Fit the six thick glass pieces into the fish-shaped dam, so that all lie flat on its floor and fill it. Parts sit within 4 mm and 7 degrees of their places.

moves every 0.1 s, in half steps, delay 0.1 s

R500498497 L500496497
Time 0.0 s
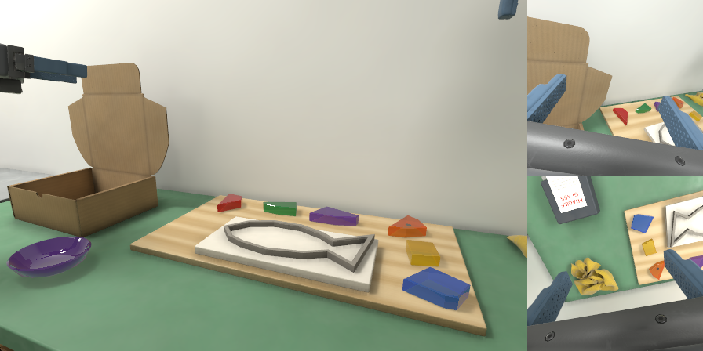C515 R571483328500600500408500540110e591345233 L415491405579513560561496421110e265481303

L508500494500502500500
L518506491500504503500
R502498496 L537516486498510504500
L555522480495516506500e523488556
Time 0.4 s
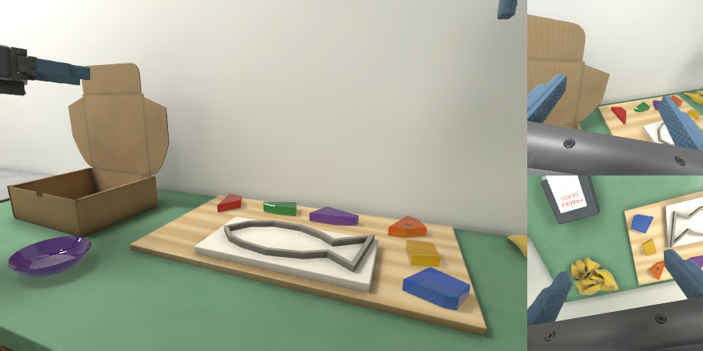C515 R571483328500600500408500540110e591345233 L417492404580514559560496420110e266480305

L566528477496518508492e530494562
L566528477496518508500e533494563
L560526479496516508500e532484564
L557524479496516508500
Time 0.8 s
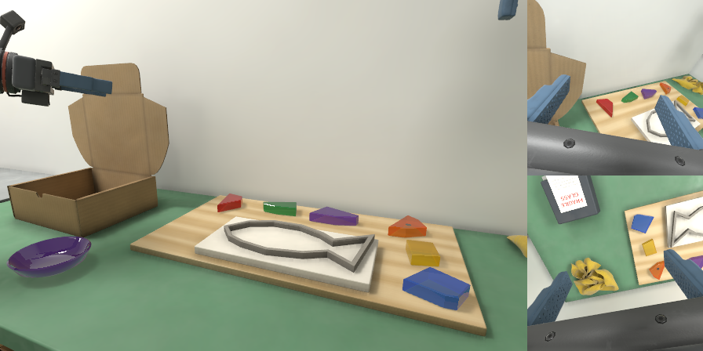C515 R571483328500600500408500540110e591345233 L430498401585519548550496413102e270479315

L556526477499516508492
L559526478499516508500e539488563
L559526478496516508500e542488564
L559526478496516508492
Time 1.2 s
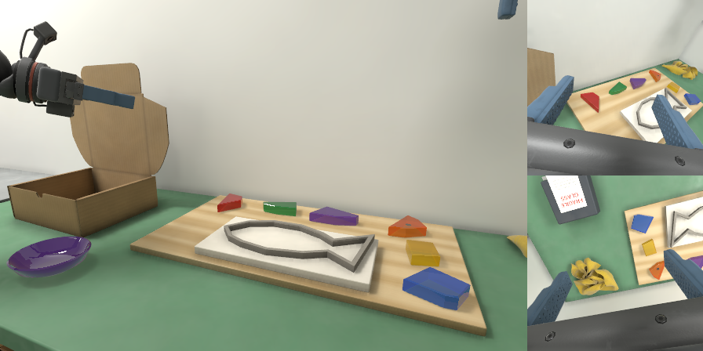C515 R571483328500600500408500540110e591345233 L442504397589525538540497409094e276476326

L563526477499518508500
L567528476499518508500e557486570
L570530476497518510493e562484574
L563530477497518510500e558486566
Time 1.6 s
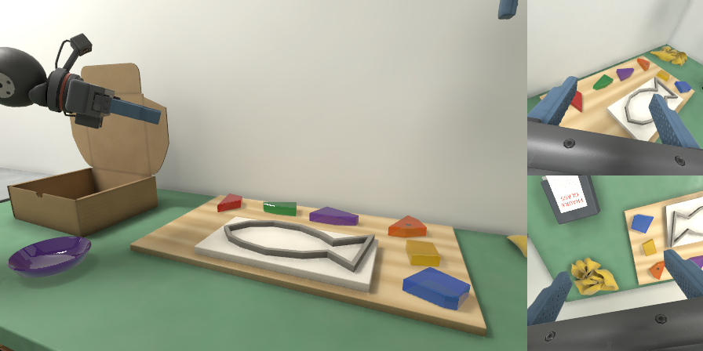C515 R571483328500600500408500540110e591345233 L457511393591532525528497404079e287473341

L554524478499516508500e555478561
L551522478499514508500e557464564
L550518479499512506500e560452568
L549520482499512506492e565444571
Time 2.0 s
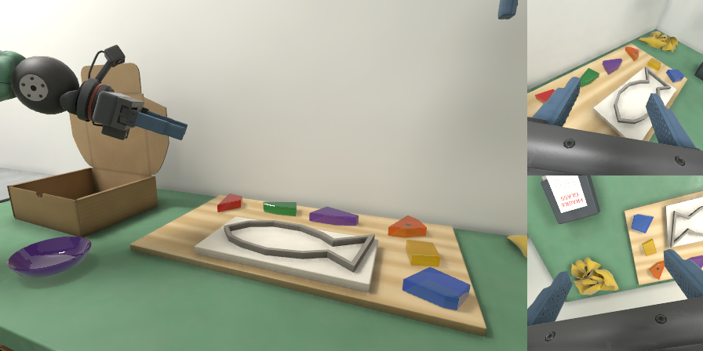C515 R571483328500600500408500540110e591345233 L467517390592536516518498402079e297467352

L548522483499514508500e572436571
L549522488500514510500e580426575
L551524488500514510500e589416576
L551526488499512508492e597414574
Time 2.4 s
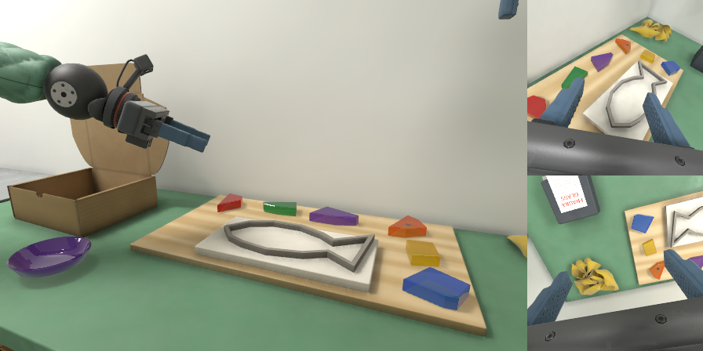C515 R571483328500600500408500540110e591345232 L476521388591540508510498400071e306458362

L548524496500512510500
L540526507501510512500
L540524512501510512500
L539528511500510513492e630402554
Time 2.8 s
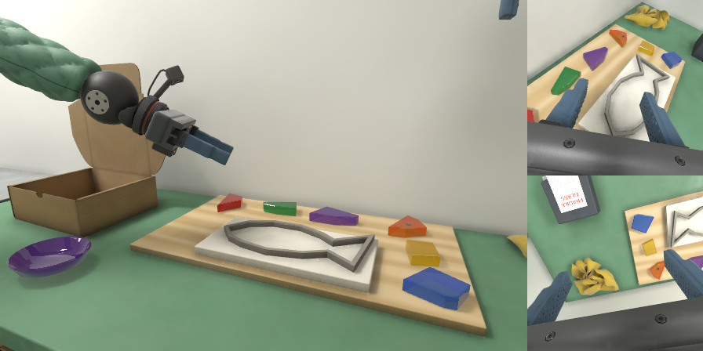C515 R571483328500600500408500540110e591345232 L486528389588547500501498400063e329437377

L545532526502510516500e656394549
Re504512515 L550544542502512519500e685392544
L554548557501512522492e704400532
L558546562504512525500e706422518
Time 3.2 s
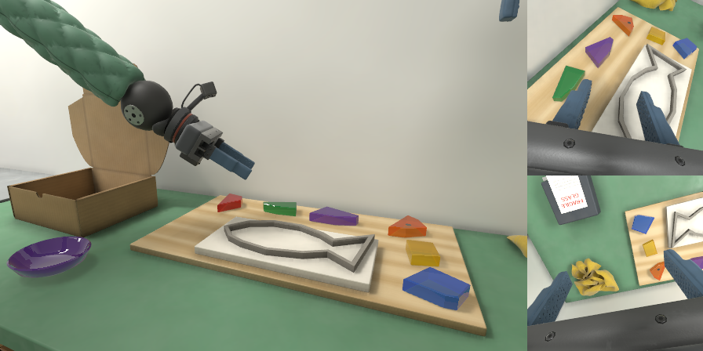C515 R571482328500600500408500540110e591345232 L496536398582557494493499400047e359417384

L558558562505512526500e700458507
L552548558506512524500e658492499
L545542551503510520500e624520498
L528532536502506516500e582532498
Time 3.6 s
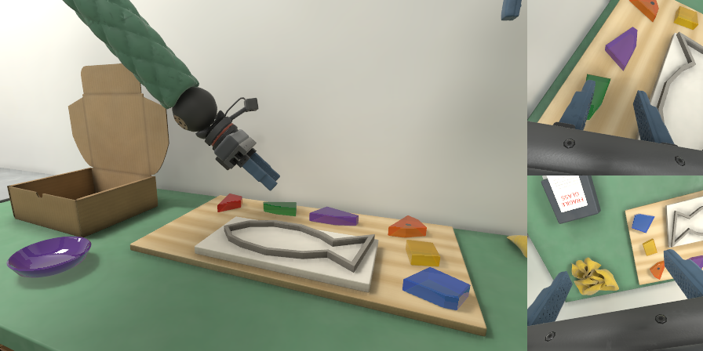C515 R572483327500600500408500540110e591345232 L507547411571570489484500401047e389412385

L516518521502504509500e554530498
hold
L500500500
hold
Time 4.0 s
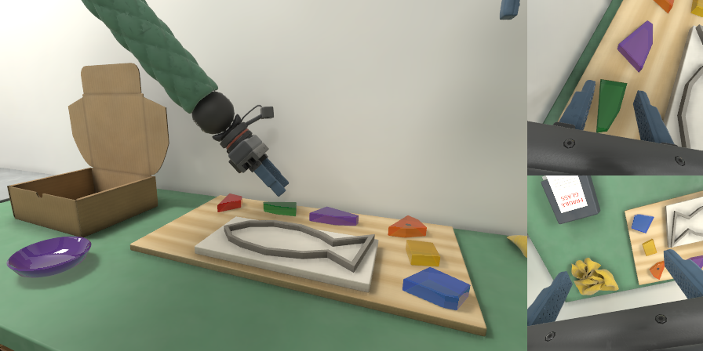C515 R571483327500600500408500540110e591344232 L510549414567573488482500402047e394414385

hold
hold
hold
L494496499
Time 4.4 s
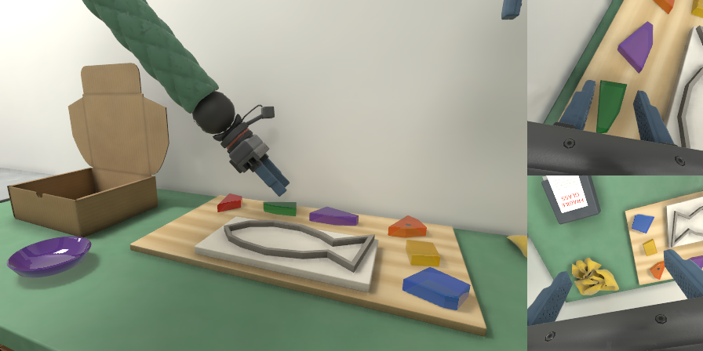C515 R571483327500600500408500540110e591344232 L510549413567573488482500402047e394414385

L493494498
hold
hold
hold
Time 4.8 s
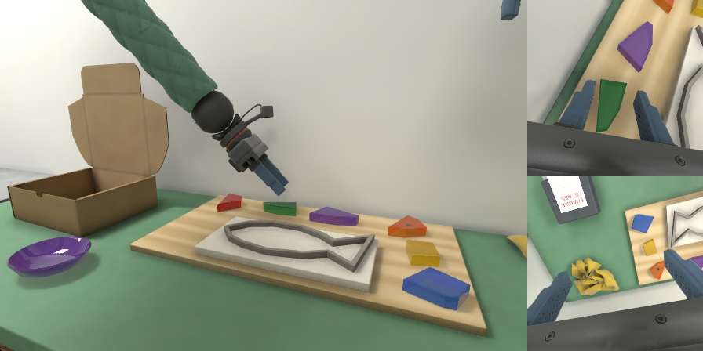C515 R571483327500600500408500540110e591344232 L509549413568573488482500402047e394414385

L499504498
L497512500e511530501
L496522498e505544504
L496528501e504556505
L496530498e502554503
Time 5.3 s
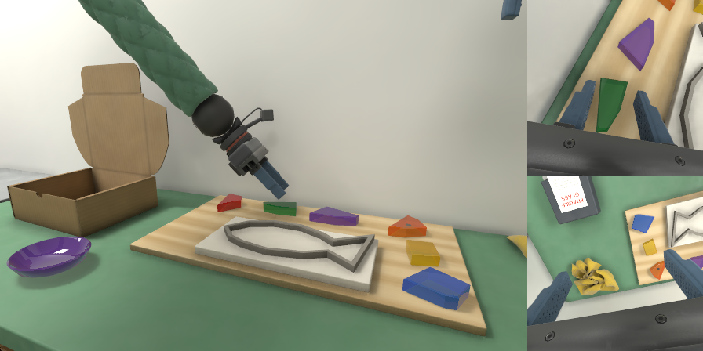C515 R571483327500600500408500540110e591344232 L510551413567573488482500402047e393417385

L497524500e510550503
L497516500e511540501
L497510500e513532500
Le507522500
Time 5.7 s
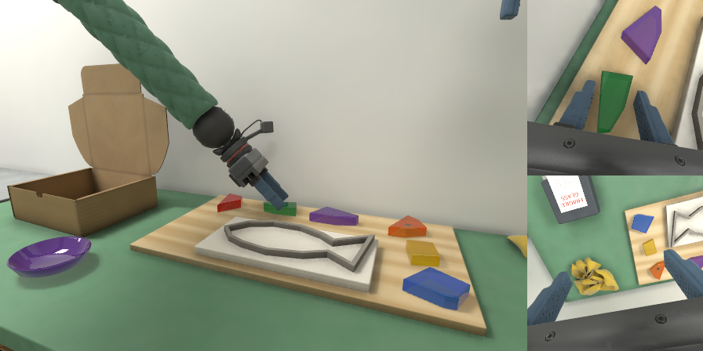C515 R571483327500600500408500540110e591344232 L510557413567573488482500402047e391424386

hold
L497496500500500500474
L499498498
hold
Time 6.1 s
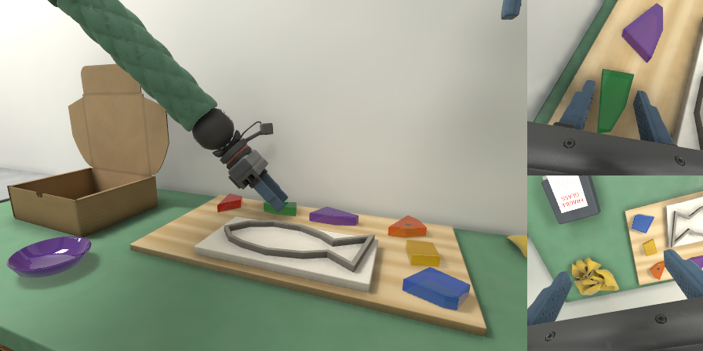C515 R571483327500600500408500540110e591345232 L509558414567573488482500402033e391425386

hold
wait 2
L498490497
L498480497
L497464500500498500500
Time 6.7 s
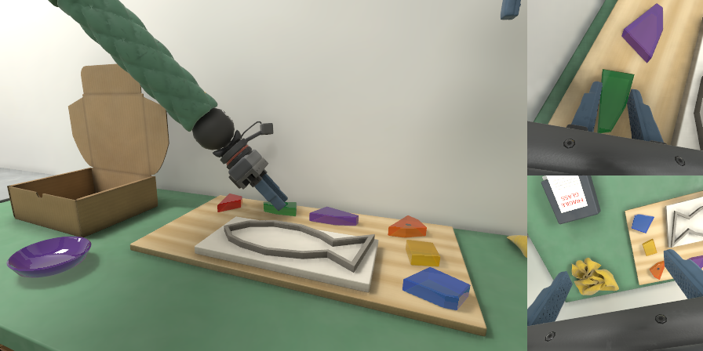C515 R571483327500600500408500540110e591345232 L509557413567573488482500402032e390424386

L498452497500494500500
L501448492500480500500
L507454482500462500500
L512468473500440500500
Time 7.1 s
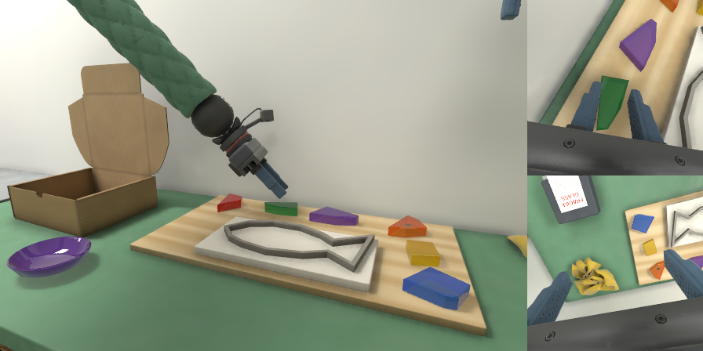C515 R571483327500600500408500540110e591345232 L510550413568573492488500401027e389418386

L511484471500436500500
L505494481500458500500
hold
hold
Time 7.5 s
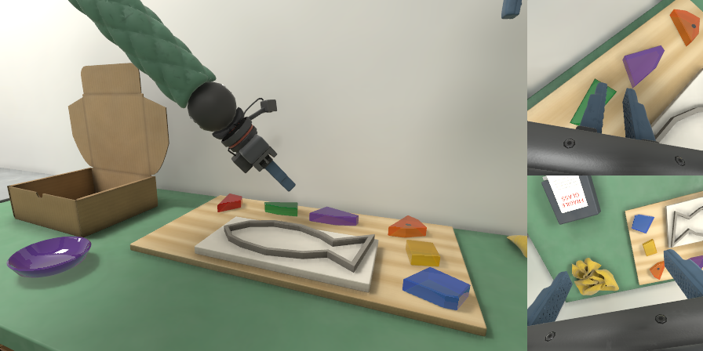C515 R571483327500600500408500540110e591345232 L512546408566573517525500403021e387415386

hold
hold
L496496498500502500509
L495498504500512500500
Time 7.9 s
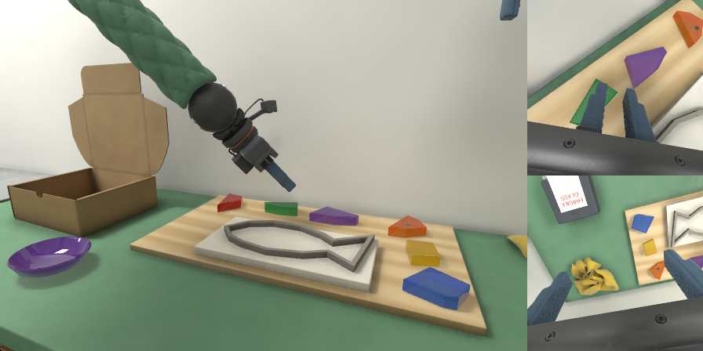C515 R571483328500600500408500540110e591345232 L512546408566573518526500403021e386415386

L495504509500526500518
L492508516502540499500
L489512519502550499508
L486512518499546498500
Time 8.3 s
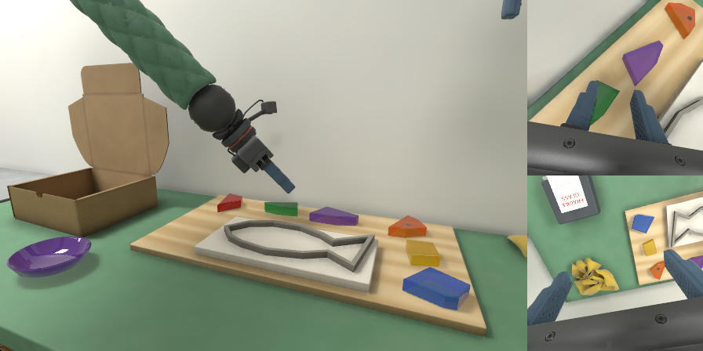C515 R571483327500600500408500540110e591345232 L512547410568573507510500401039e387415385

L489506511499536498500
L492502503500520500500
hold
hold
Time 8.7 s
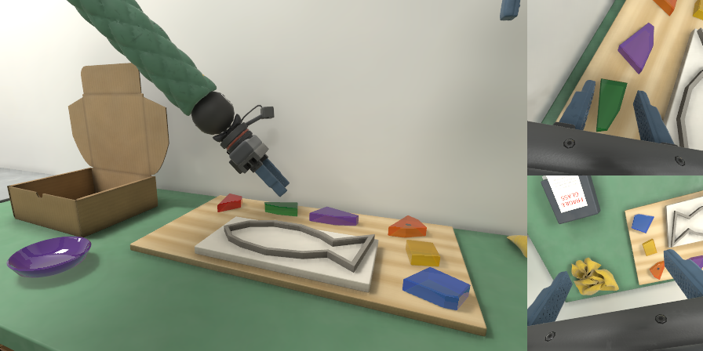C515 R571483328500600500408500540110e591345232 L510549413568573489484500401047e389418386

hold
L497504500
L498512501
L498522501
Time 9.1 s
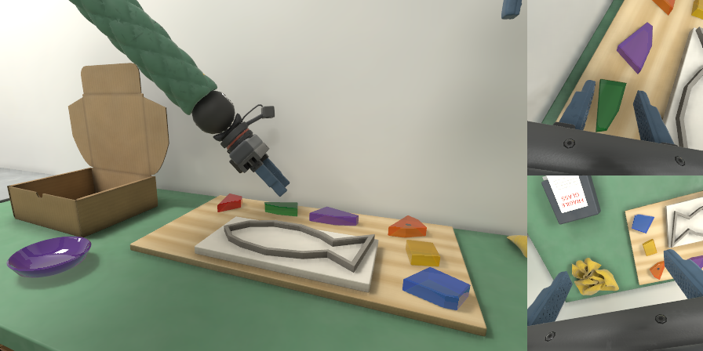C515 R571483327500600500408500540110e591345232 L510549413568573489484500401047e389418386

L498528501500498500500
L497528500
L498522497
L498514497
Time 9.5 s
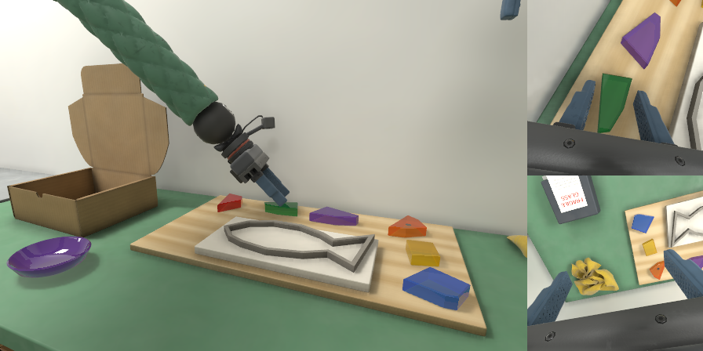C515 R571483327500600500408500540110e591345232 L510556413568573489485500401047e390424386

L496510498
L497504500
hold
hold
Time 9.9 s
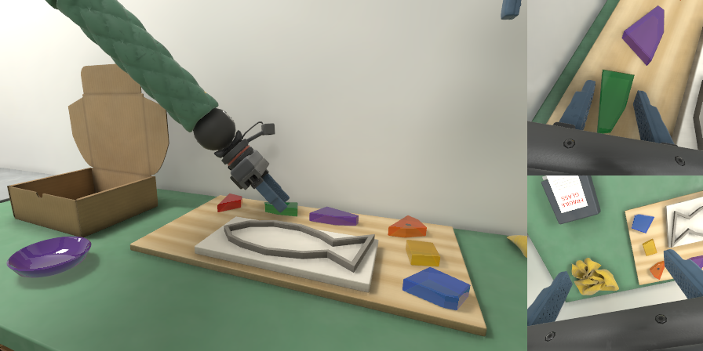C515 R571483327500600500408500540110e591345232 L510558413568573489485500401047e390426386

L497496500500500500474
hold
hold
hold
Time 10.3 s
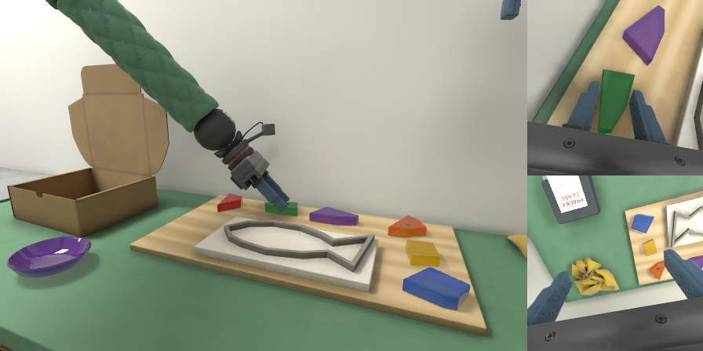C515 R571483327500600500408500540110e591345232 L510558413567573489485500401033e390426386

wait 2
L496490498
L496480498e516494498
L499464498
L499452496500494500500
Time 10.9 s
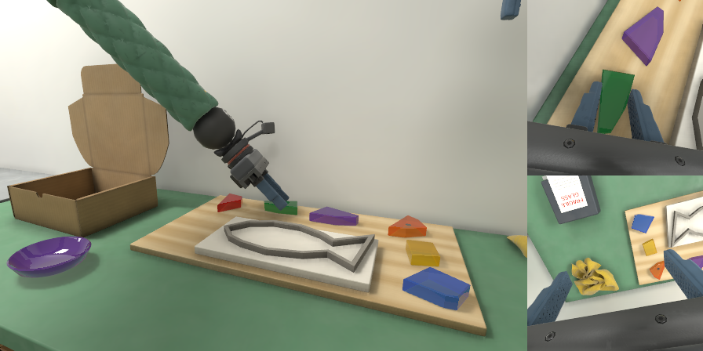C515 R571483327500600500408500540110e591345232 L510556413567573489485500401032e390423386

L503448490500480500500
L505454484500464500500
L510468474499442498500
L512480466499424498500
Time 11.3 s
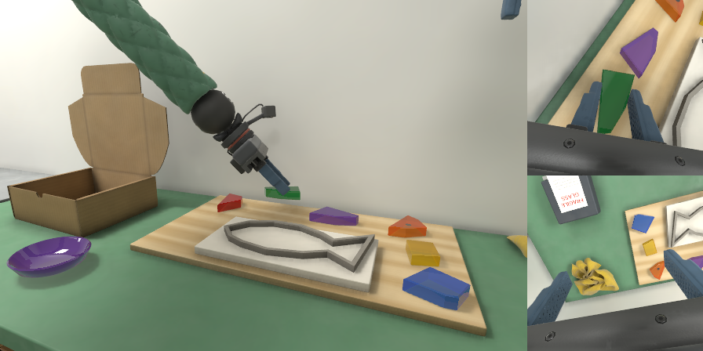C515 R571483327500600500408500540110e591345231 L511548412568573498498500400032e388416385

L511492461500412500500e508540504
L509496460500408500500e525552503
L507500457500404500500
L509498453500402500500
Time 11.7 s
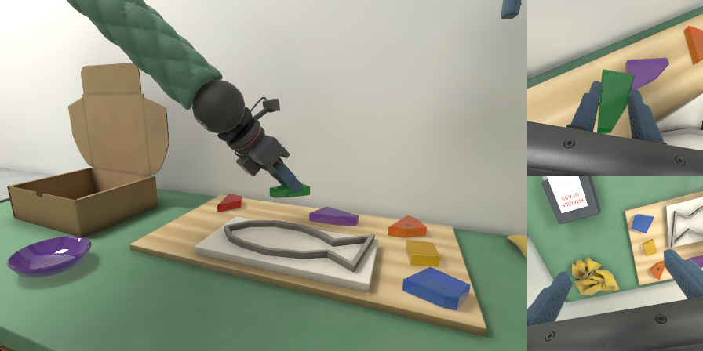C515 R571483327500600500408500540110e591345232 L514545405558573535553499415032e388419386

L507498447501398502500
L504498444501396502500e619560481
Re503512520 L503498442500398500500e617566475
L502498440500398500500e614570471
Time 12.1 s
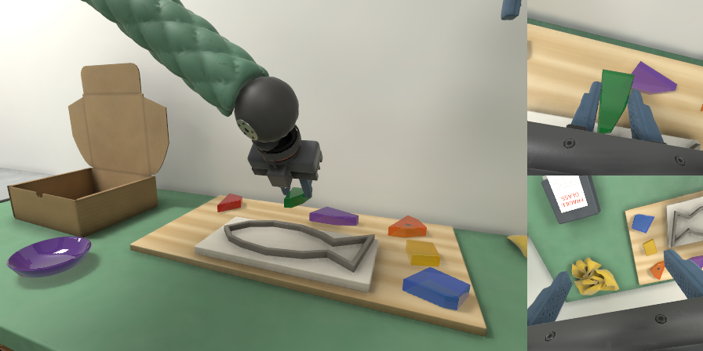C515 R571483327500600500408500540110e591344232 L515546395521573565595500469032e404430384

L500506437500398500500
L503506435500398500500
L504516436500404500500
L505518441501418502500e572582459
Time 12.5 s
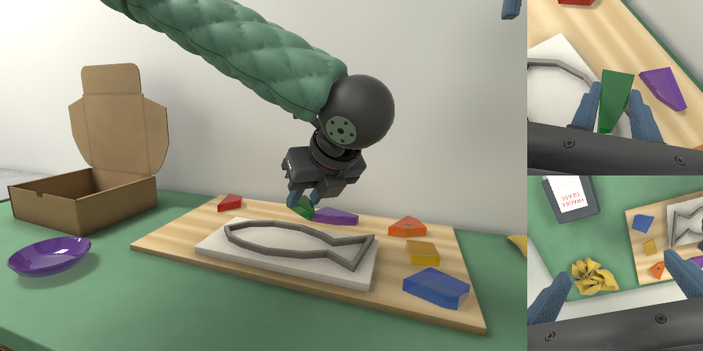C515 R571483327500600500408500540110e590344232 L516547381469574560589500546032e427448377

L505516454500438500500e560550466
L502508470500460500500e552514475
L499502486500480500500e532498486
L498498491500492500500e523498490
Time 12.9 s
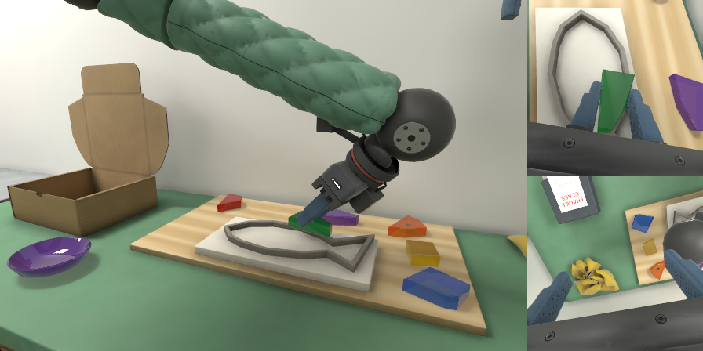C515 R571483327500600500408500540110e590344232 L517550373447573544564500577032e435453373

Le512508493
hold
hold
hold
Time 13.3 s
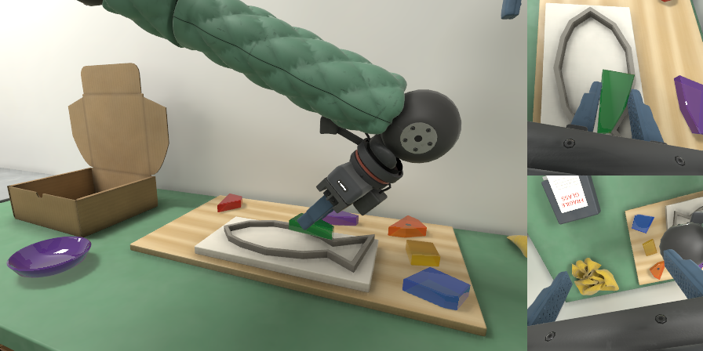C515 R571483327500600500408500540110e590344232 L517550373447573543563500578032e435453373

L497500500500502500500
L496504501500504500500
L496508501
L496508501
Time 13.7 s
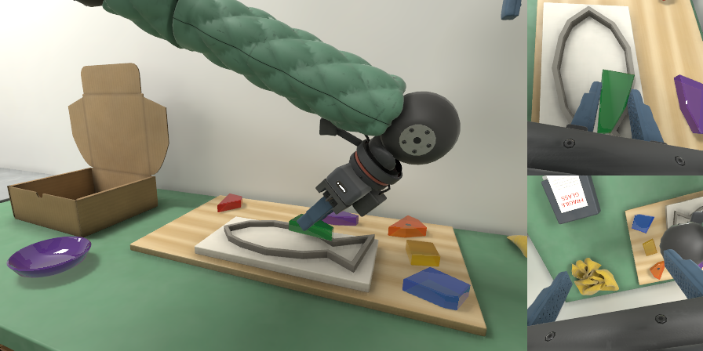C515 R571483327500600500408500540110e590344232 L517551373447573544564500577032e435453372

L497506500
L496506498
L498508497
L499508498
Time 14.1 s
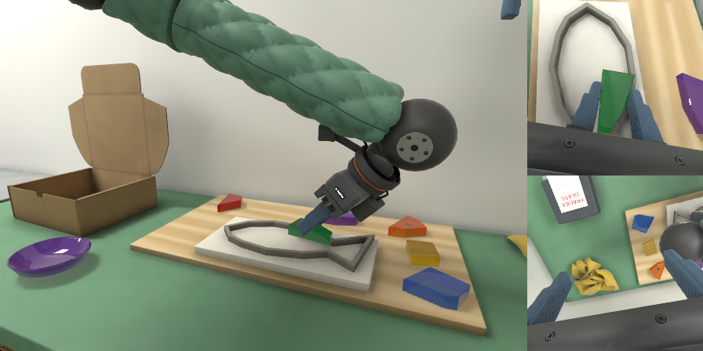C515 R571483327500600500408500540110e590344232 L517553373447573544564500577032e435454372

L497504500
L497500500
hold
hold
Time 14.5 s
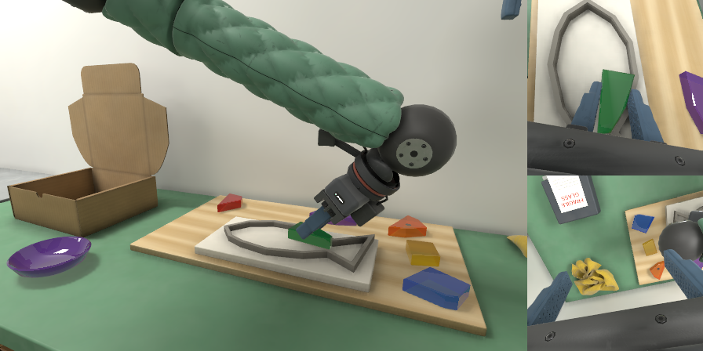C515 R571483327500600500408500540110e590344232 L517555373447573543564500577032e436455372

L497498500500500500510
L497498500500500500508
hold
hold
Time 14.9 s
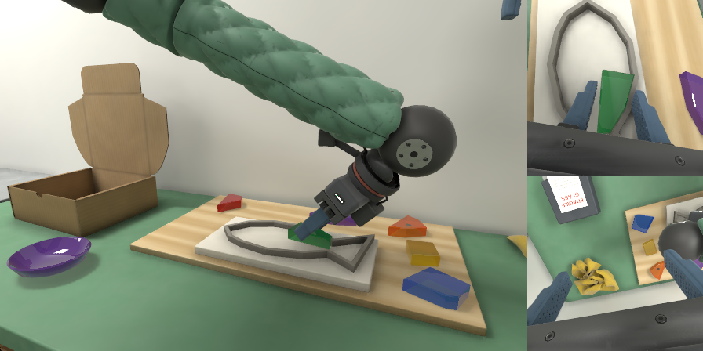C515 R571483327500600500408500540110e590344232 L517555373447573543564500577042e436455372

hold
hold
L498490497
L499484498
L502472499499496498500
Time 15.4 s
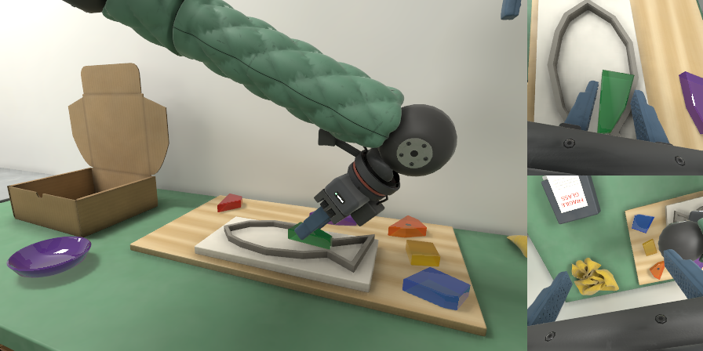C515 R571483327500600500408500540110e590344232 L517553373447573544564500577040e436455372

L506468501496490495506
L524468504493476488500e511504494
L543476510490460480512e514518489
L568488513487438470500e527542479
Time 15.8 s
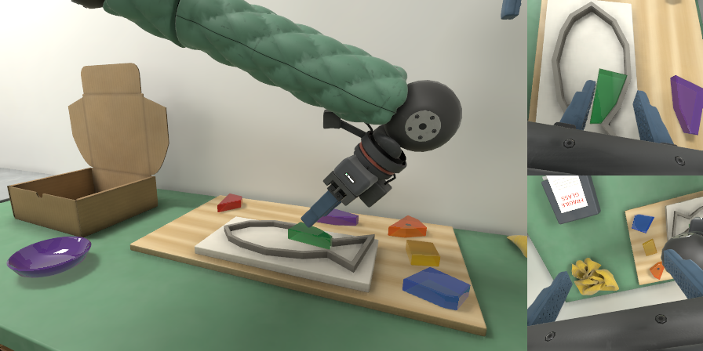C515 R571483327500600500408500540110e590344232 L522548374447579532551499586052e436454372

L586500517486422463506
L599506520490416457500
L604508523496414452505
L606506527505412451500e531544471
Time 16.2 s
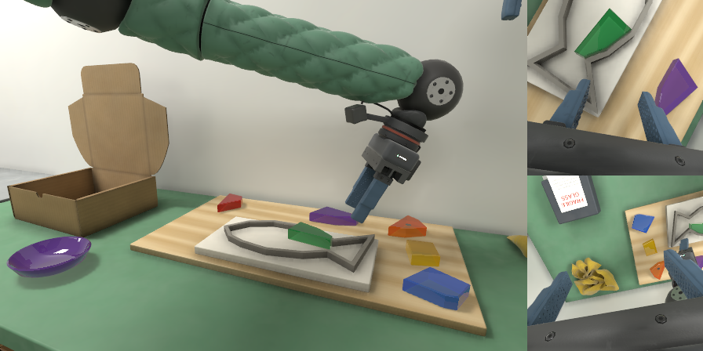C515 R572483327500600500408500540110e590344232 L539549378459591502504500600063e438462369

L604504531512412453500e532532473
L596502530514420459500e536524472
L582502528517432467500
L560500522516450475500
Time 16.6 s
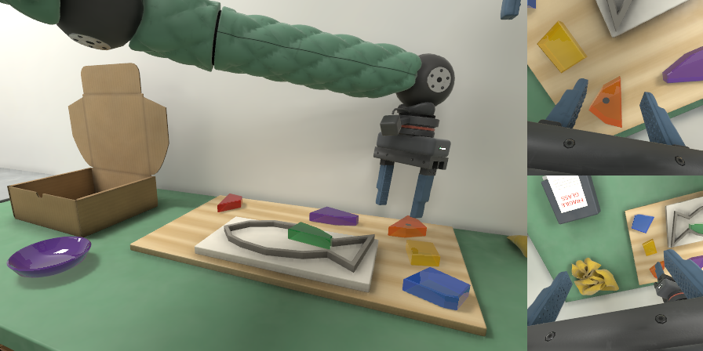C515 R571483327500600500408500540110e590344232 L560550384490599494447500585063e442468365

L538498513512468483500
L518496507507484492500
hold
L499496498
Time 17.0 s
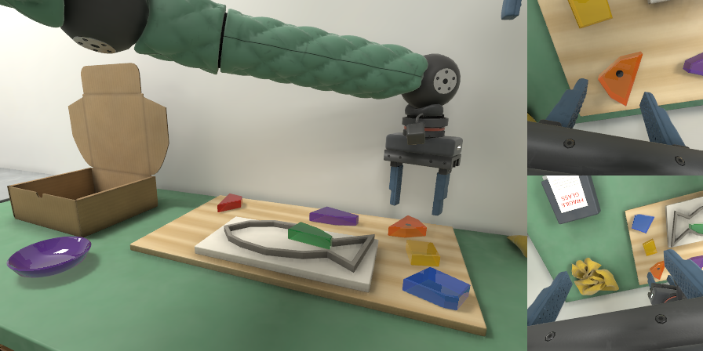C515 R571483327500600500408500540110e590344233 L567551387500600500431500572063e444470363

hold
hold
hold
L498496497
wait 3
L496500498
L494508499
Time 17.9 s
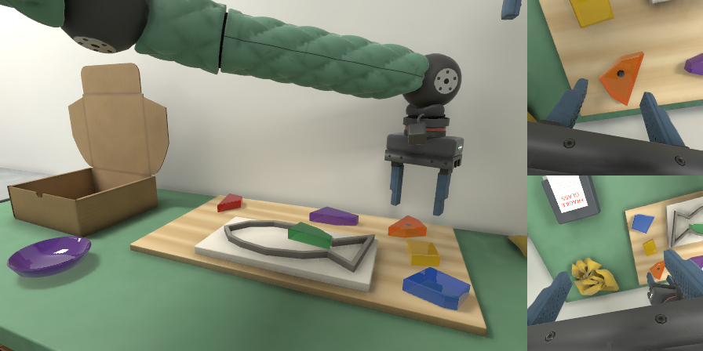C515 R571483327500600500408500540110e590344232 L567551387500600500431500572063e444470364

L496520501
L496528501
L496528498
L496524498
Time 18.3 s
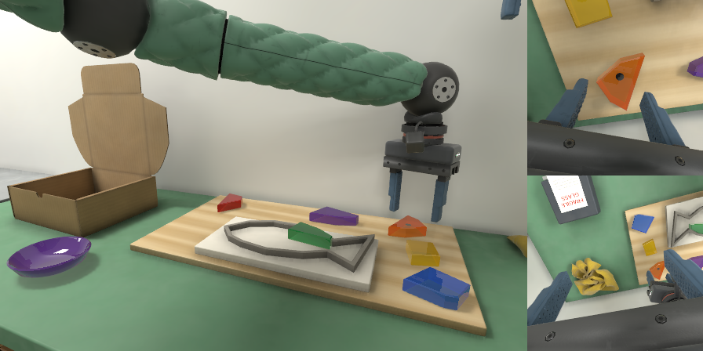C515 R571483327500600500408500540110e590344232 L567556387500600500431500572063e445473362

L497514500
L497508500
hold
hold
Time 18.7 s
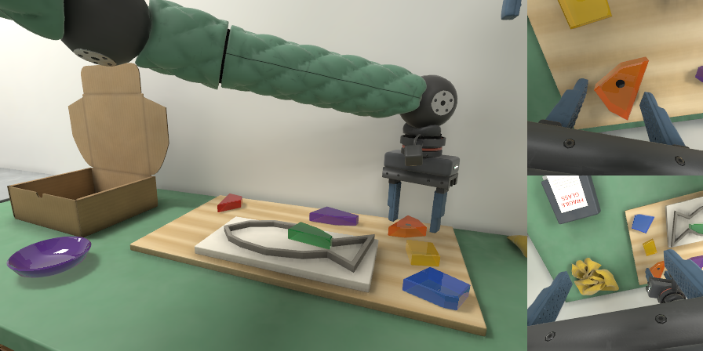C515 R571483327500600500408500540110e590344232 L567559387500600500431500572063e445474361

L496496498500500500474
hold
hold
hold
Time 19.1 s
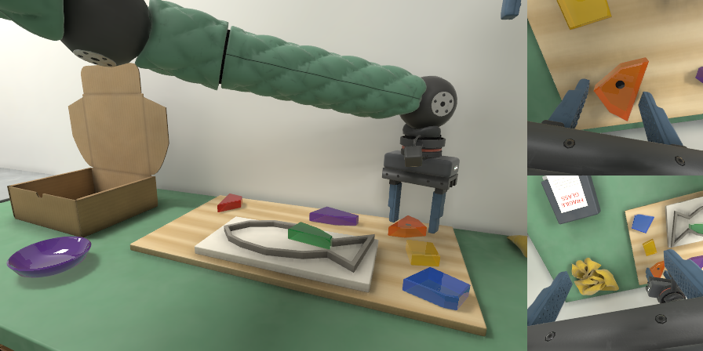C515 R571483327500600500408500540110e590344232 L567559387500600500431500572048e445474361

hold
hold
L497488500
L496478498
L493462498500502500500e514482499
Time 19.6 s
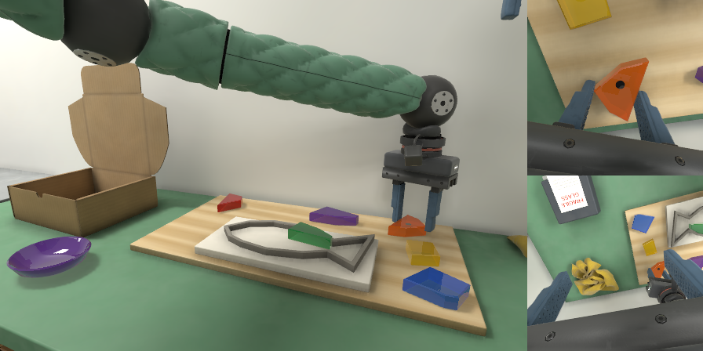C515 R571483327500600500408500540110e590344232 L567558387500600500431500572048e445474361

L488452497500508500500
L473448498500524500500
L454456493500544500500
L431470493500568500500
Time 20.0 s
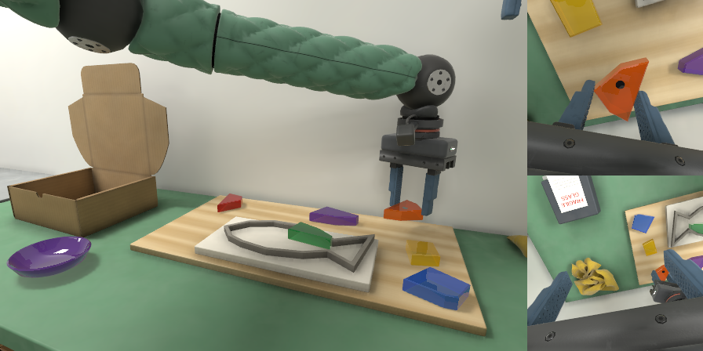C515 R571483327500600500408500540110e590344232 L562549387500600500444500583048e438469367

L411484490500588500500e431490535
L400494489500600500500e421490535
L395494488500606500500e416488535
L396496487498604501500e421490528
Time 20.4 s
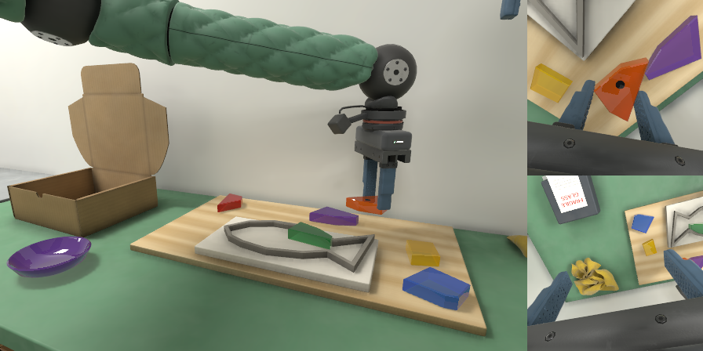C515 R571483327500600500408500540110e590344232 L546547385501600501497499600048e424466374

L396496487498606501500e421488525
L396498487498606501500e420488521
L397498488500604500500e423486519
L396498489501606502500e421484515
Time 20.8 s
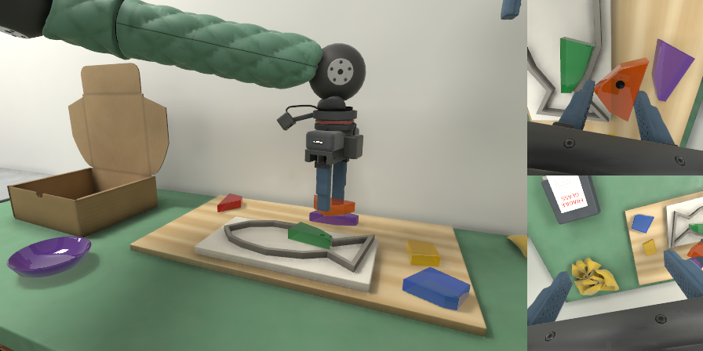C515 R571483327500600500408500540110e591344232 L526547383500600500566500575048e404462381

L395498488501606502500e421484513
L395502488498606501500e422482510
L399502487498602501500e425480507
L406502489500596500500e430484504
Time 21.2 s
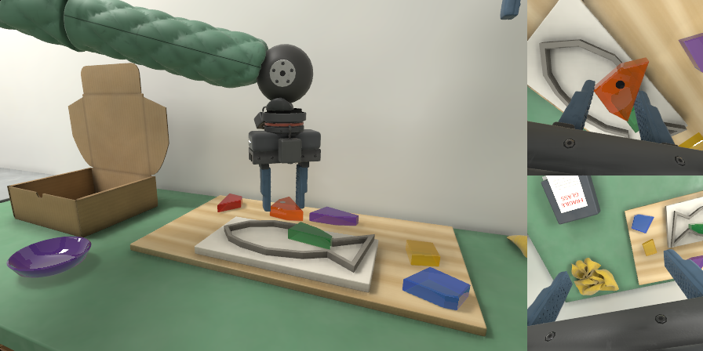C515 R571483327500600500408500540110e591344232 L502548380500600500600500502048e381455384

L419502489500582500500e443488501
L441502492500560500500e462494499
L464502495500538500500e482500499
L480500497500518500500e497502500
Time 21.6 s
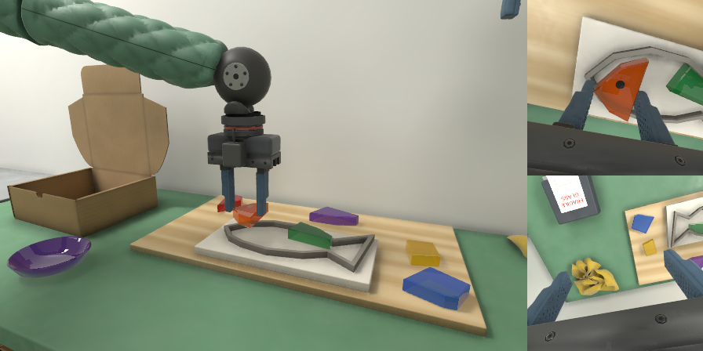C515 R571483327500600500408500540110e591345232 L490549379500600500591500458048e370453384

hold
L497494500500502500500
L499496498
hold
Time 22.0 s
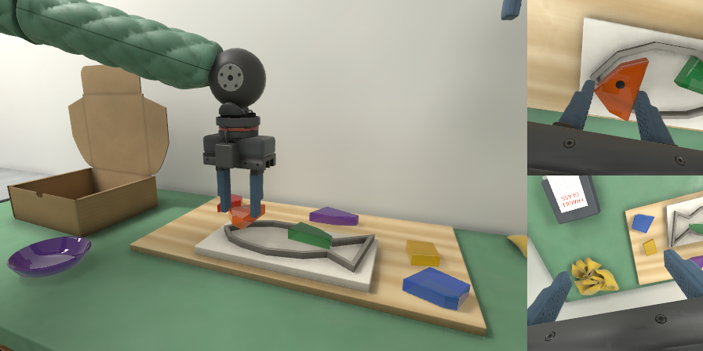C515 R571483327500600500408500540110e591345232 L489549379500600500589500455048e369452384

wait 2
L497498500
L497504500
L497508500500498500500
L497508500
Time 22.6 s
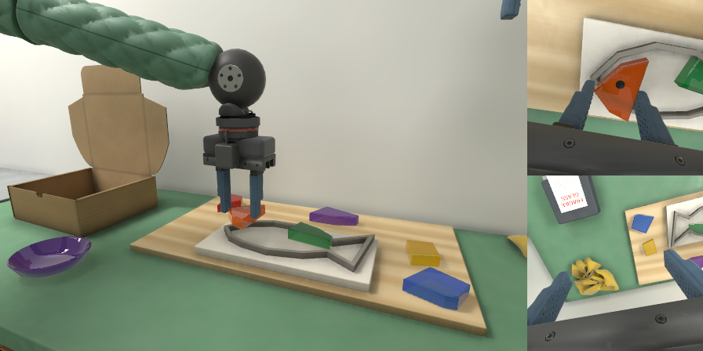C515 R571483327500600500408500540110e591345232 L489550379500600500589500455048e370453384

L497506500
L497506500
L496508498
L498508497
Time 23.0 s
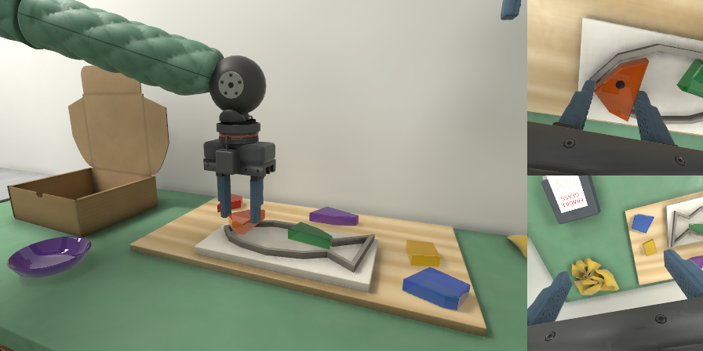C515 R571483327500600500408500540110e591345232 L489552379500600500590500456048e370454384

L498508497
L499506498
L497508500
L497508500
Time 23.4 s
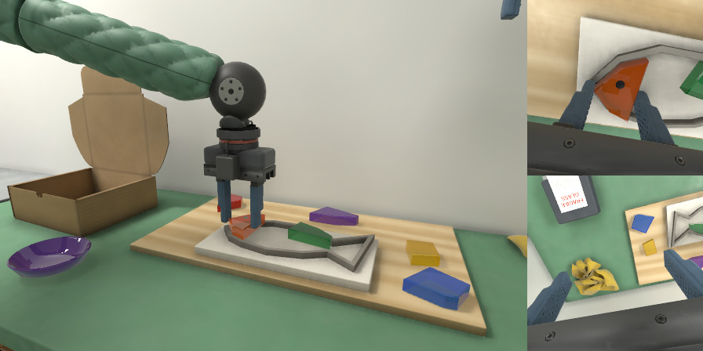C515 R571483327500600500408500540110e591345232 L489554379500600500590500456048e370455384

L496506498
hold
hold
L497498500500500500510
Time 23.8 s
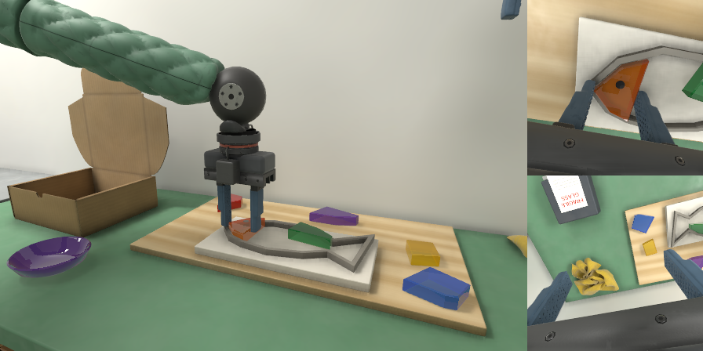C515 R571483327500600500408500540110e591345232 L489556379500600500590500456048e370456384

L499498498500500500509
hold
hold
hold
hold
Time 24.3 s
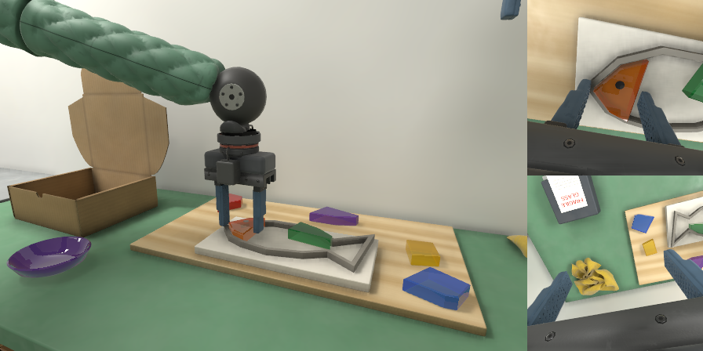C515 R571483327500600500408500540110e591345232 L489556379500600500590500456057e371456384

L496490498
L497482500
L506474505503502498500
L520470510509504495511
L546470523520508490500
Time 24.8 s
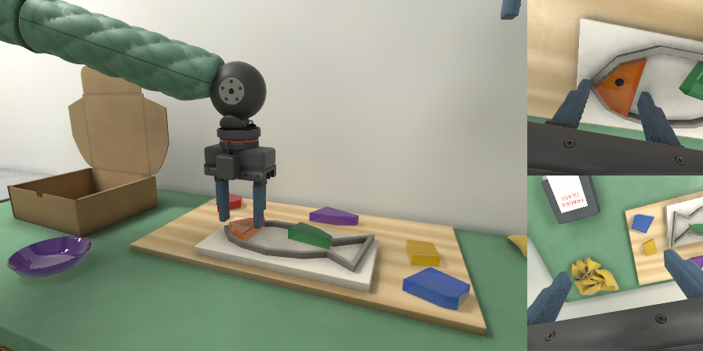C515 R571483327500600500408500540110e591345232 L490553379500600501590500455057e370455384

L572476538529512482517e551490504
L597486551539516478500
L614496559545518473512
L623500562547520469500
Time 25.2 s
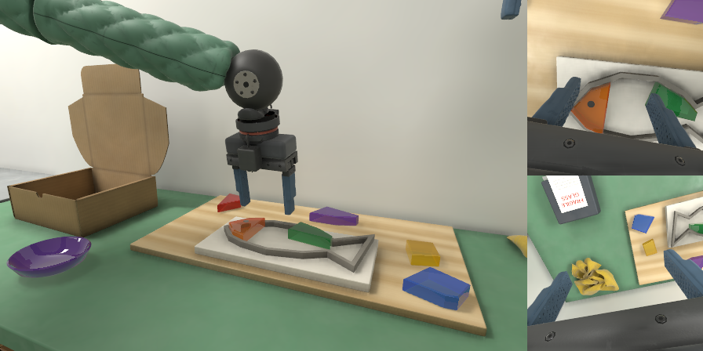C515 R571483327500600500408500540110e591345232 L506549388513597522585500447089e382453385

L622500563547520466500
L612496557543520467500
L594496546535518470500
L568494533526512478500
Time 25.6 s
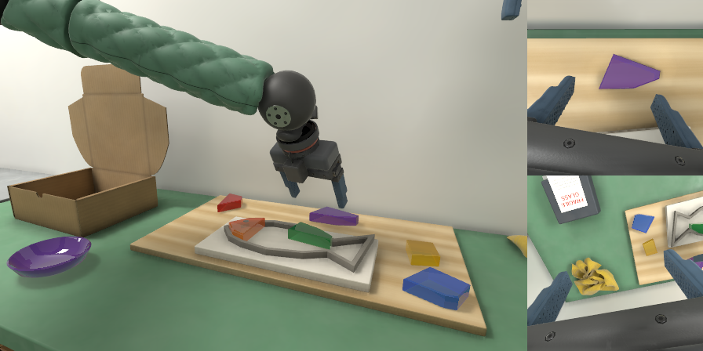C515 R571483327500600500408500540110e591345232 L530549400537581545577500436091e392459383

L544496521518508484500
L519498508
L502498503
hold
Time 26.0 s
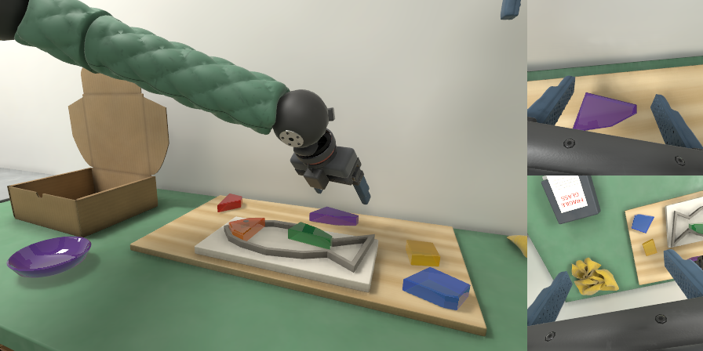C515 R571483327500600500408500540110e591344232 L539549404546572551574500433091e395463382

hold
L499504498
L499510498
L498520497
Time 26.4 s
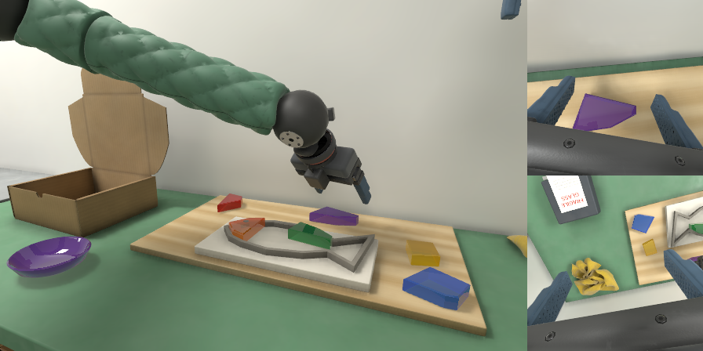C515 R571483327500600500408500540110e591345232 L539550404547572551574500433091e395464382

L496526498500498497500
L496530498
L497524500
L497514500
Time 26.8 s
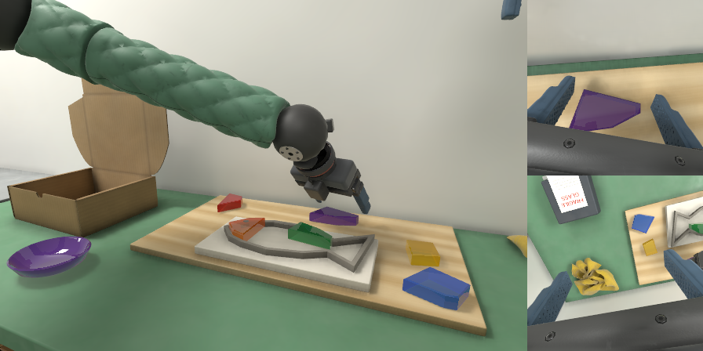C515 R571483327500600500408500540110e591345232 L539556404547572552574499433091e396468380

L496508498
L498502497
hold
L499498498500500500474
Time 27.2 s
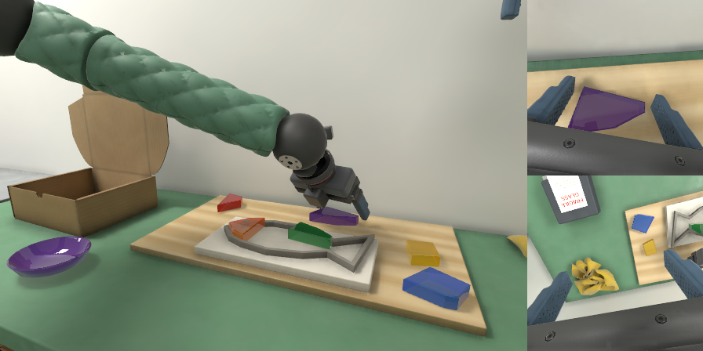C515 R571483327500600500408500540110e591345232 L539558404547571552574499433091e396469380

hold
hold
hold
hold
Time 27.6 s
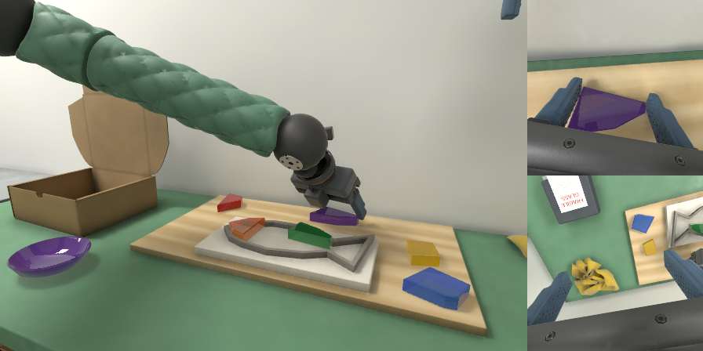C515 R571483327500600500408500540110e591345232 L539558404547571552574500433076e396469380

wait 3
L496488498
L496478498
L496464498
L494452492
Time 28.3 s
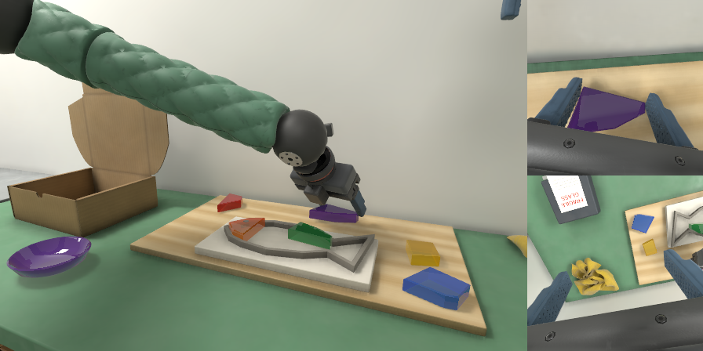C515 R571483327500600500408500540110e591345232 L539555404547572552574499433076e395467381

L484448477500496500500
L473454458500492500500
L457470435500488500500e484496502
L447482415500486500500
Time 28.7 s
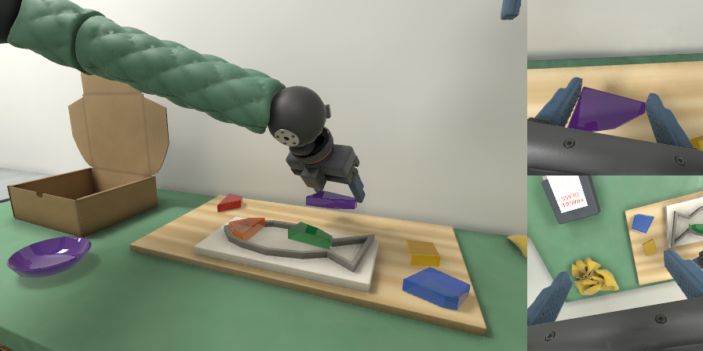C515 R571483327500600500408500540110e591344232 L535547398545571554577500436076e392464382

L441494401500484500500
L436502398500482500500
L441506407500484500500
L452508421500486500500
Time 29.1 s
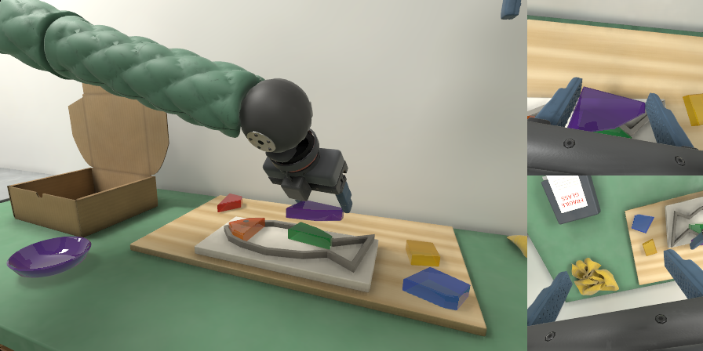C515 R571483327500600500408500540110e591344232 L522546377538571559584499446076e386468381

L465510441500490500500
L478508461500494500500
L488502481500496500500
hold
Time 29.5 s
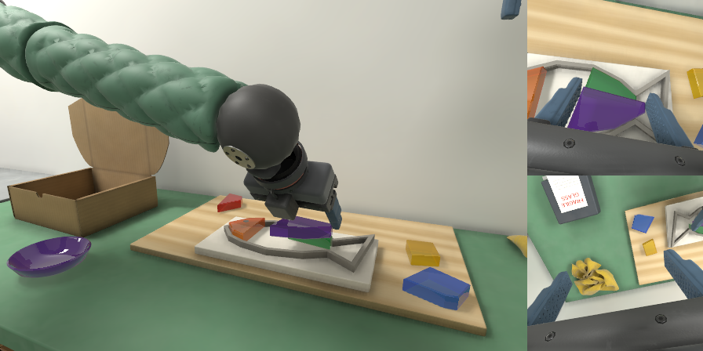C515 R571483327500600500408500540110e591345232 L517548368535571561587499451076e386472380

hold
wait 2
L496498498
L496502498
L494506499
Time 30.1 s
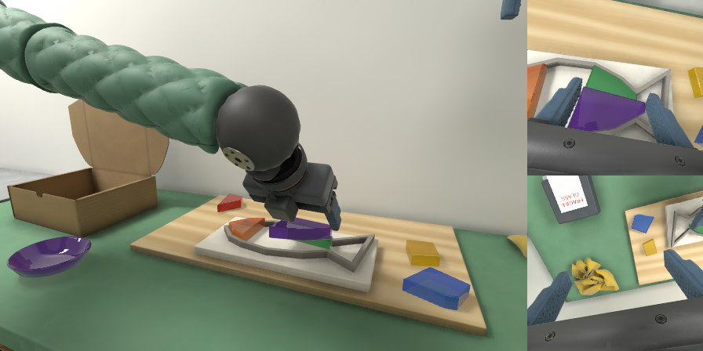C515 R571483327500600500408500540110e591344232 L517548368535571561587499451076e386473380

L496508501
L497508500
L499508498
L498508497
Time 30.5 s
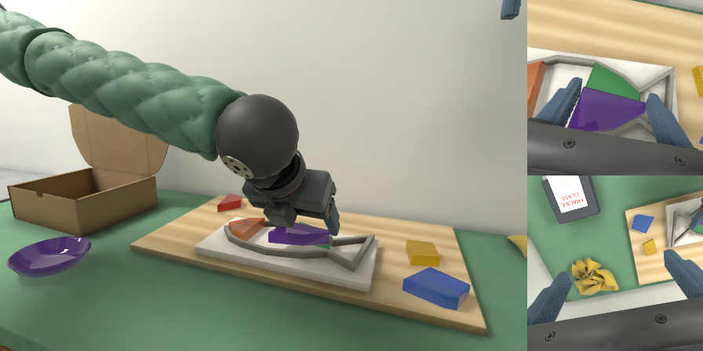C515 R571483327500600500408500540110e591345232 L517550368535571561587499451076e386473379

L496510498
L496510498
L496508498
L498508497
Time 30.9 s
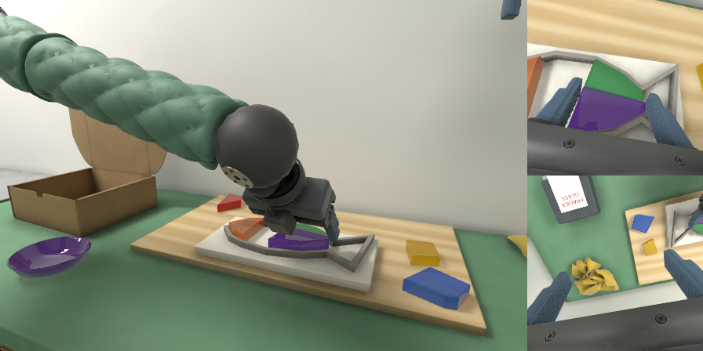C515 R571483327500600500408500540110e591345232 L517553368535571561587499451076e386475379

L499506498
hold
hold
hold
L497500500499498498510
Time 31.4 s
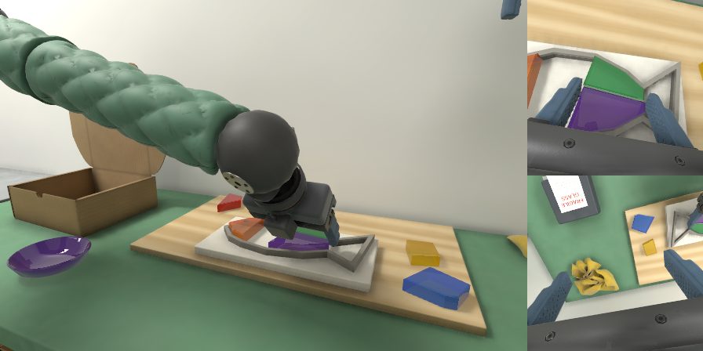C515 R571483327500600500408500540110e591345232 L517554368535571561587499451076e386476379

L497500500499498498508
hold
hold
hold
hold
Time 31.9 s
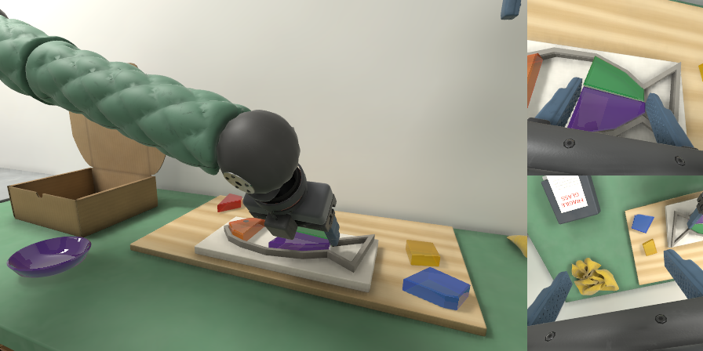C515 R571483327500600500408500540110e591345232 L517554368534571561587499451076e386476379

hold
hold
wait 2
L497490500
L499482498
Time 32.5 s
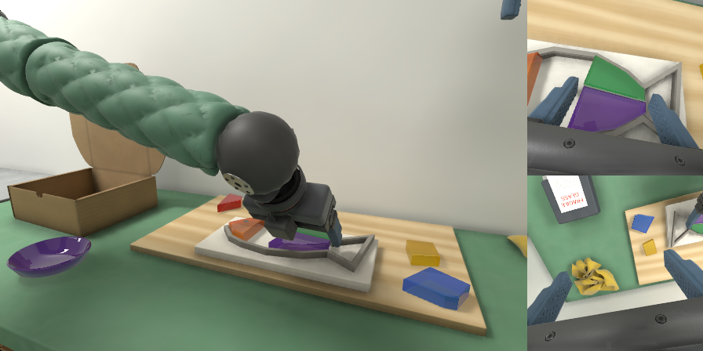C515 R571483327500600500408500540110e591345232 L517555368535571561587499452084e386476379

L500472497500504500500
L505466494500510500497
L517466487500526500500
L534472476500544500500e504454515
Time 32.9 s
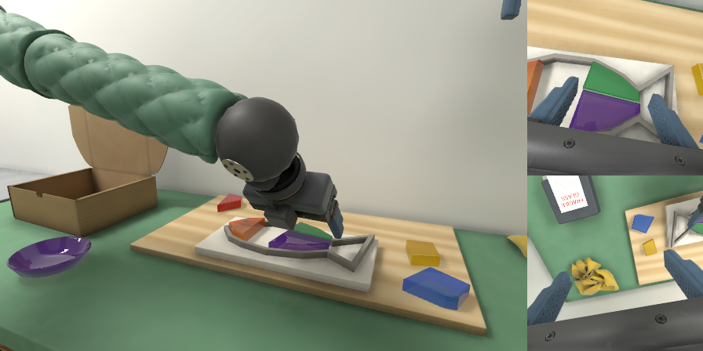C515 R571483327500600500408500540110e591345232 L518549368537572559585499447081e385472380

L552482465498568501496
L564492456500584503492
L571500448500596503500
L570502443498598501497
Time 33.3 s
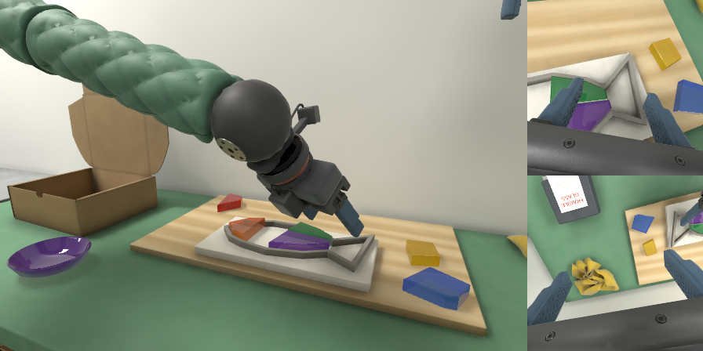C515 R571483327500600500408500540110e591345232 L529547360560572535550500413073e388458383

L564500448498590501500
L553500454498582501500e614368498
Re503510520 L544500459500572503496e635362482
L533498467500558500500e654352464
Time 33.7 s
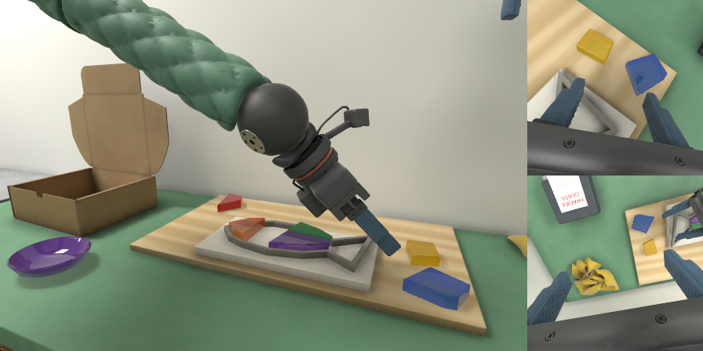C515 R571483327500600500408500540110e591344232 L542548350568573494491500400066e407435384

L526496475500544500500
L520496480500538500500
L518496481501536502500e662392418
L517500479501536502500e623446433
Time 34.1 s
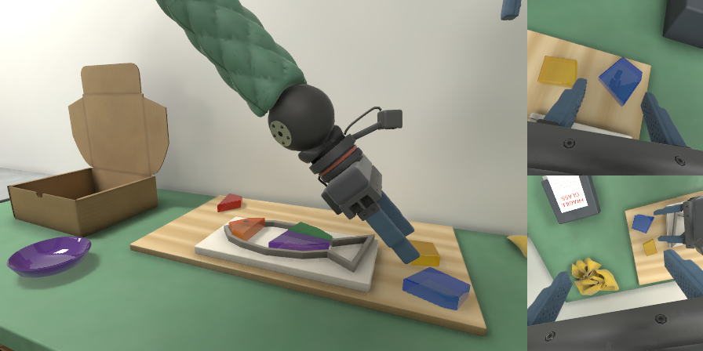C515 R571483327500600500408500540110e590344232 L548548346563573473460501408066e435409373

L522500476501542502500e591486450
L522504473500550503500e572514462
L522502473501550502500e566526467
L519502478501540502500e555530473
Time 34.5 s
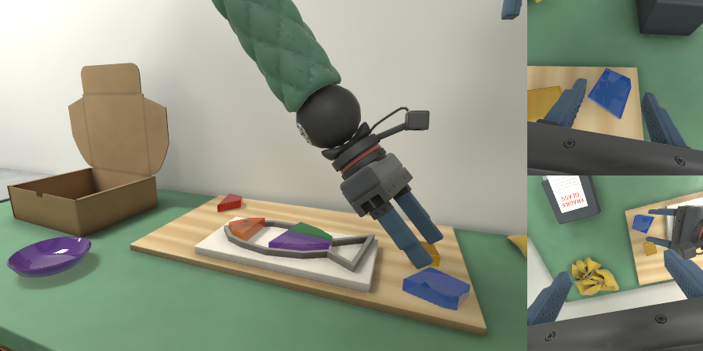C515 R571483327500600500408500540110e590344233 L553549341550574456434500425066e449407365

L512500483501526502500e540526479
L504496492500514500500
hold
L496496498
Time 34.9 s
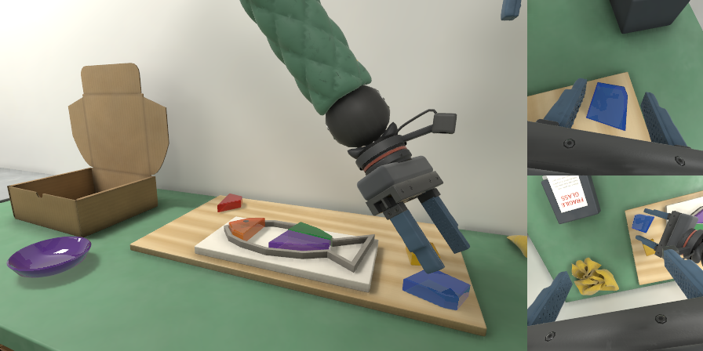C515 R571483327500600500408500540110e590344232 L556549339542575448422500437066e452408363

hold
hold
hold
L500498500
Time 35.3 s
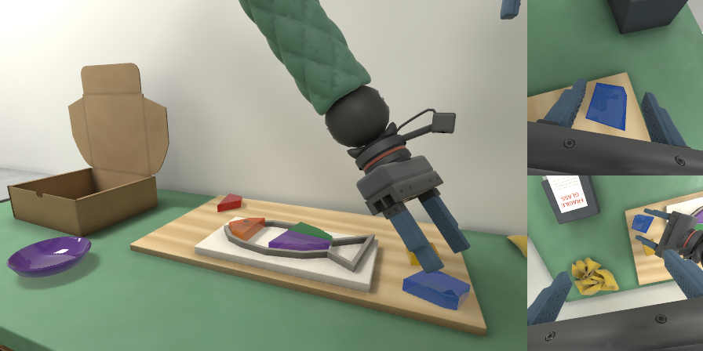C515 R571483327500600500408500540110e590344232 L556549339542574448422500437066e452408363

hold
hold
hold
L496502498
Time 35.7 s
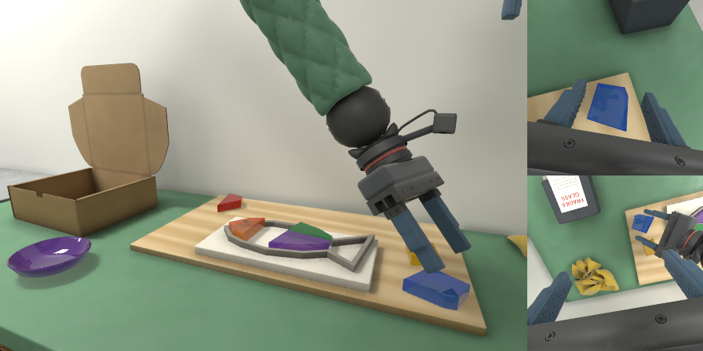C515 R571483327500600500408500540110e590344232 L556549339542574448422500437066e452409363

L497510500e505536504
L497522500e499548508
L497528500e496556511
L497526500500498500500e497556510
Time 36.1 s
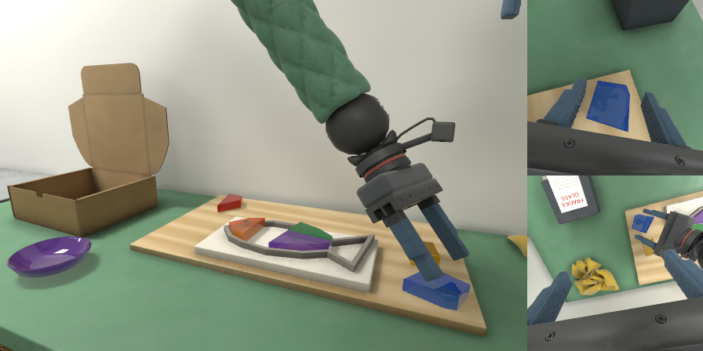C515 R571483327500600500408500540110e590344233 L556553339542574448422500437066e451414365

L497522500e496550508
L497514500e502542503
L498508497e501532502
Le504524499
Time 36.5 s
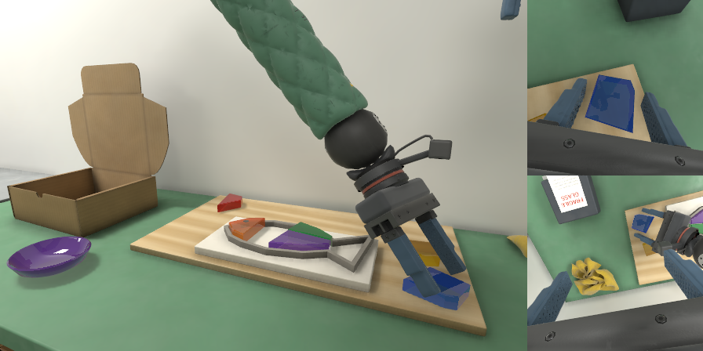C515 R571483327500600500408500540110e590344232 L556558339542575448423500437066e449420367

hold
hold
L497498500500500500474
L497498500
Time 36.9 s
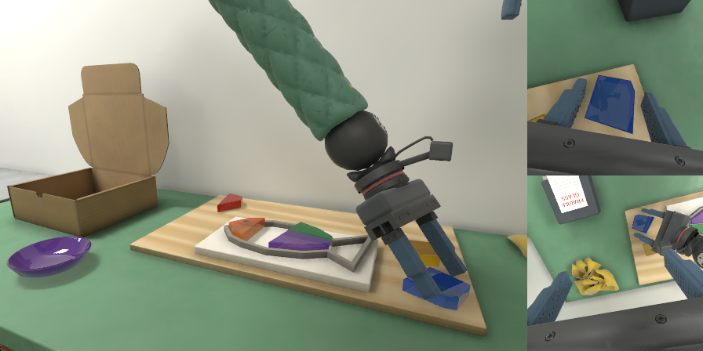C515 R571483327500600500408500540110e590344232 L556558339542575448423500437066e449420367

hold
hold
hold
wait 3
L497488500e503516500
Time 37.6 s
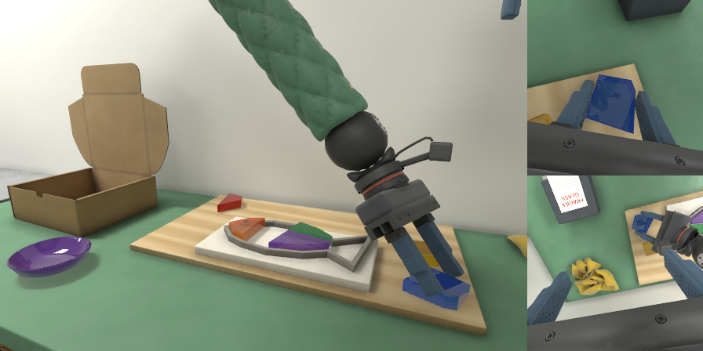C515 R571483327500600500408500540110e590344232 L556558339542575448423500437050e449420367

L497478500e498506501
L496464501500498500500e496490501
L494454502500492500500
R496496498 L490448510500476500500
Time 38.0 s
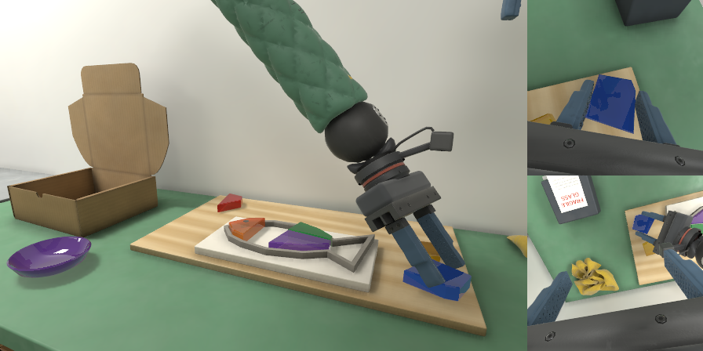C515 R571483327500600500408500540110e590344232 L556552339543575450424500435050e446416368

L483454518500458500500
L473468531500434500500
L465482542499414498500
L457492549500402497500
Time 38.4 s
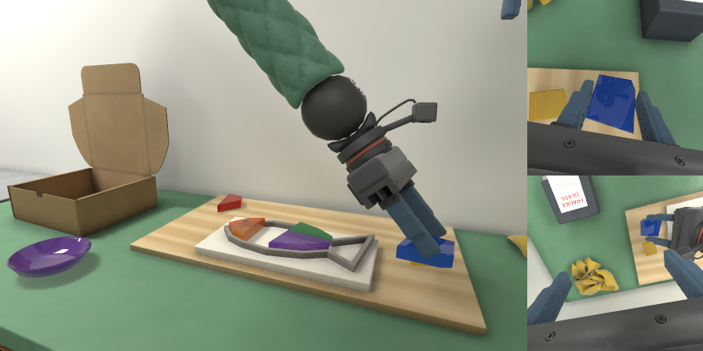C515 R571483327500600500408500540110e590344233 L552546344558575468451500413050e438410371

L453496551502400499500e419560539
L449498552500394500500e432576533
L447500553500394500500
L447498549500396500500
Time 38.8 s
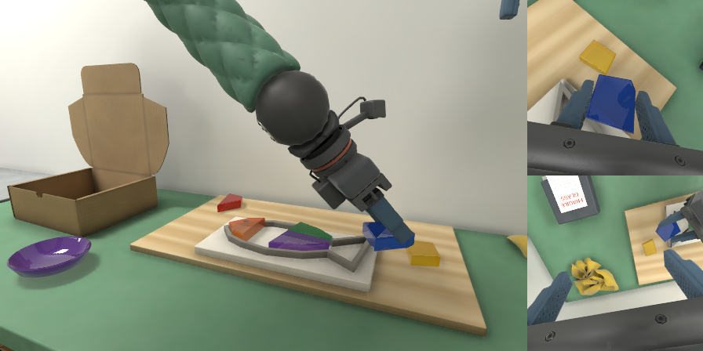C515 R571483327500600500408500540110e590344233 L542545356564575519529500404050e417422381

L442498550500392500500
L440498546502394499500
L435500547502392499500e528560491
L433498544500392500500
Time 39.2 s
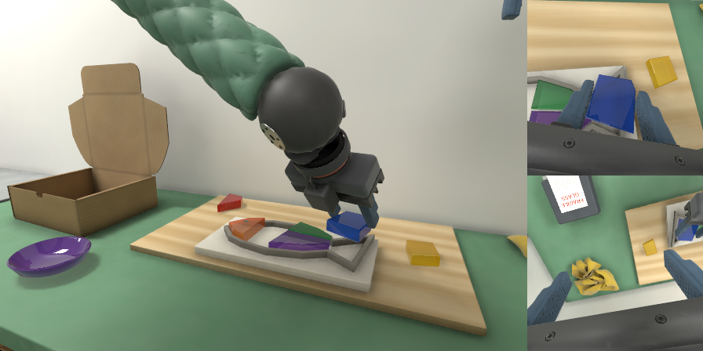C515 R571483327500600500408500540110e591344232 L530546366534575557586499450050e417434381

L435496540500392500500
L434500536501394502500
L433502534501394502500e527552486
L433502531500392500500e523546487
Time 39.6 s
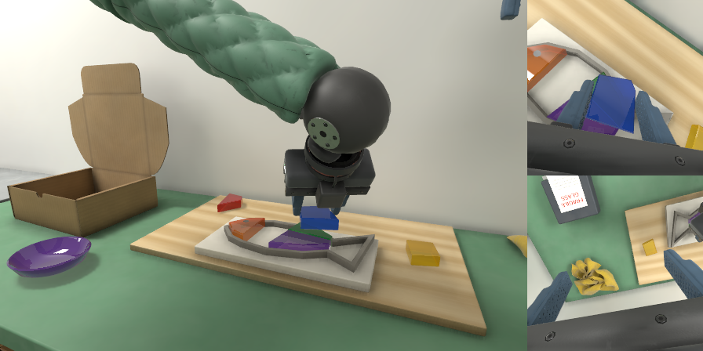C515 R571483327500600500408500540110e590344233 L516546374486575565598500521050e420445379

L437502526500394500500e516554488
L442506520500404500500e513544490
L452506517500418500500e517518492
L469502512502440499500e522496493
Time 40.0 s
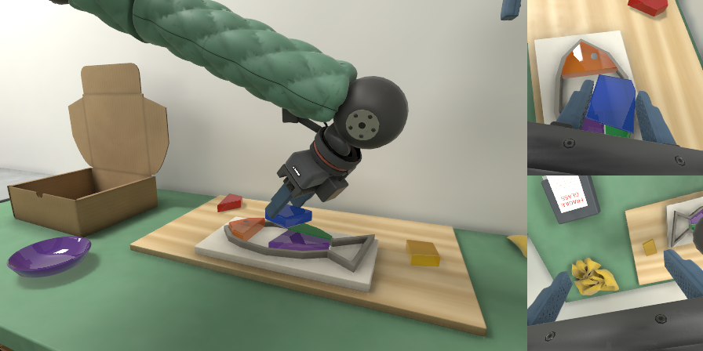C515 R571483327500600500408500540110e590344232 L505547379448575542563500578050e421450379

L479500506500462500500e525488493
L488498501500482500500e521492494
hold
hold
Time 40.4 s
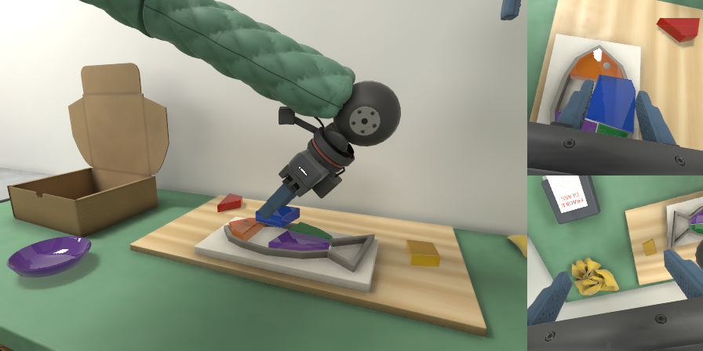C515 R571483327500600500408500540110e590344232 L502548380441574532548500588050e423447378

hold
L497500500
L497504500500498500500
L499508498
L499508498
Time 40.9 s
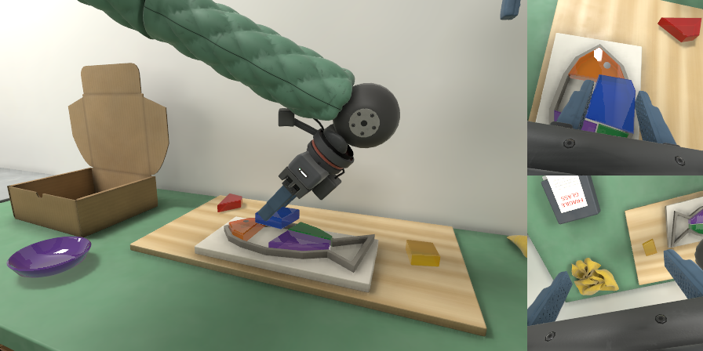C515 R571483327500600500408500540110e590344232 L502549380441574531547500588050e423448378

L499508498
L497506500
L496506498
L496506498
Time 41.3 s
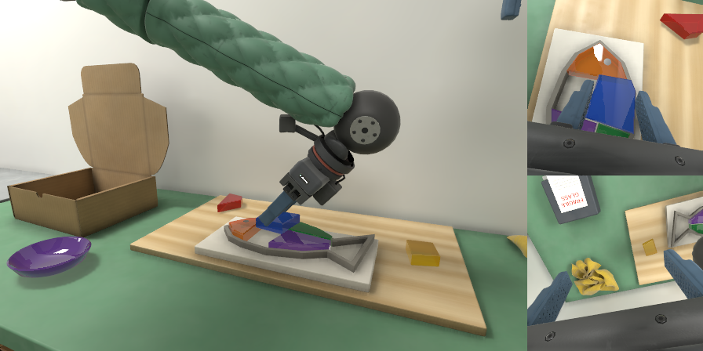C515 R571483327500600500408500540110e590344232 L502551380441574531547500588050e423450378

L499508498
L499508498
L499508498
L496508498
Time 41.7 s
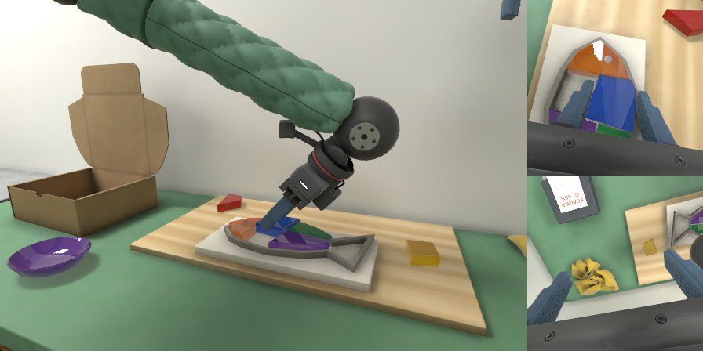C515 R571483327500600500408500540110e590344232 L502554380441574531547500588050e424451377

L496504498
L497500500
hold
hold
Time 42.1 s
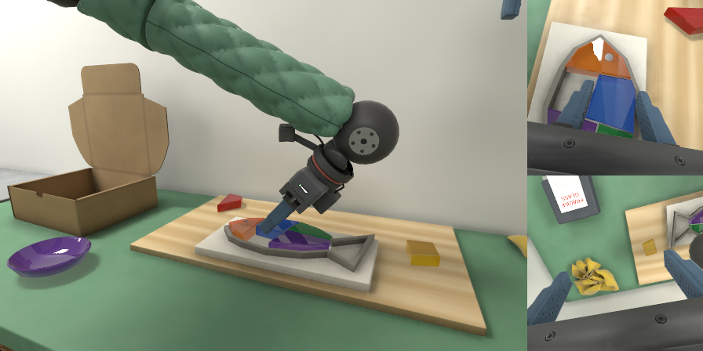C515 R571483327500600500408500540110e590344233 L502554380441574532547500588050e424452377

hold
L497496500
hold
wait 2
L497498500500500500510
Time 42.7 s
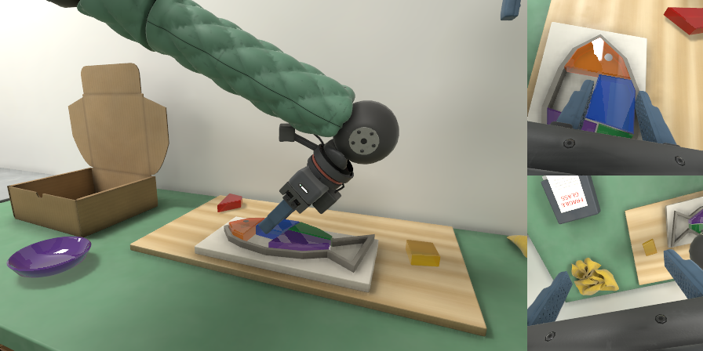C515 R571483327500600500408500540110e590344232 L502554380441574531547500588050e424452377

L497498500500500500508
hold
hold
hold
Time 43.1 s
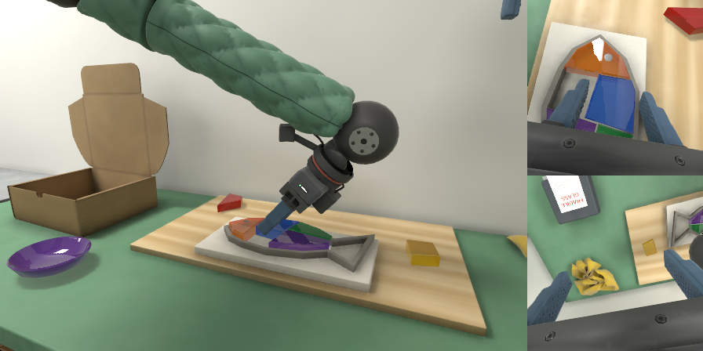C515 R571483327500600500408500540110e590344232 L502554380441574531547500588058e424452377

L498496497
hold
hold
hold
hold
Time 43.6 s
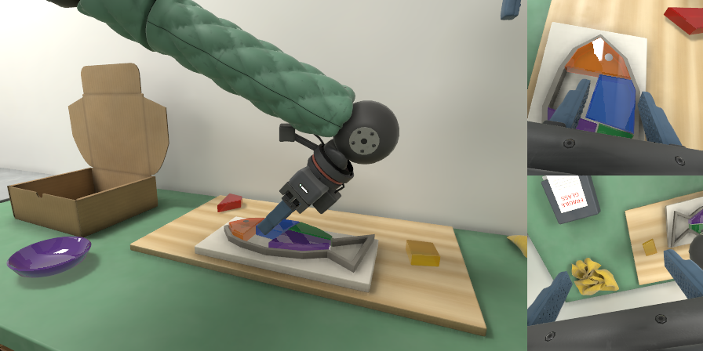C515 R571483327500600500408500540110e590344232 L502554380441574531547500588058e424452377

hold
L497492500
L497486500
L496476501500496497500
L491470505499488496500
L482470516496472488500
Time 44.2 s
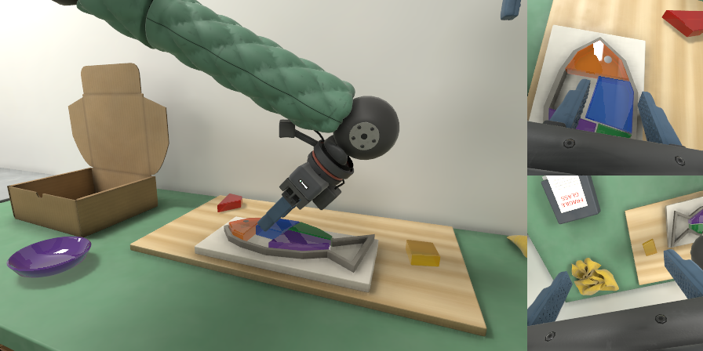C515 R571483327500600500408500540110e590344232 L502552380441575531546500589058e423451378

L475476530494454482500
L466488544495432474500e433528514
L462500555496418468500e417534513
L460506563500410464500e406536512
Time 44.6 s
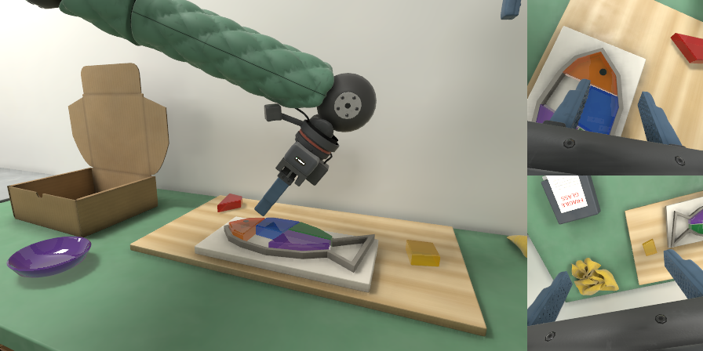C515 R571483327500600500408500540110e590344233 L498548386444582511518499598058e412452381

L461508568505408464500
L464504568513408465500
L464504571517410467497e404528500
L465504575522408470500e412522497
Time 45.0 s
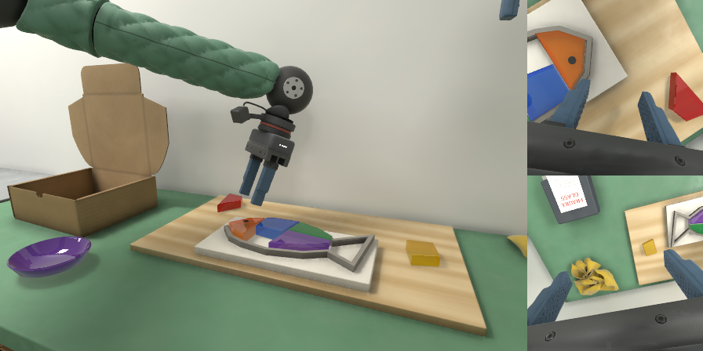C515 R571483327500600500408500540110e591344232 L490550401473595484448499585058e384459384

L464504578526408475497e424516496
L467504571528418481500e441514495
L469502562525432486500e455510494
L475500547518448491500e476508496
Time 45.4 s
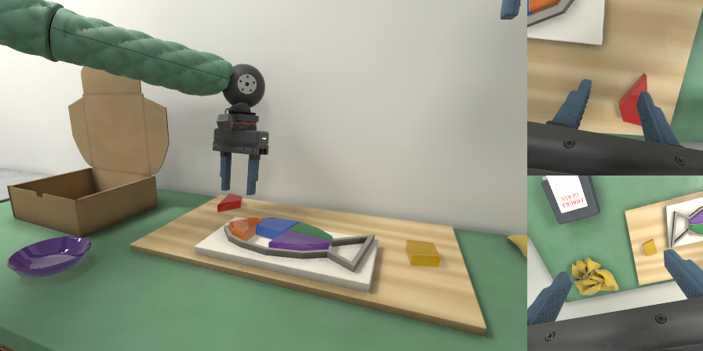C515 R571483327500600500408500540110e591345232 L483551417497600493408500540055e367460383

L485498529514466495500
L494498512
L495498504503494500500
hold
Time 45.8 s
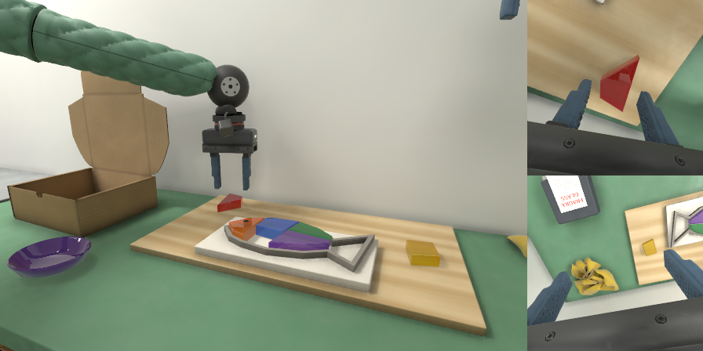C515 R571483327500600500408500540110e591344232 L481551423501600500402501520055e365460382

hold
L498502497
L498510497500502500500
L498518497
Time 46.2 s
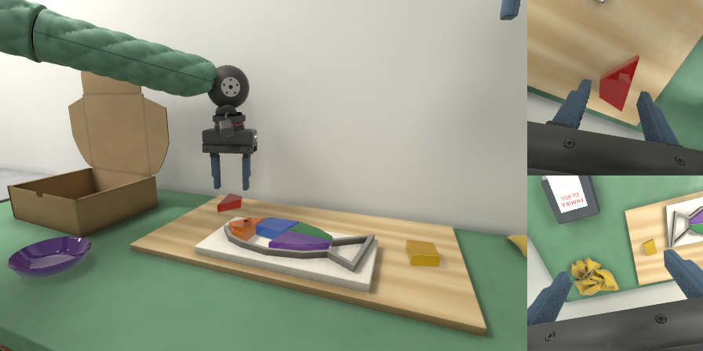C515 R571483327500600500408500540110e591344232 L481552423500600500402500519055e365460382

L498522497
L498522497
L499520498
L497514500
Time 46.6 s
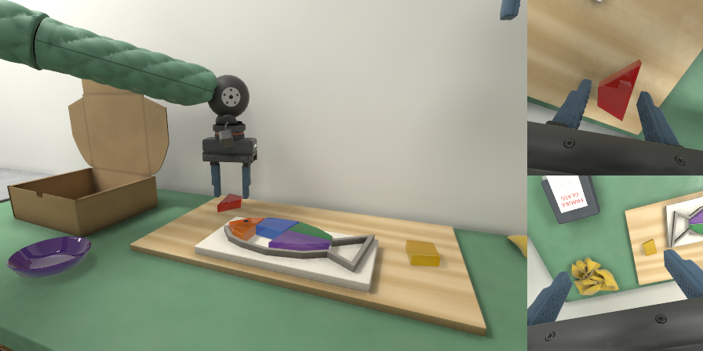C515 R571483327500600500408500540110e591344232 L481557422500600500402500520055e366463382

L497508500
hold
hold
L498496497500500500475
hold
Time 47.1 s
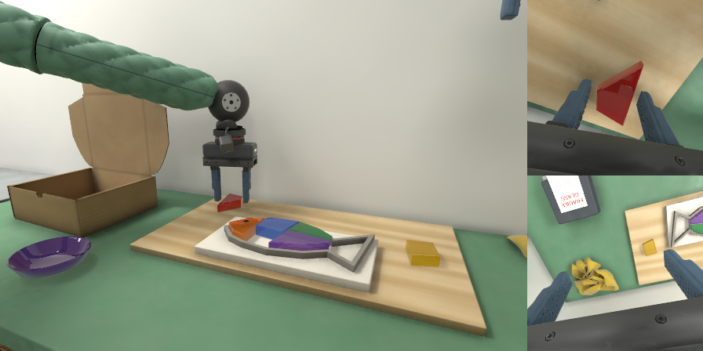C515 R571483327500600500408500540110e591344232 L481559422500600500402500520055e366464382

hold
hold
hold
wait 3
L499490498
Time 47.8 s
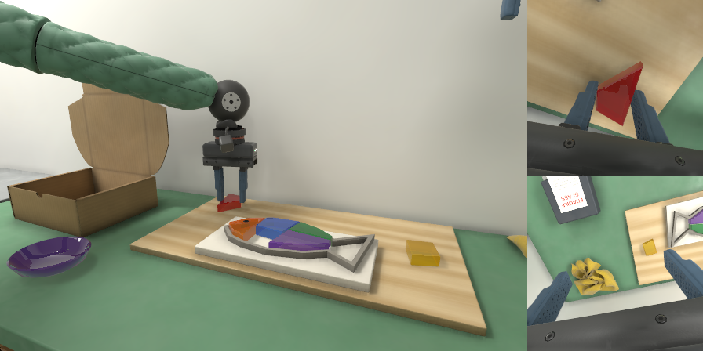C515 R571483327500600500408500540110e591344232 L481559422500600500402500520041e366464382

L499480498
L500464497500504500500
L502454493500510500500e512482506
L511452484500526500500e515478506
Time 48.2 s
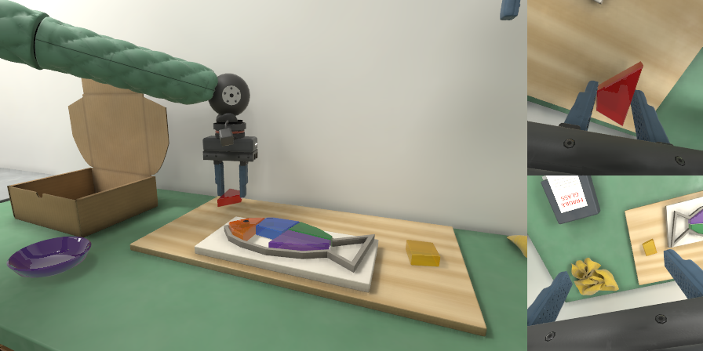C515 R571483327500600500408500540110e591344232 L481553422500600500403500523041e365461382

L519456473500544500500e526480508
L533472457500568500500e538490506
L541486448500586500500e544498504
L548494441500600500500e551500504
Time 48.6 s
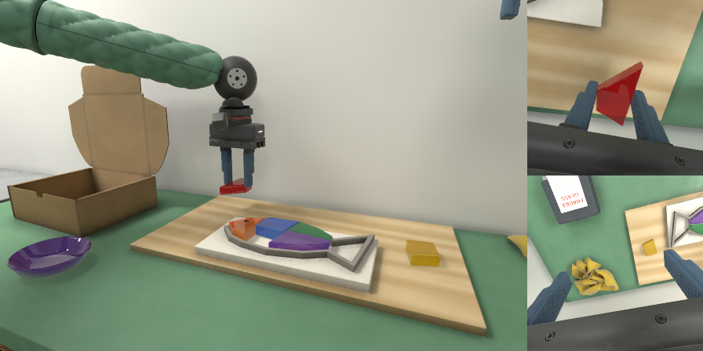C515 R571483327500600500408500540110e591344232 L488547414500600500422500562041e369457384

L548496441500602500500e552502503
L550496437500604500500e557502502
L548496438500602500500e557500502
L548496438500602500500e558500500
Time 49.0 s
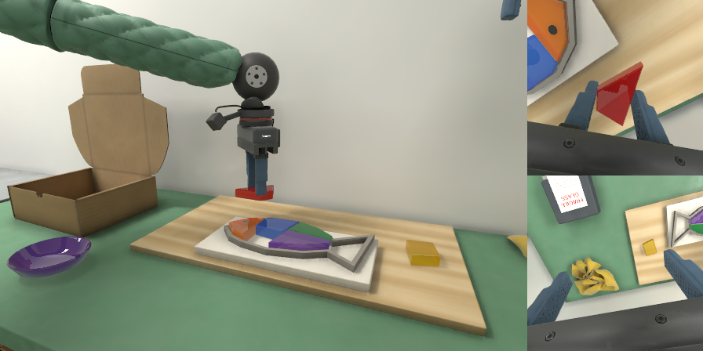C515 R571483327500600500408500540110e591344232 L496547404500600500474500596041e375456384

L551496438500604500500e560502499
L549496439500606500500e562502498
L548498438500604500500e560502496
L548496438499602498500e562502495
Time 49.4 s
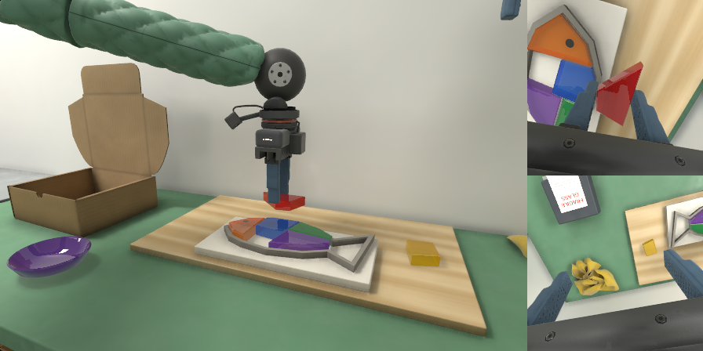C515 R571483327500600500408500540110e591344232 L508547390500600500553500585041e387454384

L550496437499604498500e564500494
L548496441500602500500e565500493
L549498439502604499500e567500492
L549500439502604499500e565502490
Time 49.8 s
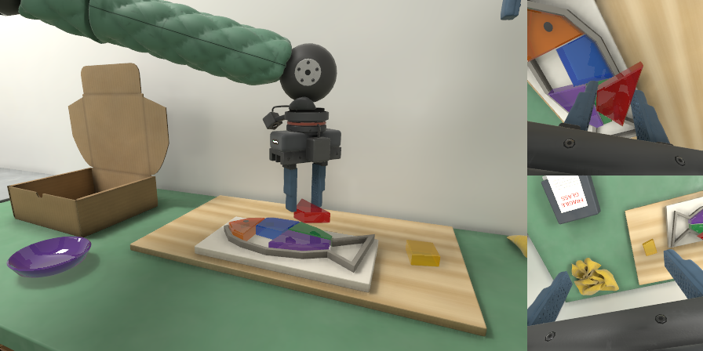C515 R571483327500600500408500540110e591344232 L518547379500600500593500537041e395453384

L548502438500604500500e569504487
L543500444500592500500e563506487
L536500452499582498500e556506487
L524500466499558498500
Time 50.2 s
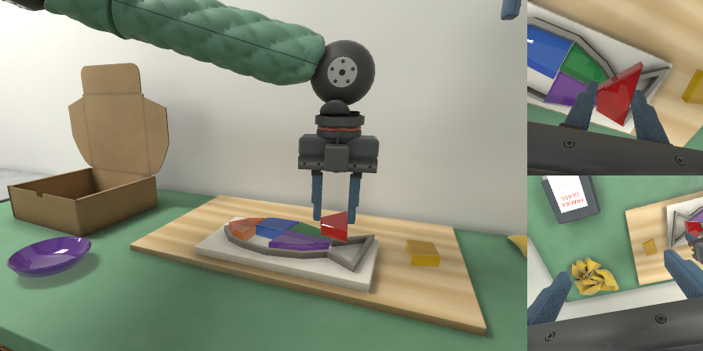C515 R571483327500600500408500540110e590344232 L528549366500600500593500463041e409452382

L516500478500538500500
L504498489500516500500
L499496496500506500500
hold
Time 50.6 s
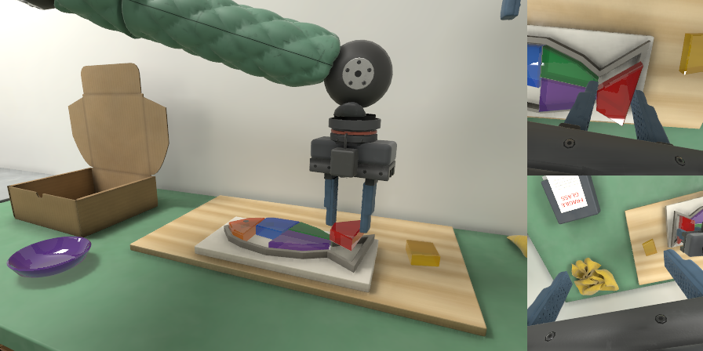C515 R571483327500600500408500540110e590344233 L531549363500600500585500447041e412452381

L497496500
hold
L498500501
L498504501500498500500
L498508501
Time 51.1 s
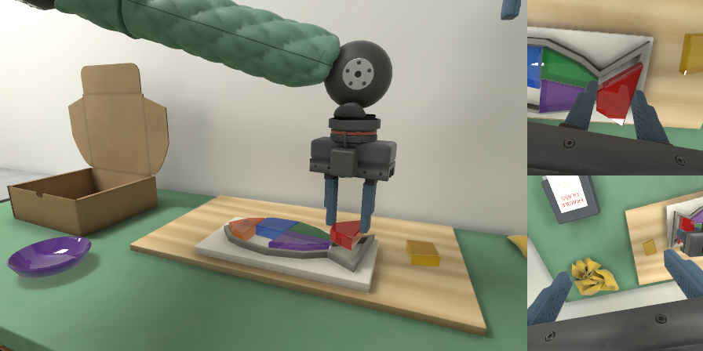C515 R571483327500600500408500540110e590344232 L531550364500600500585500448041e412452381

L497508500
L498506497
L498504497
L499506498
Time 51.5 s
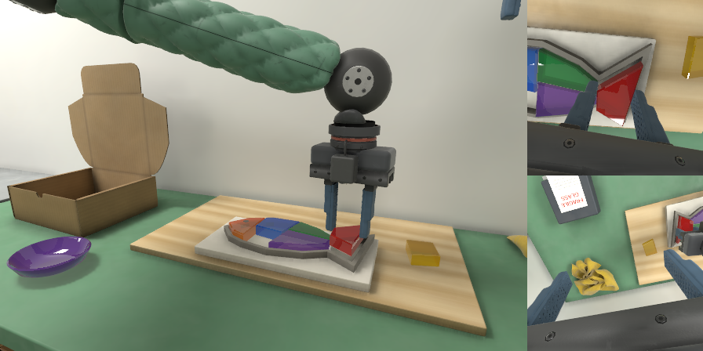C515 R571483327500600500408500540110e590344232 L531552364500600500585500448041e413453380

L497506500
L497506500
L497504500
L497502500
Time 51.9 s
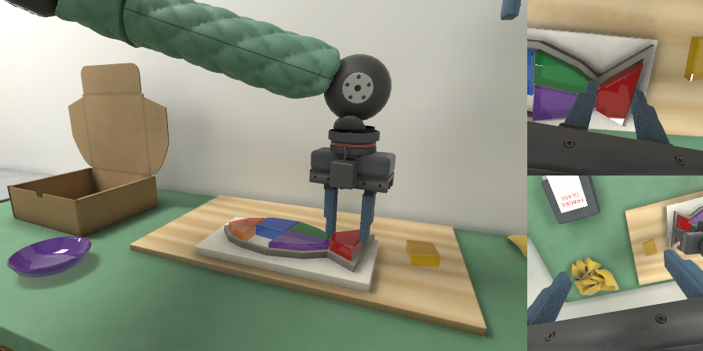C515 R571483327500600500408500540110e590344232 L531554364500600500585500448041e413454380

hold
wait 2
L498498497500500500510
L498496497500500500509
hold
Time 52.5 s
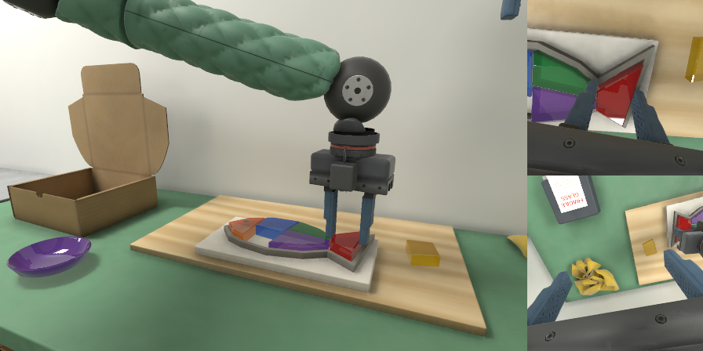C515 R571483327500600500408500540110e590344232 L531554364499600500585500448050e413455380

L497498500
hold
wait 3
L499490498
L502484499503500498500
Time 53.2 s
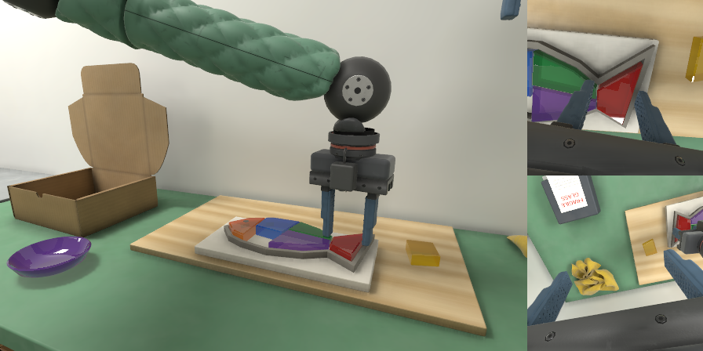C515 R571483327500600500408500540110e590344232 L531554364500600500585500448050e413455380

L517476499511496491500
L537476499525490486504e535484493
L568480500546480477500
L594486501562474470500
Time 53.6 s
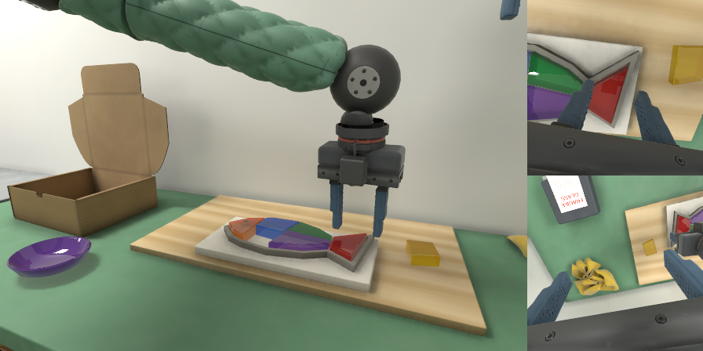C515 R571483327500600500408500540110e590344232 L539550364508598518589501454053e419450379

L602492502570472469500
L597494501569472472500
L573496499555478480500
L544496499537486486500
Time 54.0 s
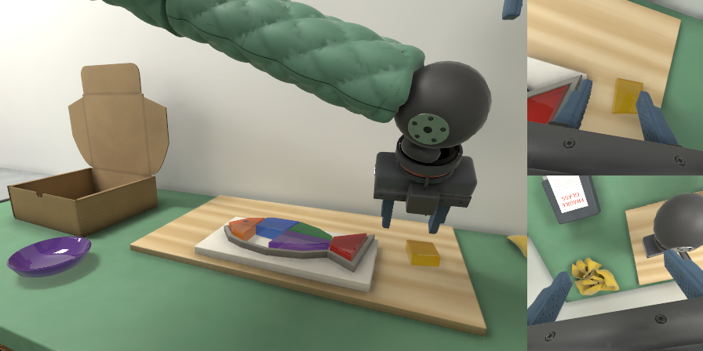C515 R572483327500600500408500540110e590344233 L558549365518578560596500472054e440452370

L517494502520494493500
hold
hold
hold
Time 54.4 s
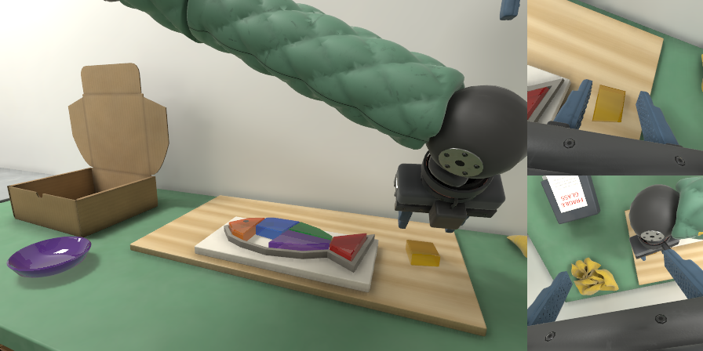C515 R571483328500600500408500540110e590344233 L560549365518572567597499474054e444452368

hold
hold
L499498498
L499498498
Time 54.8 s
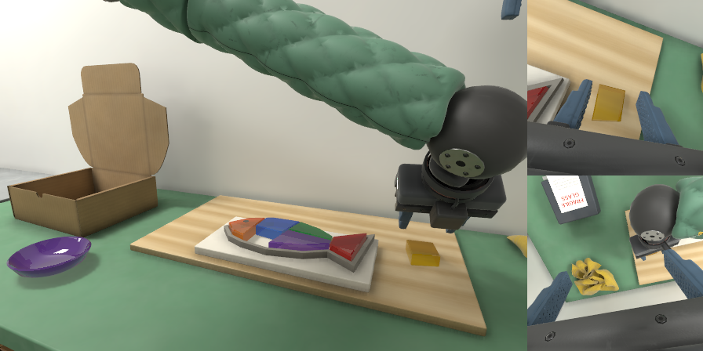C515 R572483327500600500408500540110e590344233 L561549365518572567597500474054e444453368

hold
hold
hold
hold
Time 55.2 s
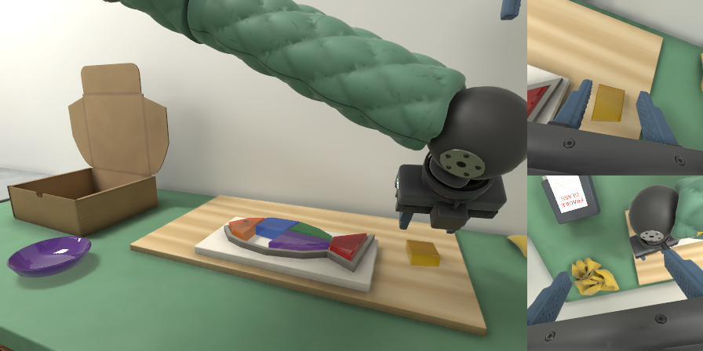C515 R571483327500600500408500540110e590344233 L561549365518572567597499474054e444453368

L496504498
L496510498
L494520499500498500500
L496524501
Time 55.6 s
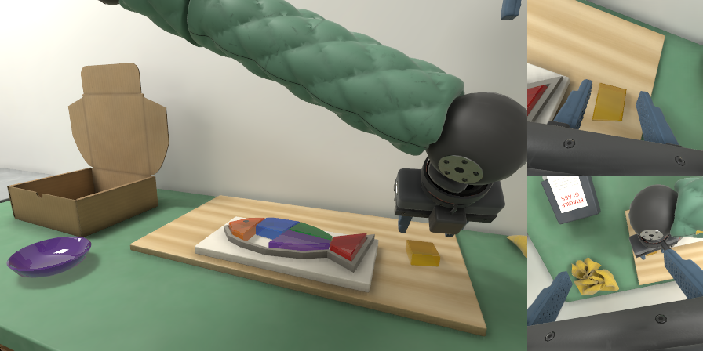C515 R571483327500600500408500540110e590344233 L561551365518572567597500474054e445454367

L496526498
L496520498501500502500
L497514500
L497508500500500500500
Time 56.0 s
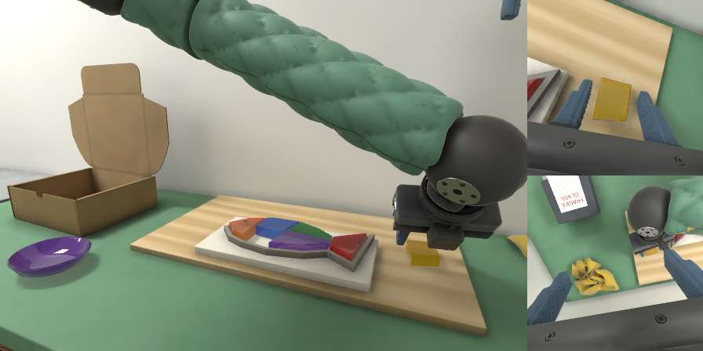C515 R571483327500600500408500540110e590344233 L560557365517572567597501475054e446458366

hold
hold
L497496500500500500474
hold
hold
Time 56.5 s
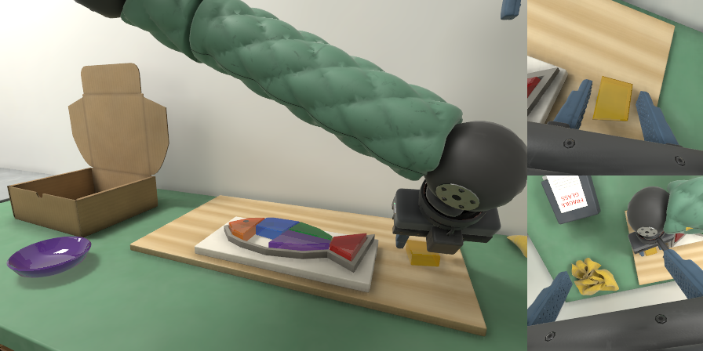C515 R571483327500600500408500540110e590344233 L560557365517572567597500475048e445458366

hold
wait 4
L494496499
hold
hold
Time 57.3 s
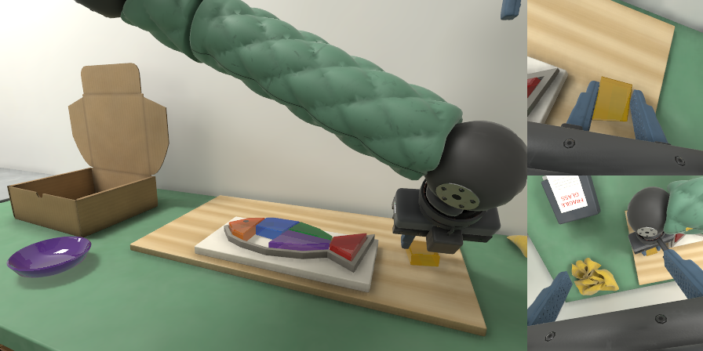C515 R571483327500600500408500540110e590344233 L560557365517572567597500475038e445458366

hold
L498488497
L498478497e506492498
L496464498500502500500e502480503
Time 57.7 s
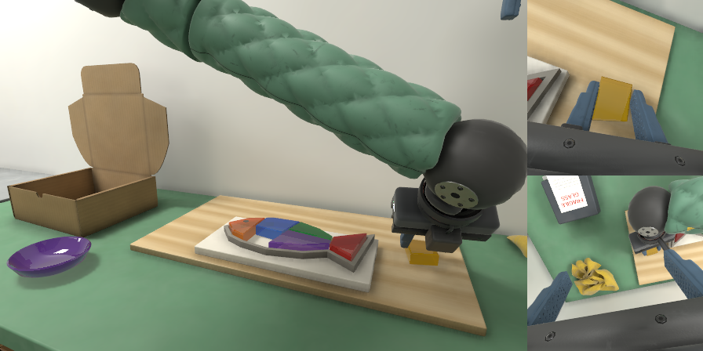C515 R571483327500600500408500540110e590344233 L560556365517572567597500475038e445457367

L491454502500506500500
L477450503500520500500
L458456505500538500500
L435470510500562500500
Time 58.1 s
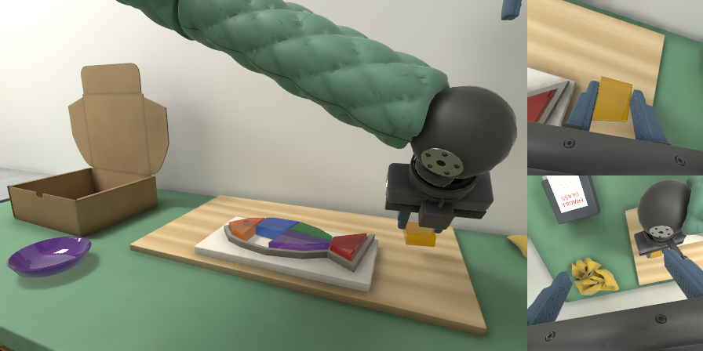C515 R571483327500600500408500540110e590344233 L556547366526572564592501461038e437448372

L416484509500578500500e374442556
L401492509500592500500e350438555
L394496506500600500500e347434544
Re507510520 L390498504497602500500e360426532
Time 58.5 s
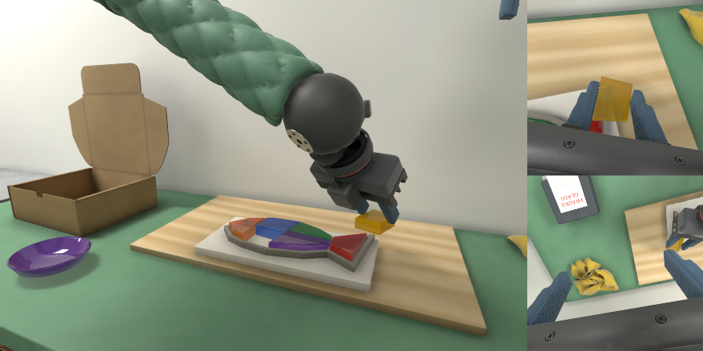C515 R571483328500600500408500540110e590344233 L538545368558572538554501416038e408434383

L387498501497600500500e389416517
L383500502498602501500
L384502501500598500500
L393502502500590500500
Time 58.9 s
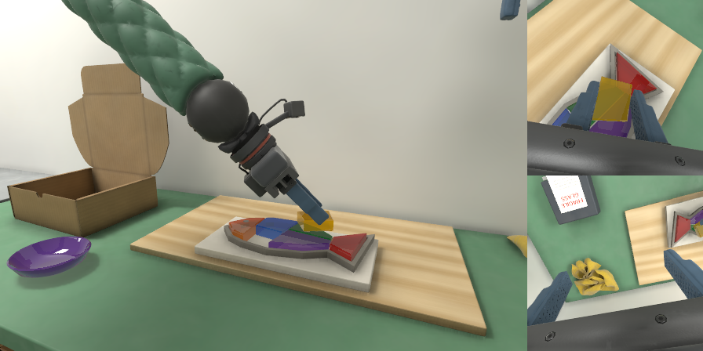C515 R571483327500600500409500540110e591344232 L518545368569572497495501400038e391421386

L403506502498578501500
L428506505500556503500
L452504504500536503500
L476500501500518500500
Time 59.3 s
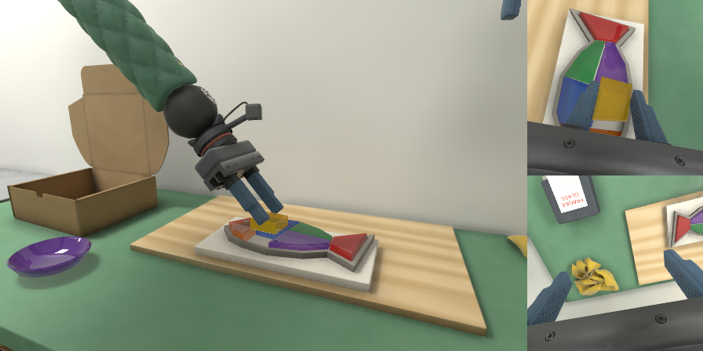C515 R571483327500600500408500540110e590344232 L500547369559572464448500415038e385410385

hold
L496498498500502500500
hold
L497498500
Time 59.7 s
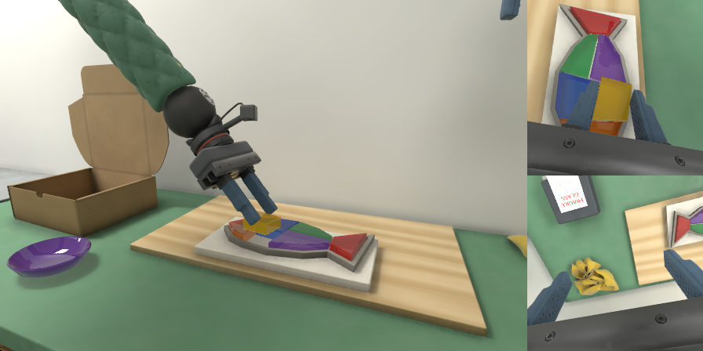C515 R571483327500600500408500540110e590344232 L500547369558572462445500417038e385410385

hold
hold
hold
L497498500
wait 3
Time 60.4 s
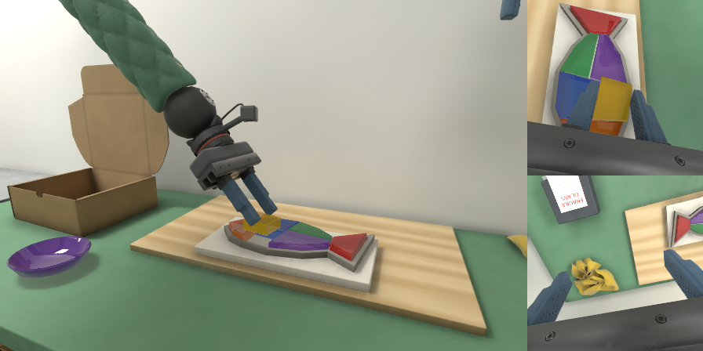C515 R571483327500600500408500540110e590344232 L500547369558572462445500417038e385410385

L499500498
L499504496
L501506494500498500500e518516501
L499508496e518516501
L499508498
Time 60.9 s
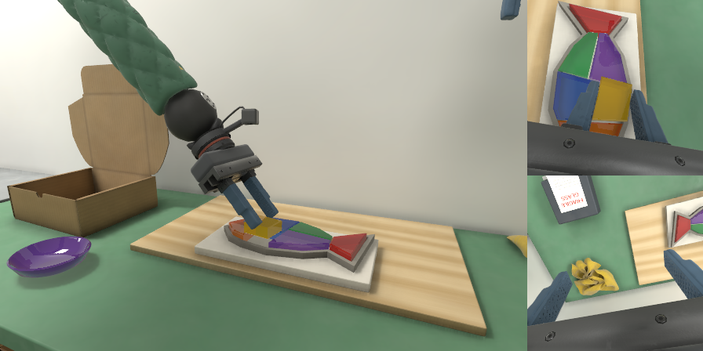C515 R571483327500600500408500540110e590344232 L500549368558572462446500416038e387411385

L497508500
L497508500
L496510498
L496510498
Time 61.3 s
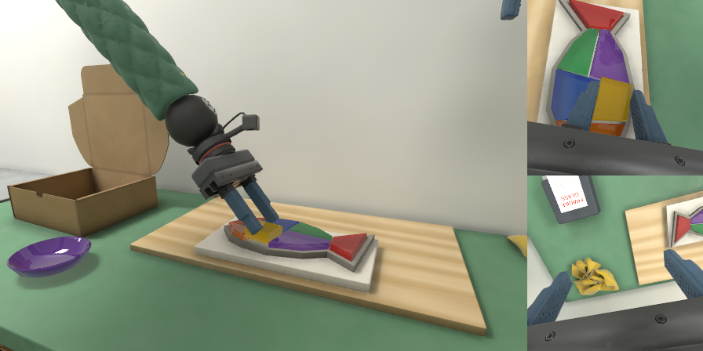C515 R571483327500600500408500540110e590344232 L500551368558572462446500416038e387413385

hold
hold
hold
L497498500500500500510
L497498500500500500509
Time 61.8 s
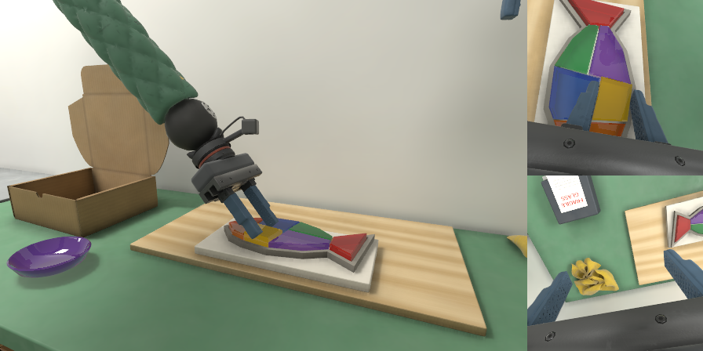C515 R571483327500600500408500540110e590344232 L500552368558572462446500416038e387414385

hold
hold
hold
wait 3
L497492500
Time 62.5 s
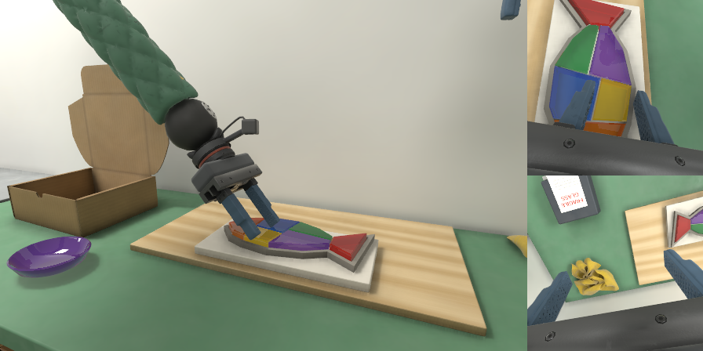C515 R571483327500600500408500540110e590344232 L500552368558572462446500416047e387414385

L496484498
L496468495
L494454492500500500511
L487438487501500502500
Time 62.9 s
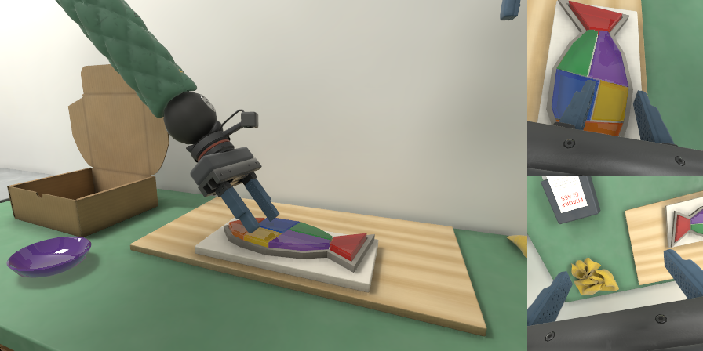C515 R571483327500600500408500540110e590344232 L500548368558572462446500416047e386412385

L479428483502500503521
L473416475504500505500
L470414470504502505511e485424481
L470420470504502505500e477436483
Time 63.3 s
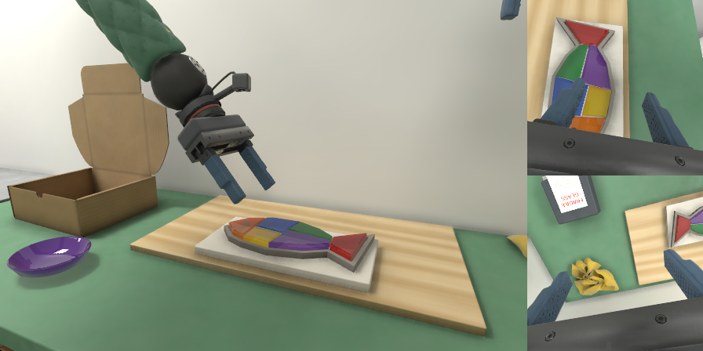C515 R571483327500600500408500540110e590344232 L496534364556575464446500416079e383398382

L473430475502500503500e476452486
L481448482502500503500e484468489
L486466488
L492484493
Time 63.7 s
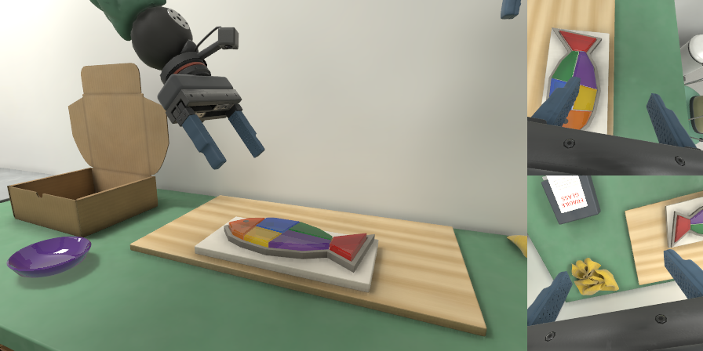C515 R571483327500600500408500540110e590344232 L491521359554577466446501416080e377383378

hold
hold
hold
hold
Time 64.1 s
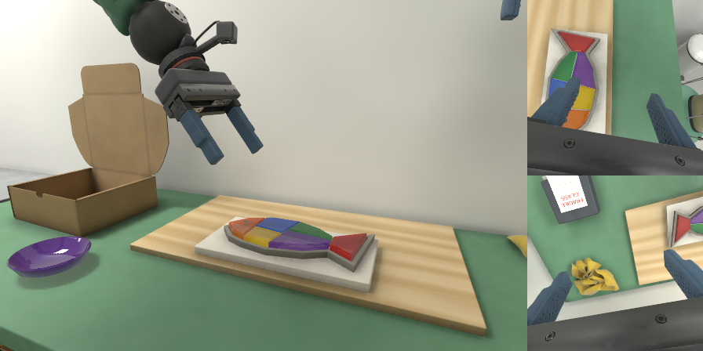C515 R571483327500600500408500540110e590344232 L491520359554577465445500416080e377383378

hold
hold
hold
hold
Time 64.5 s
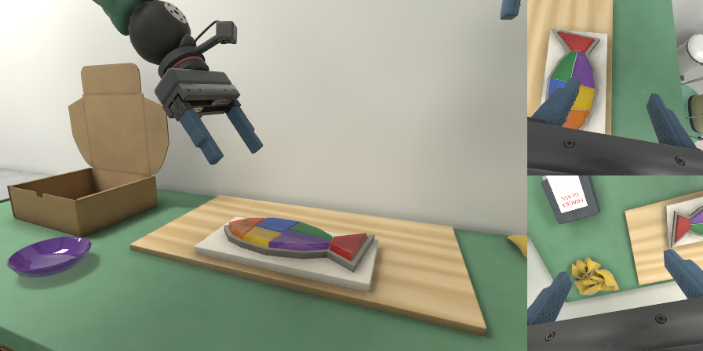C515 R571483327500600500408500540110e590344232 L491520359554577465445500416080e377383378

hold
hold
hold
hold
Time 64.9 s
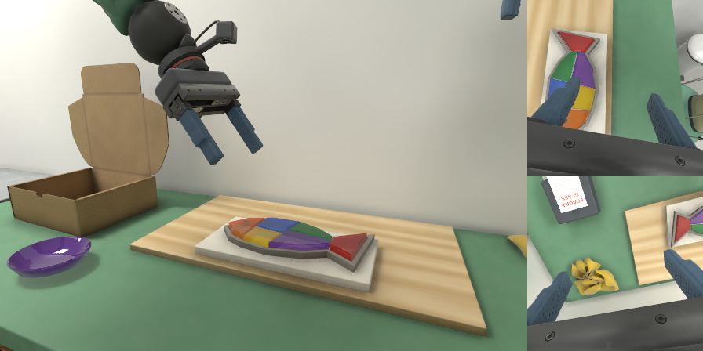C515 R571483327500600500408500540110e590344232 L491520359554577465445500416080e377383378

done
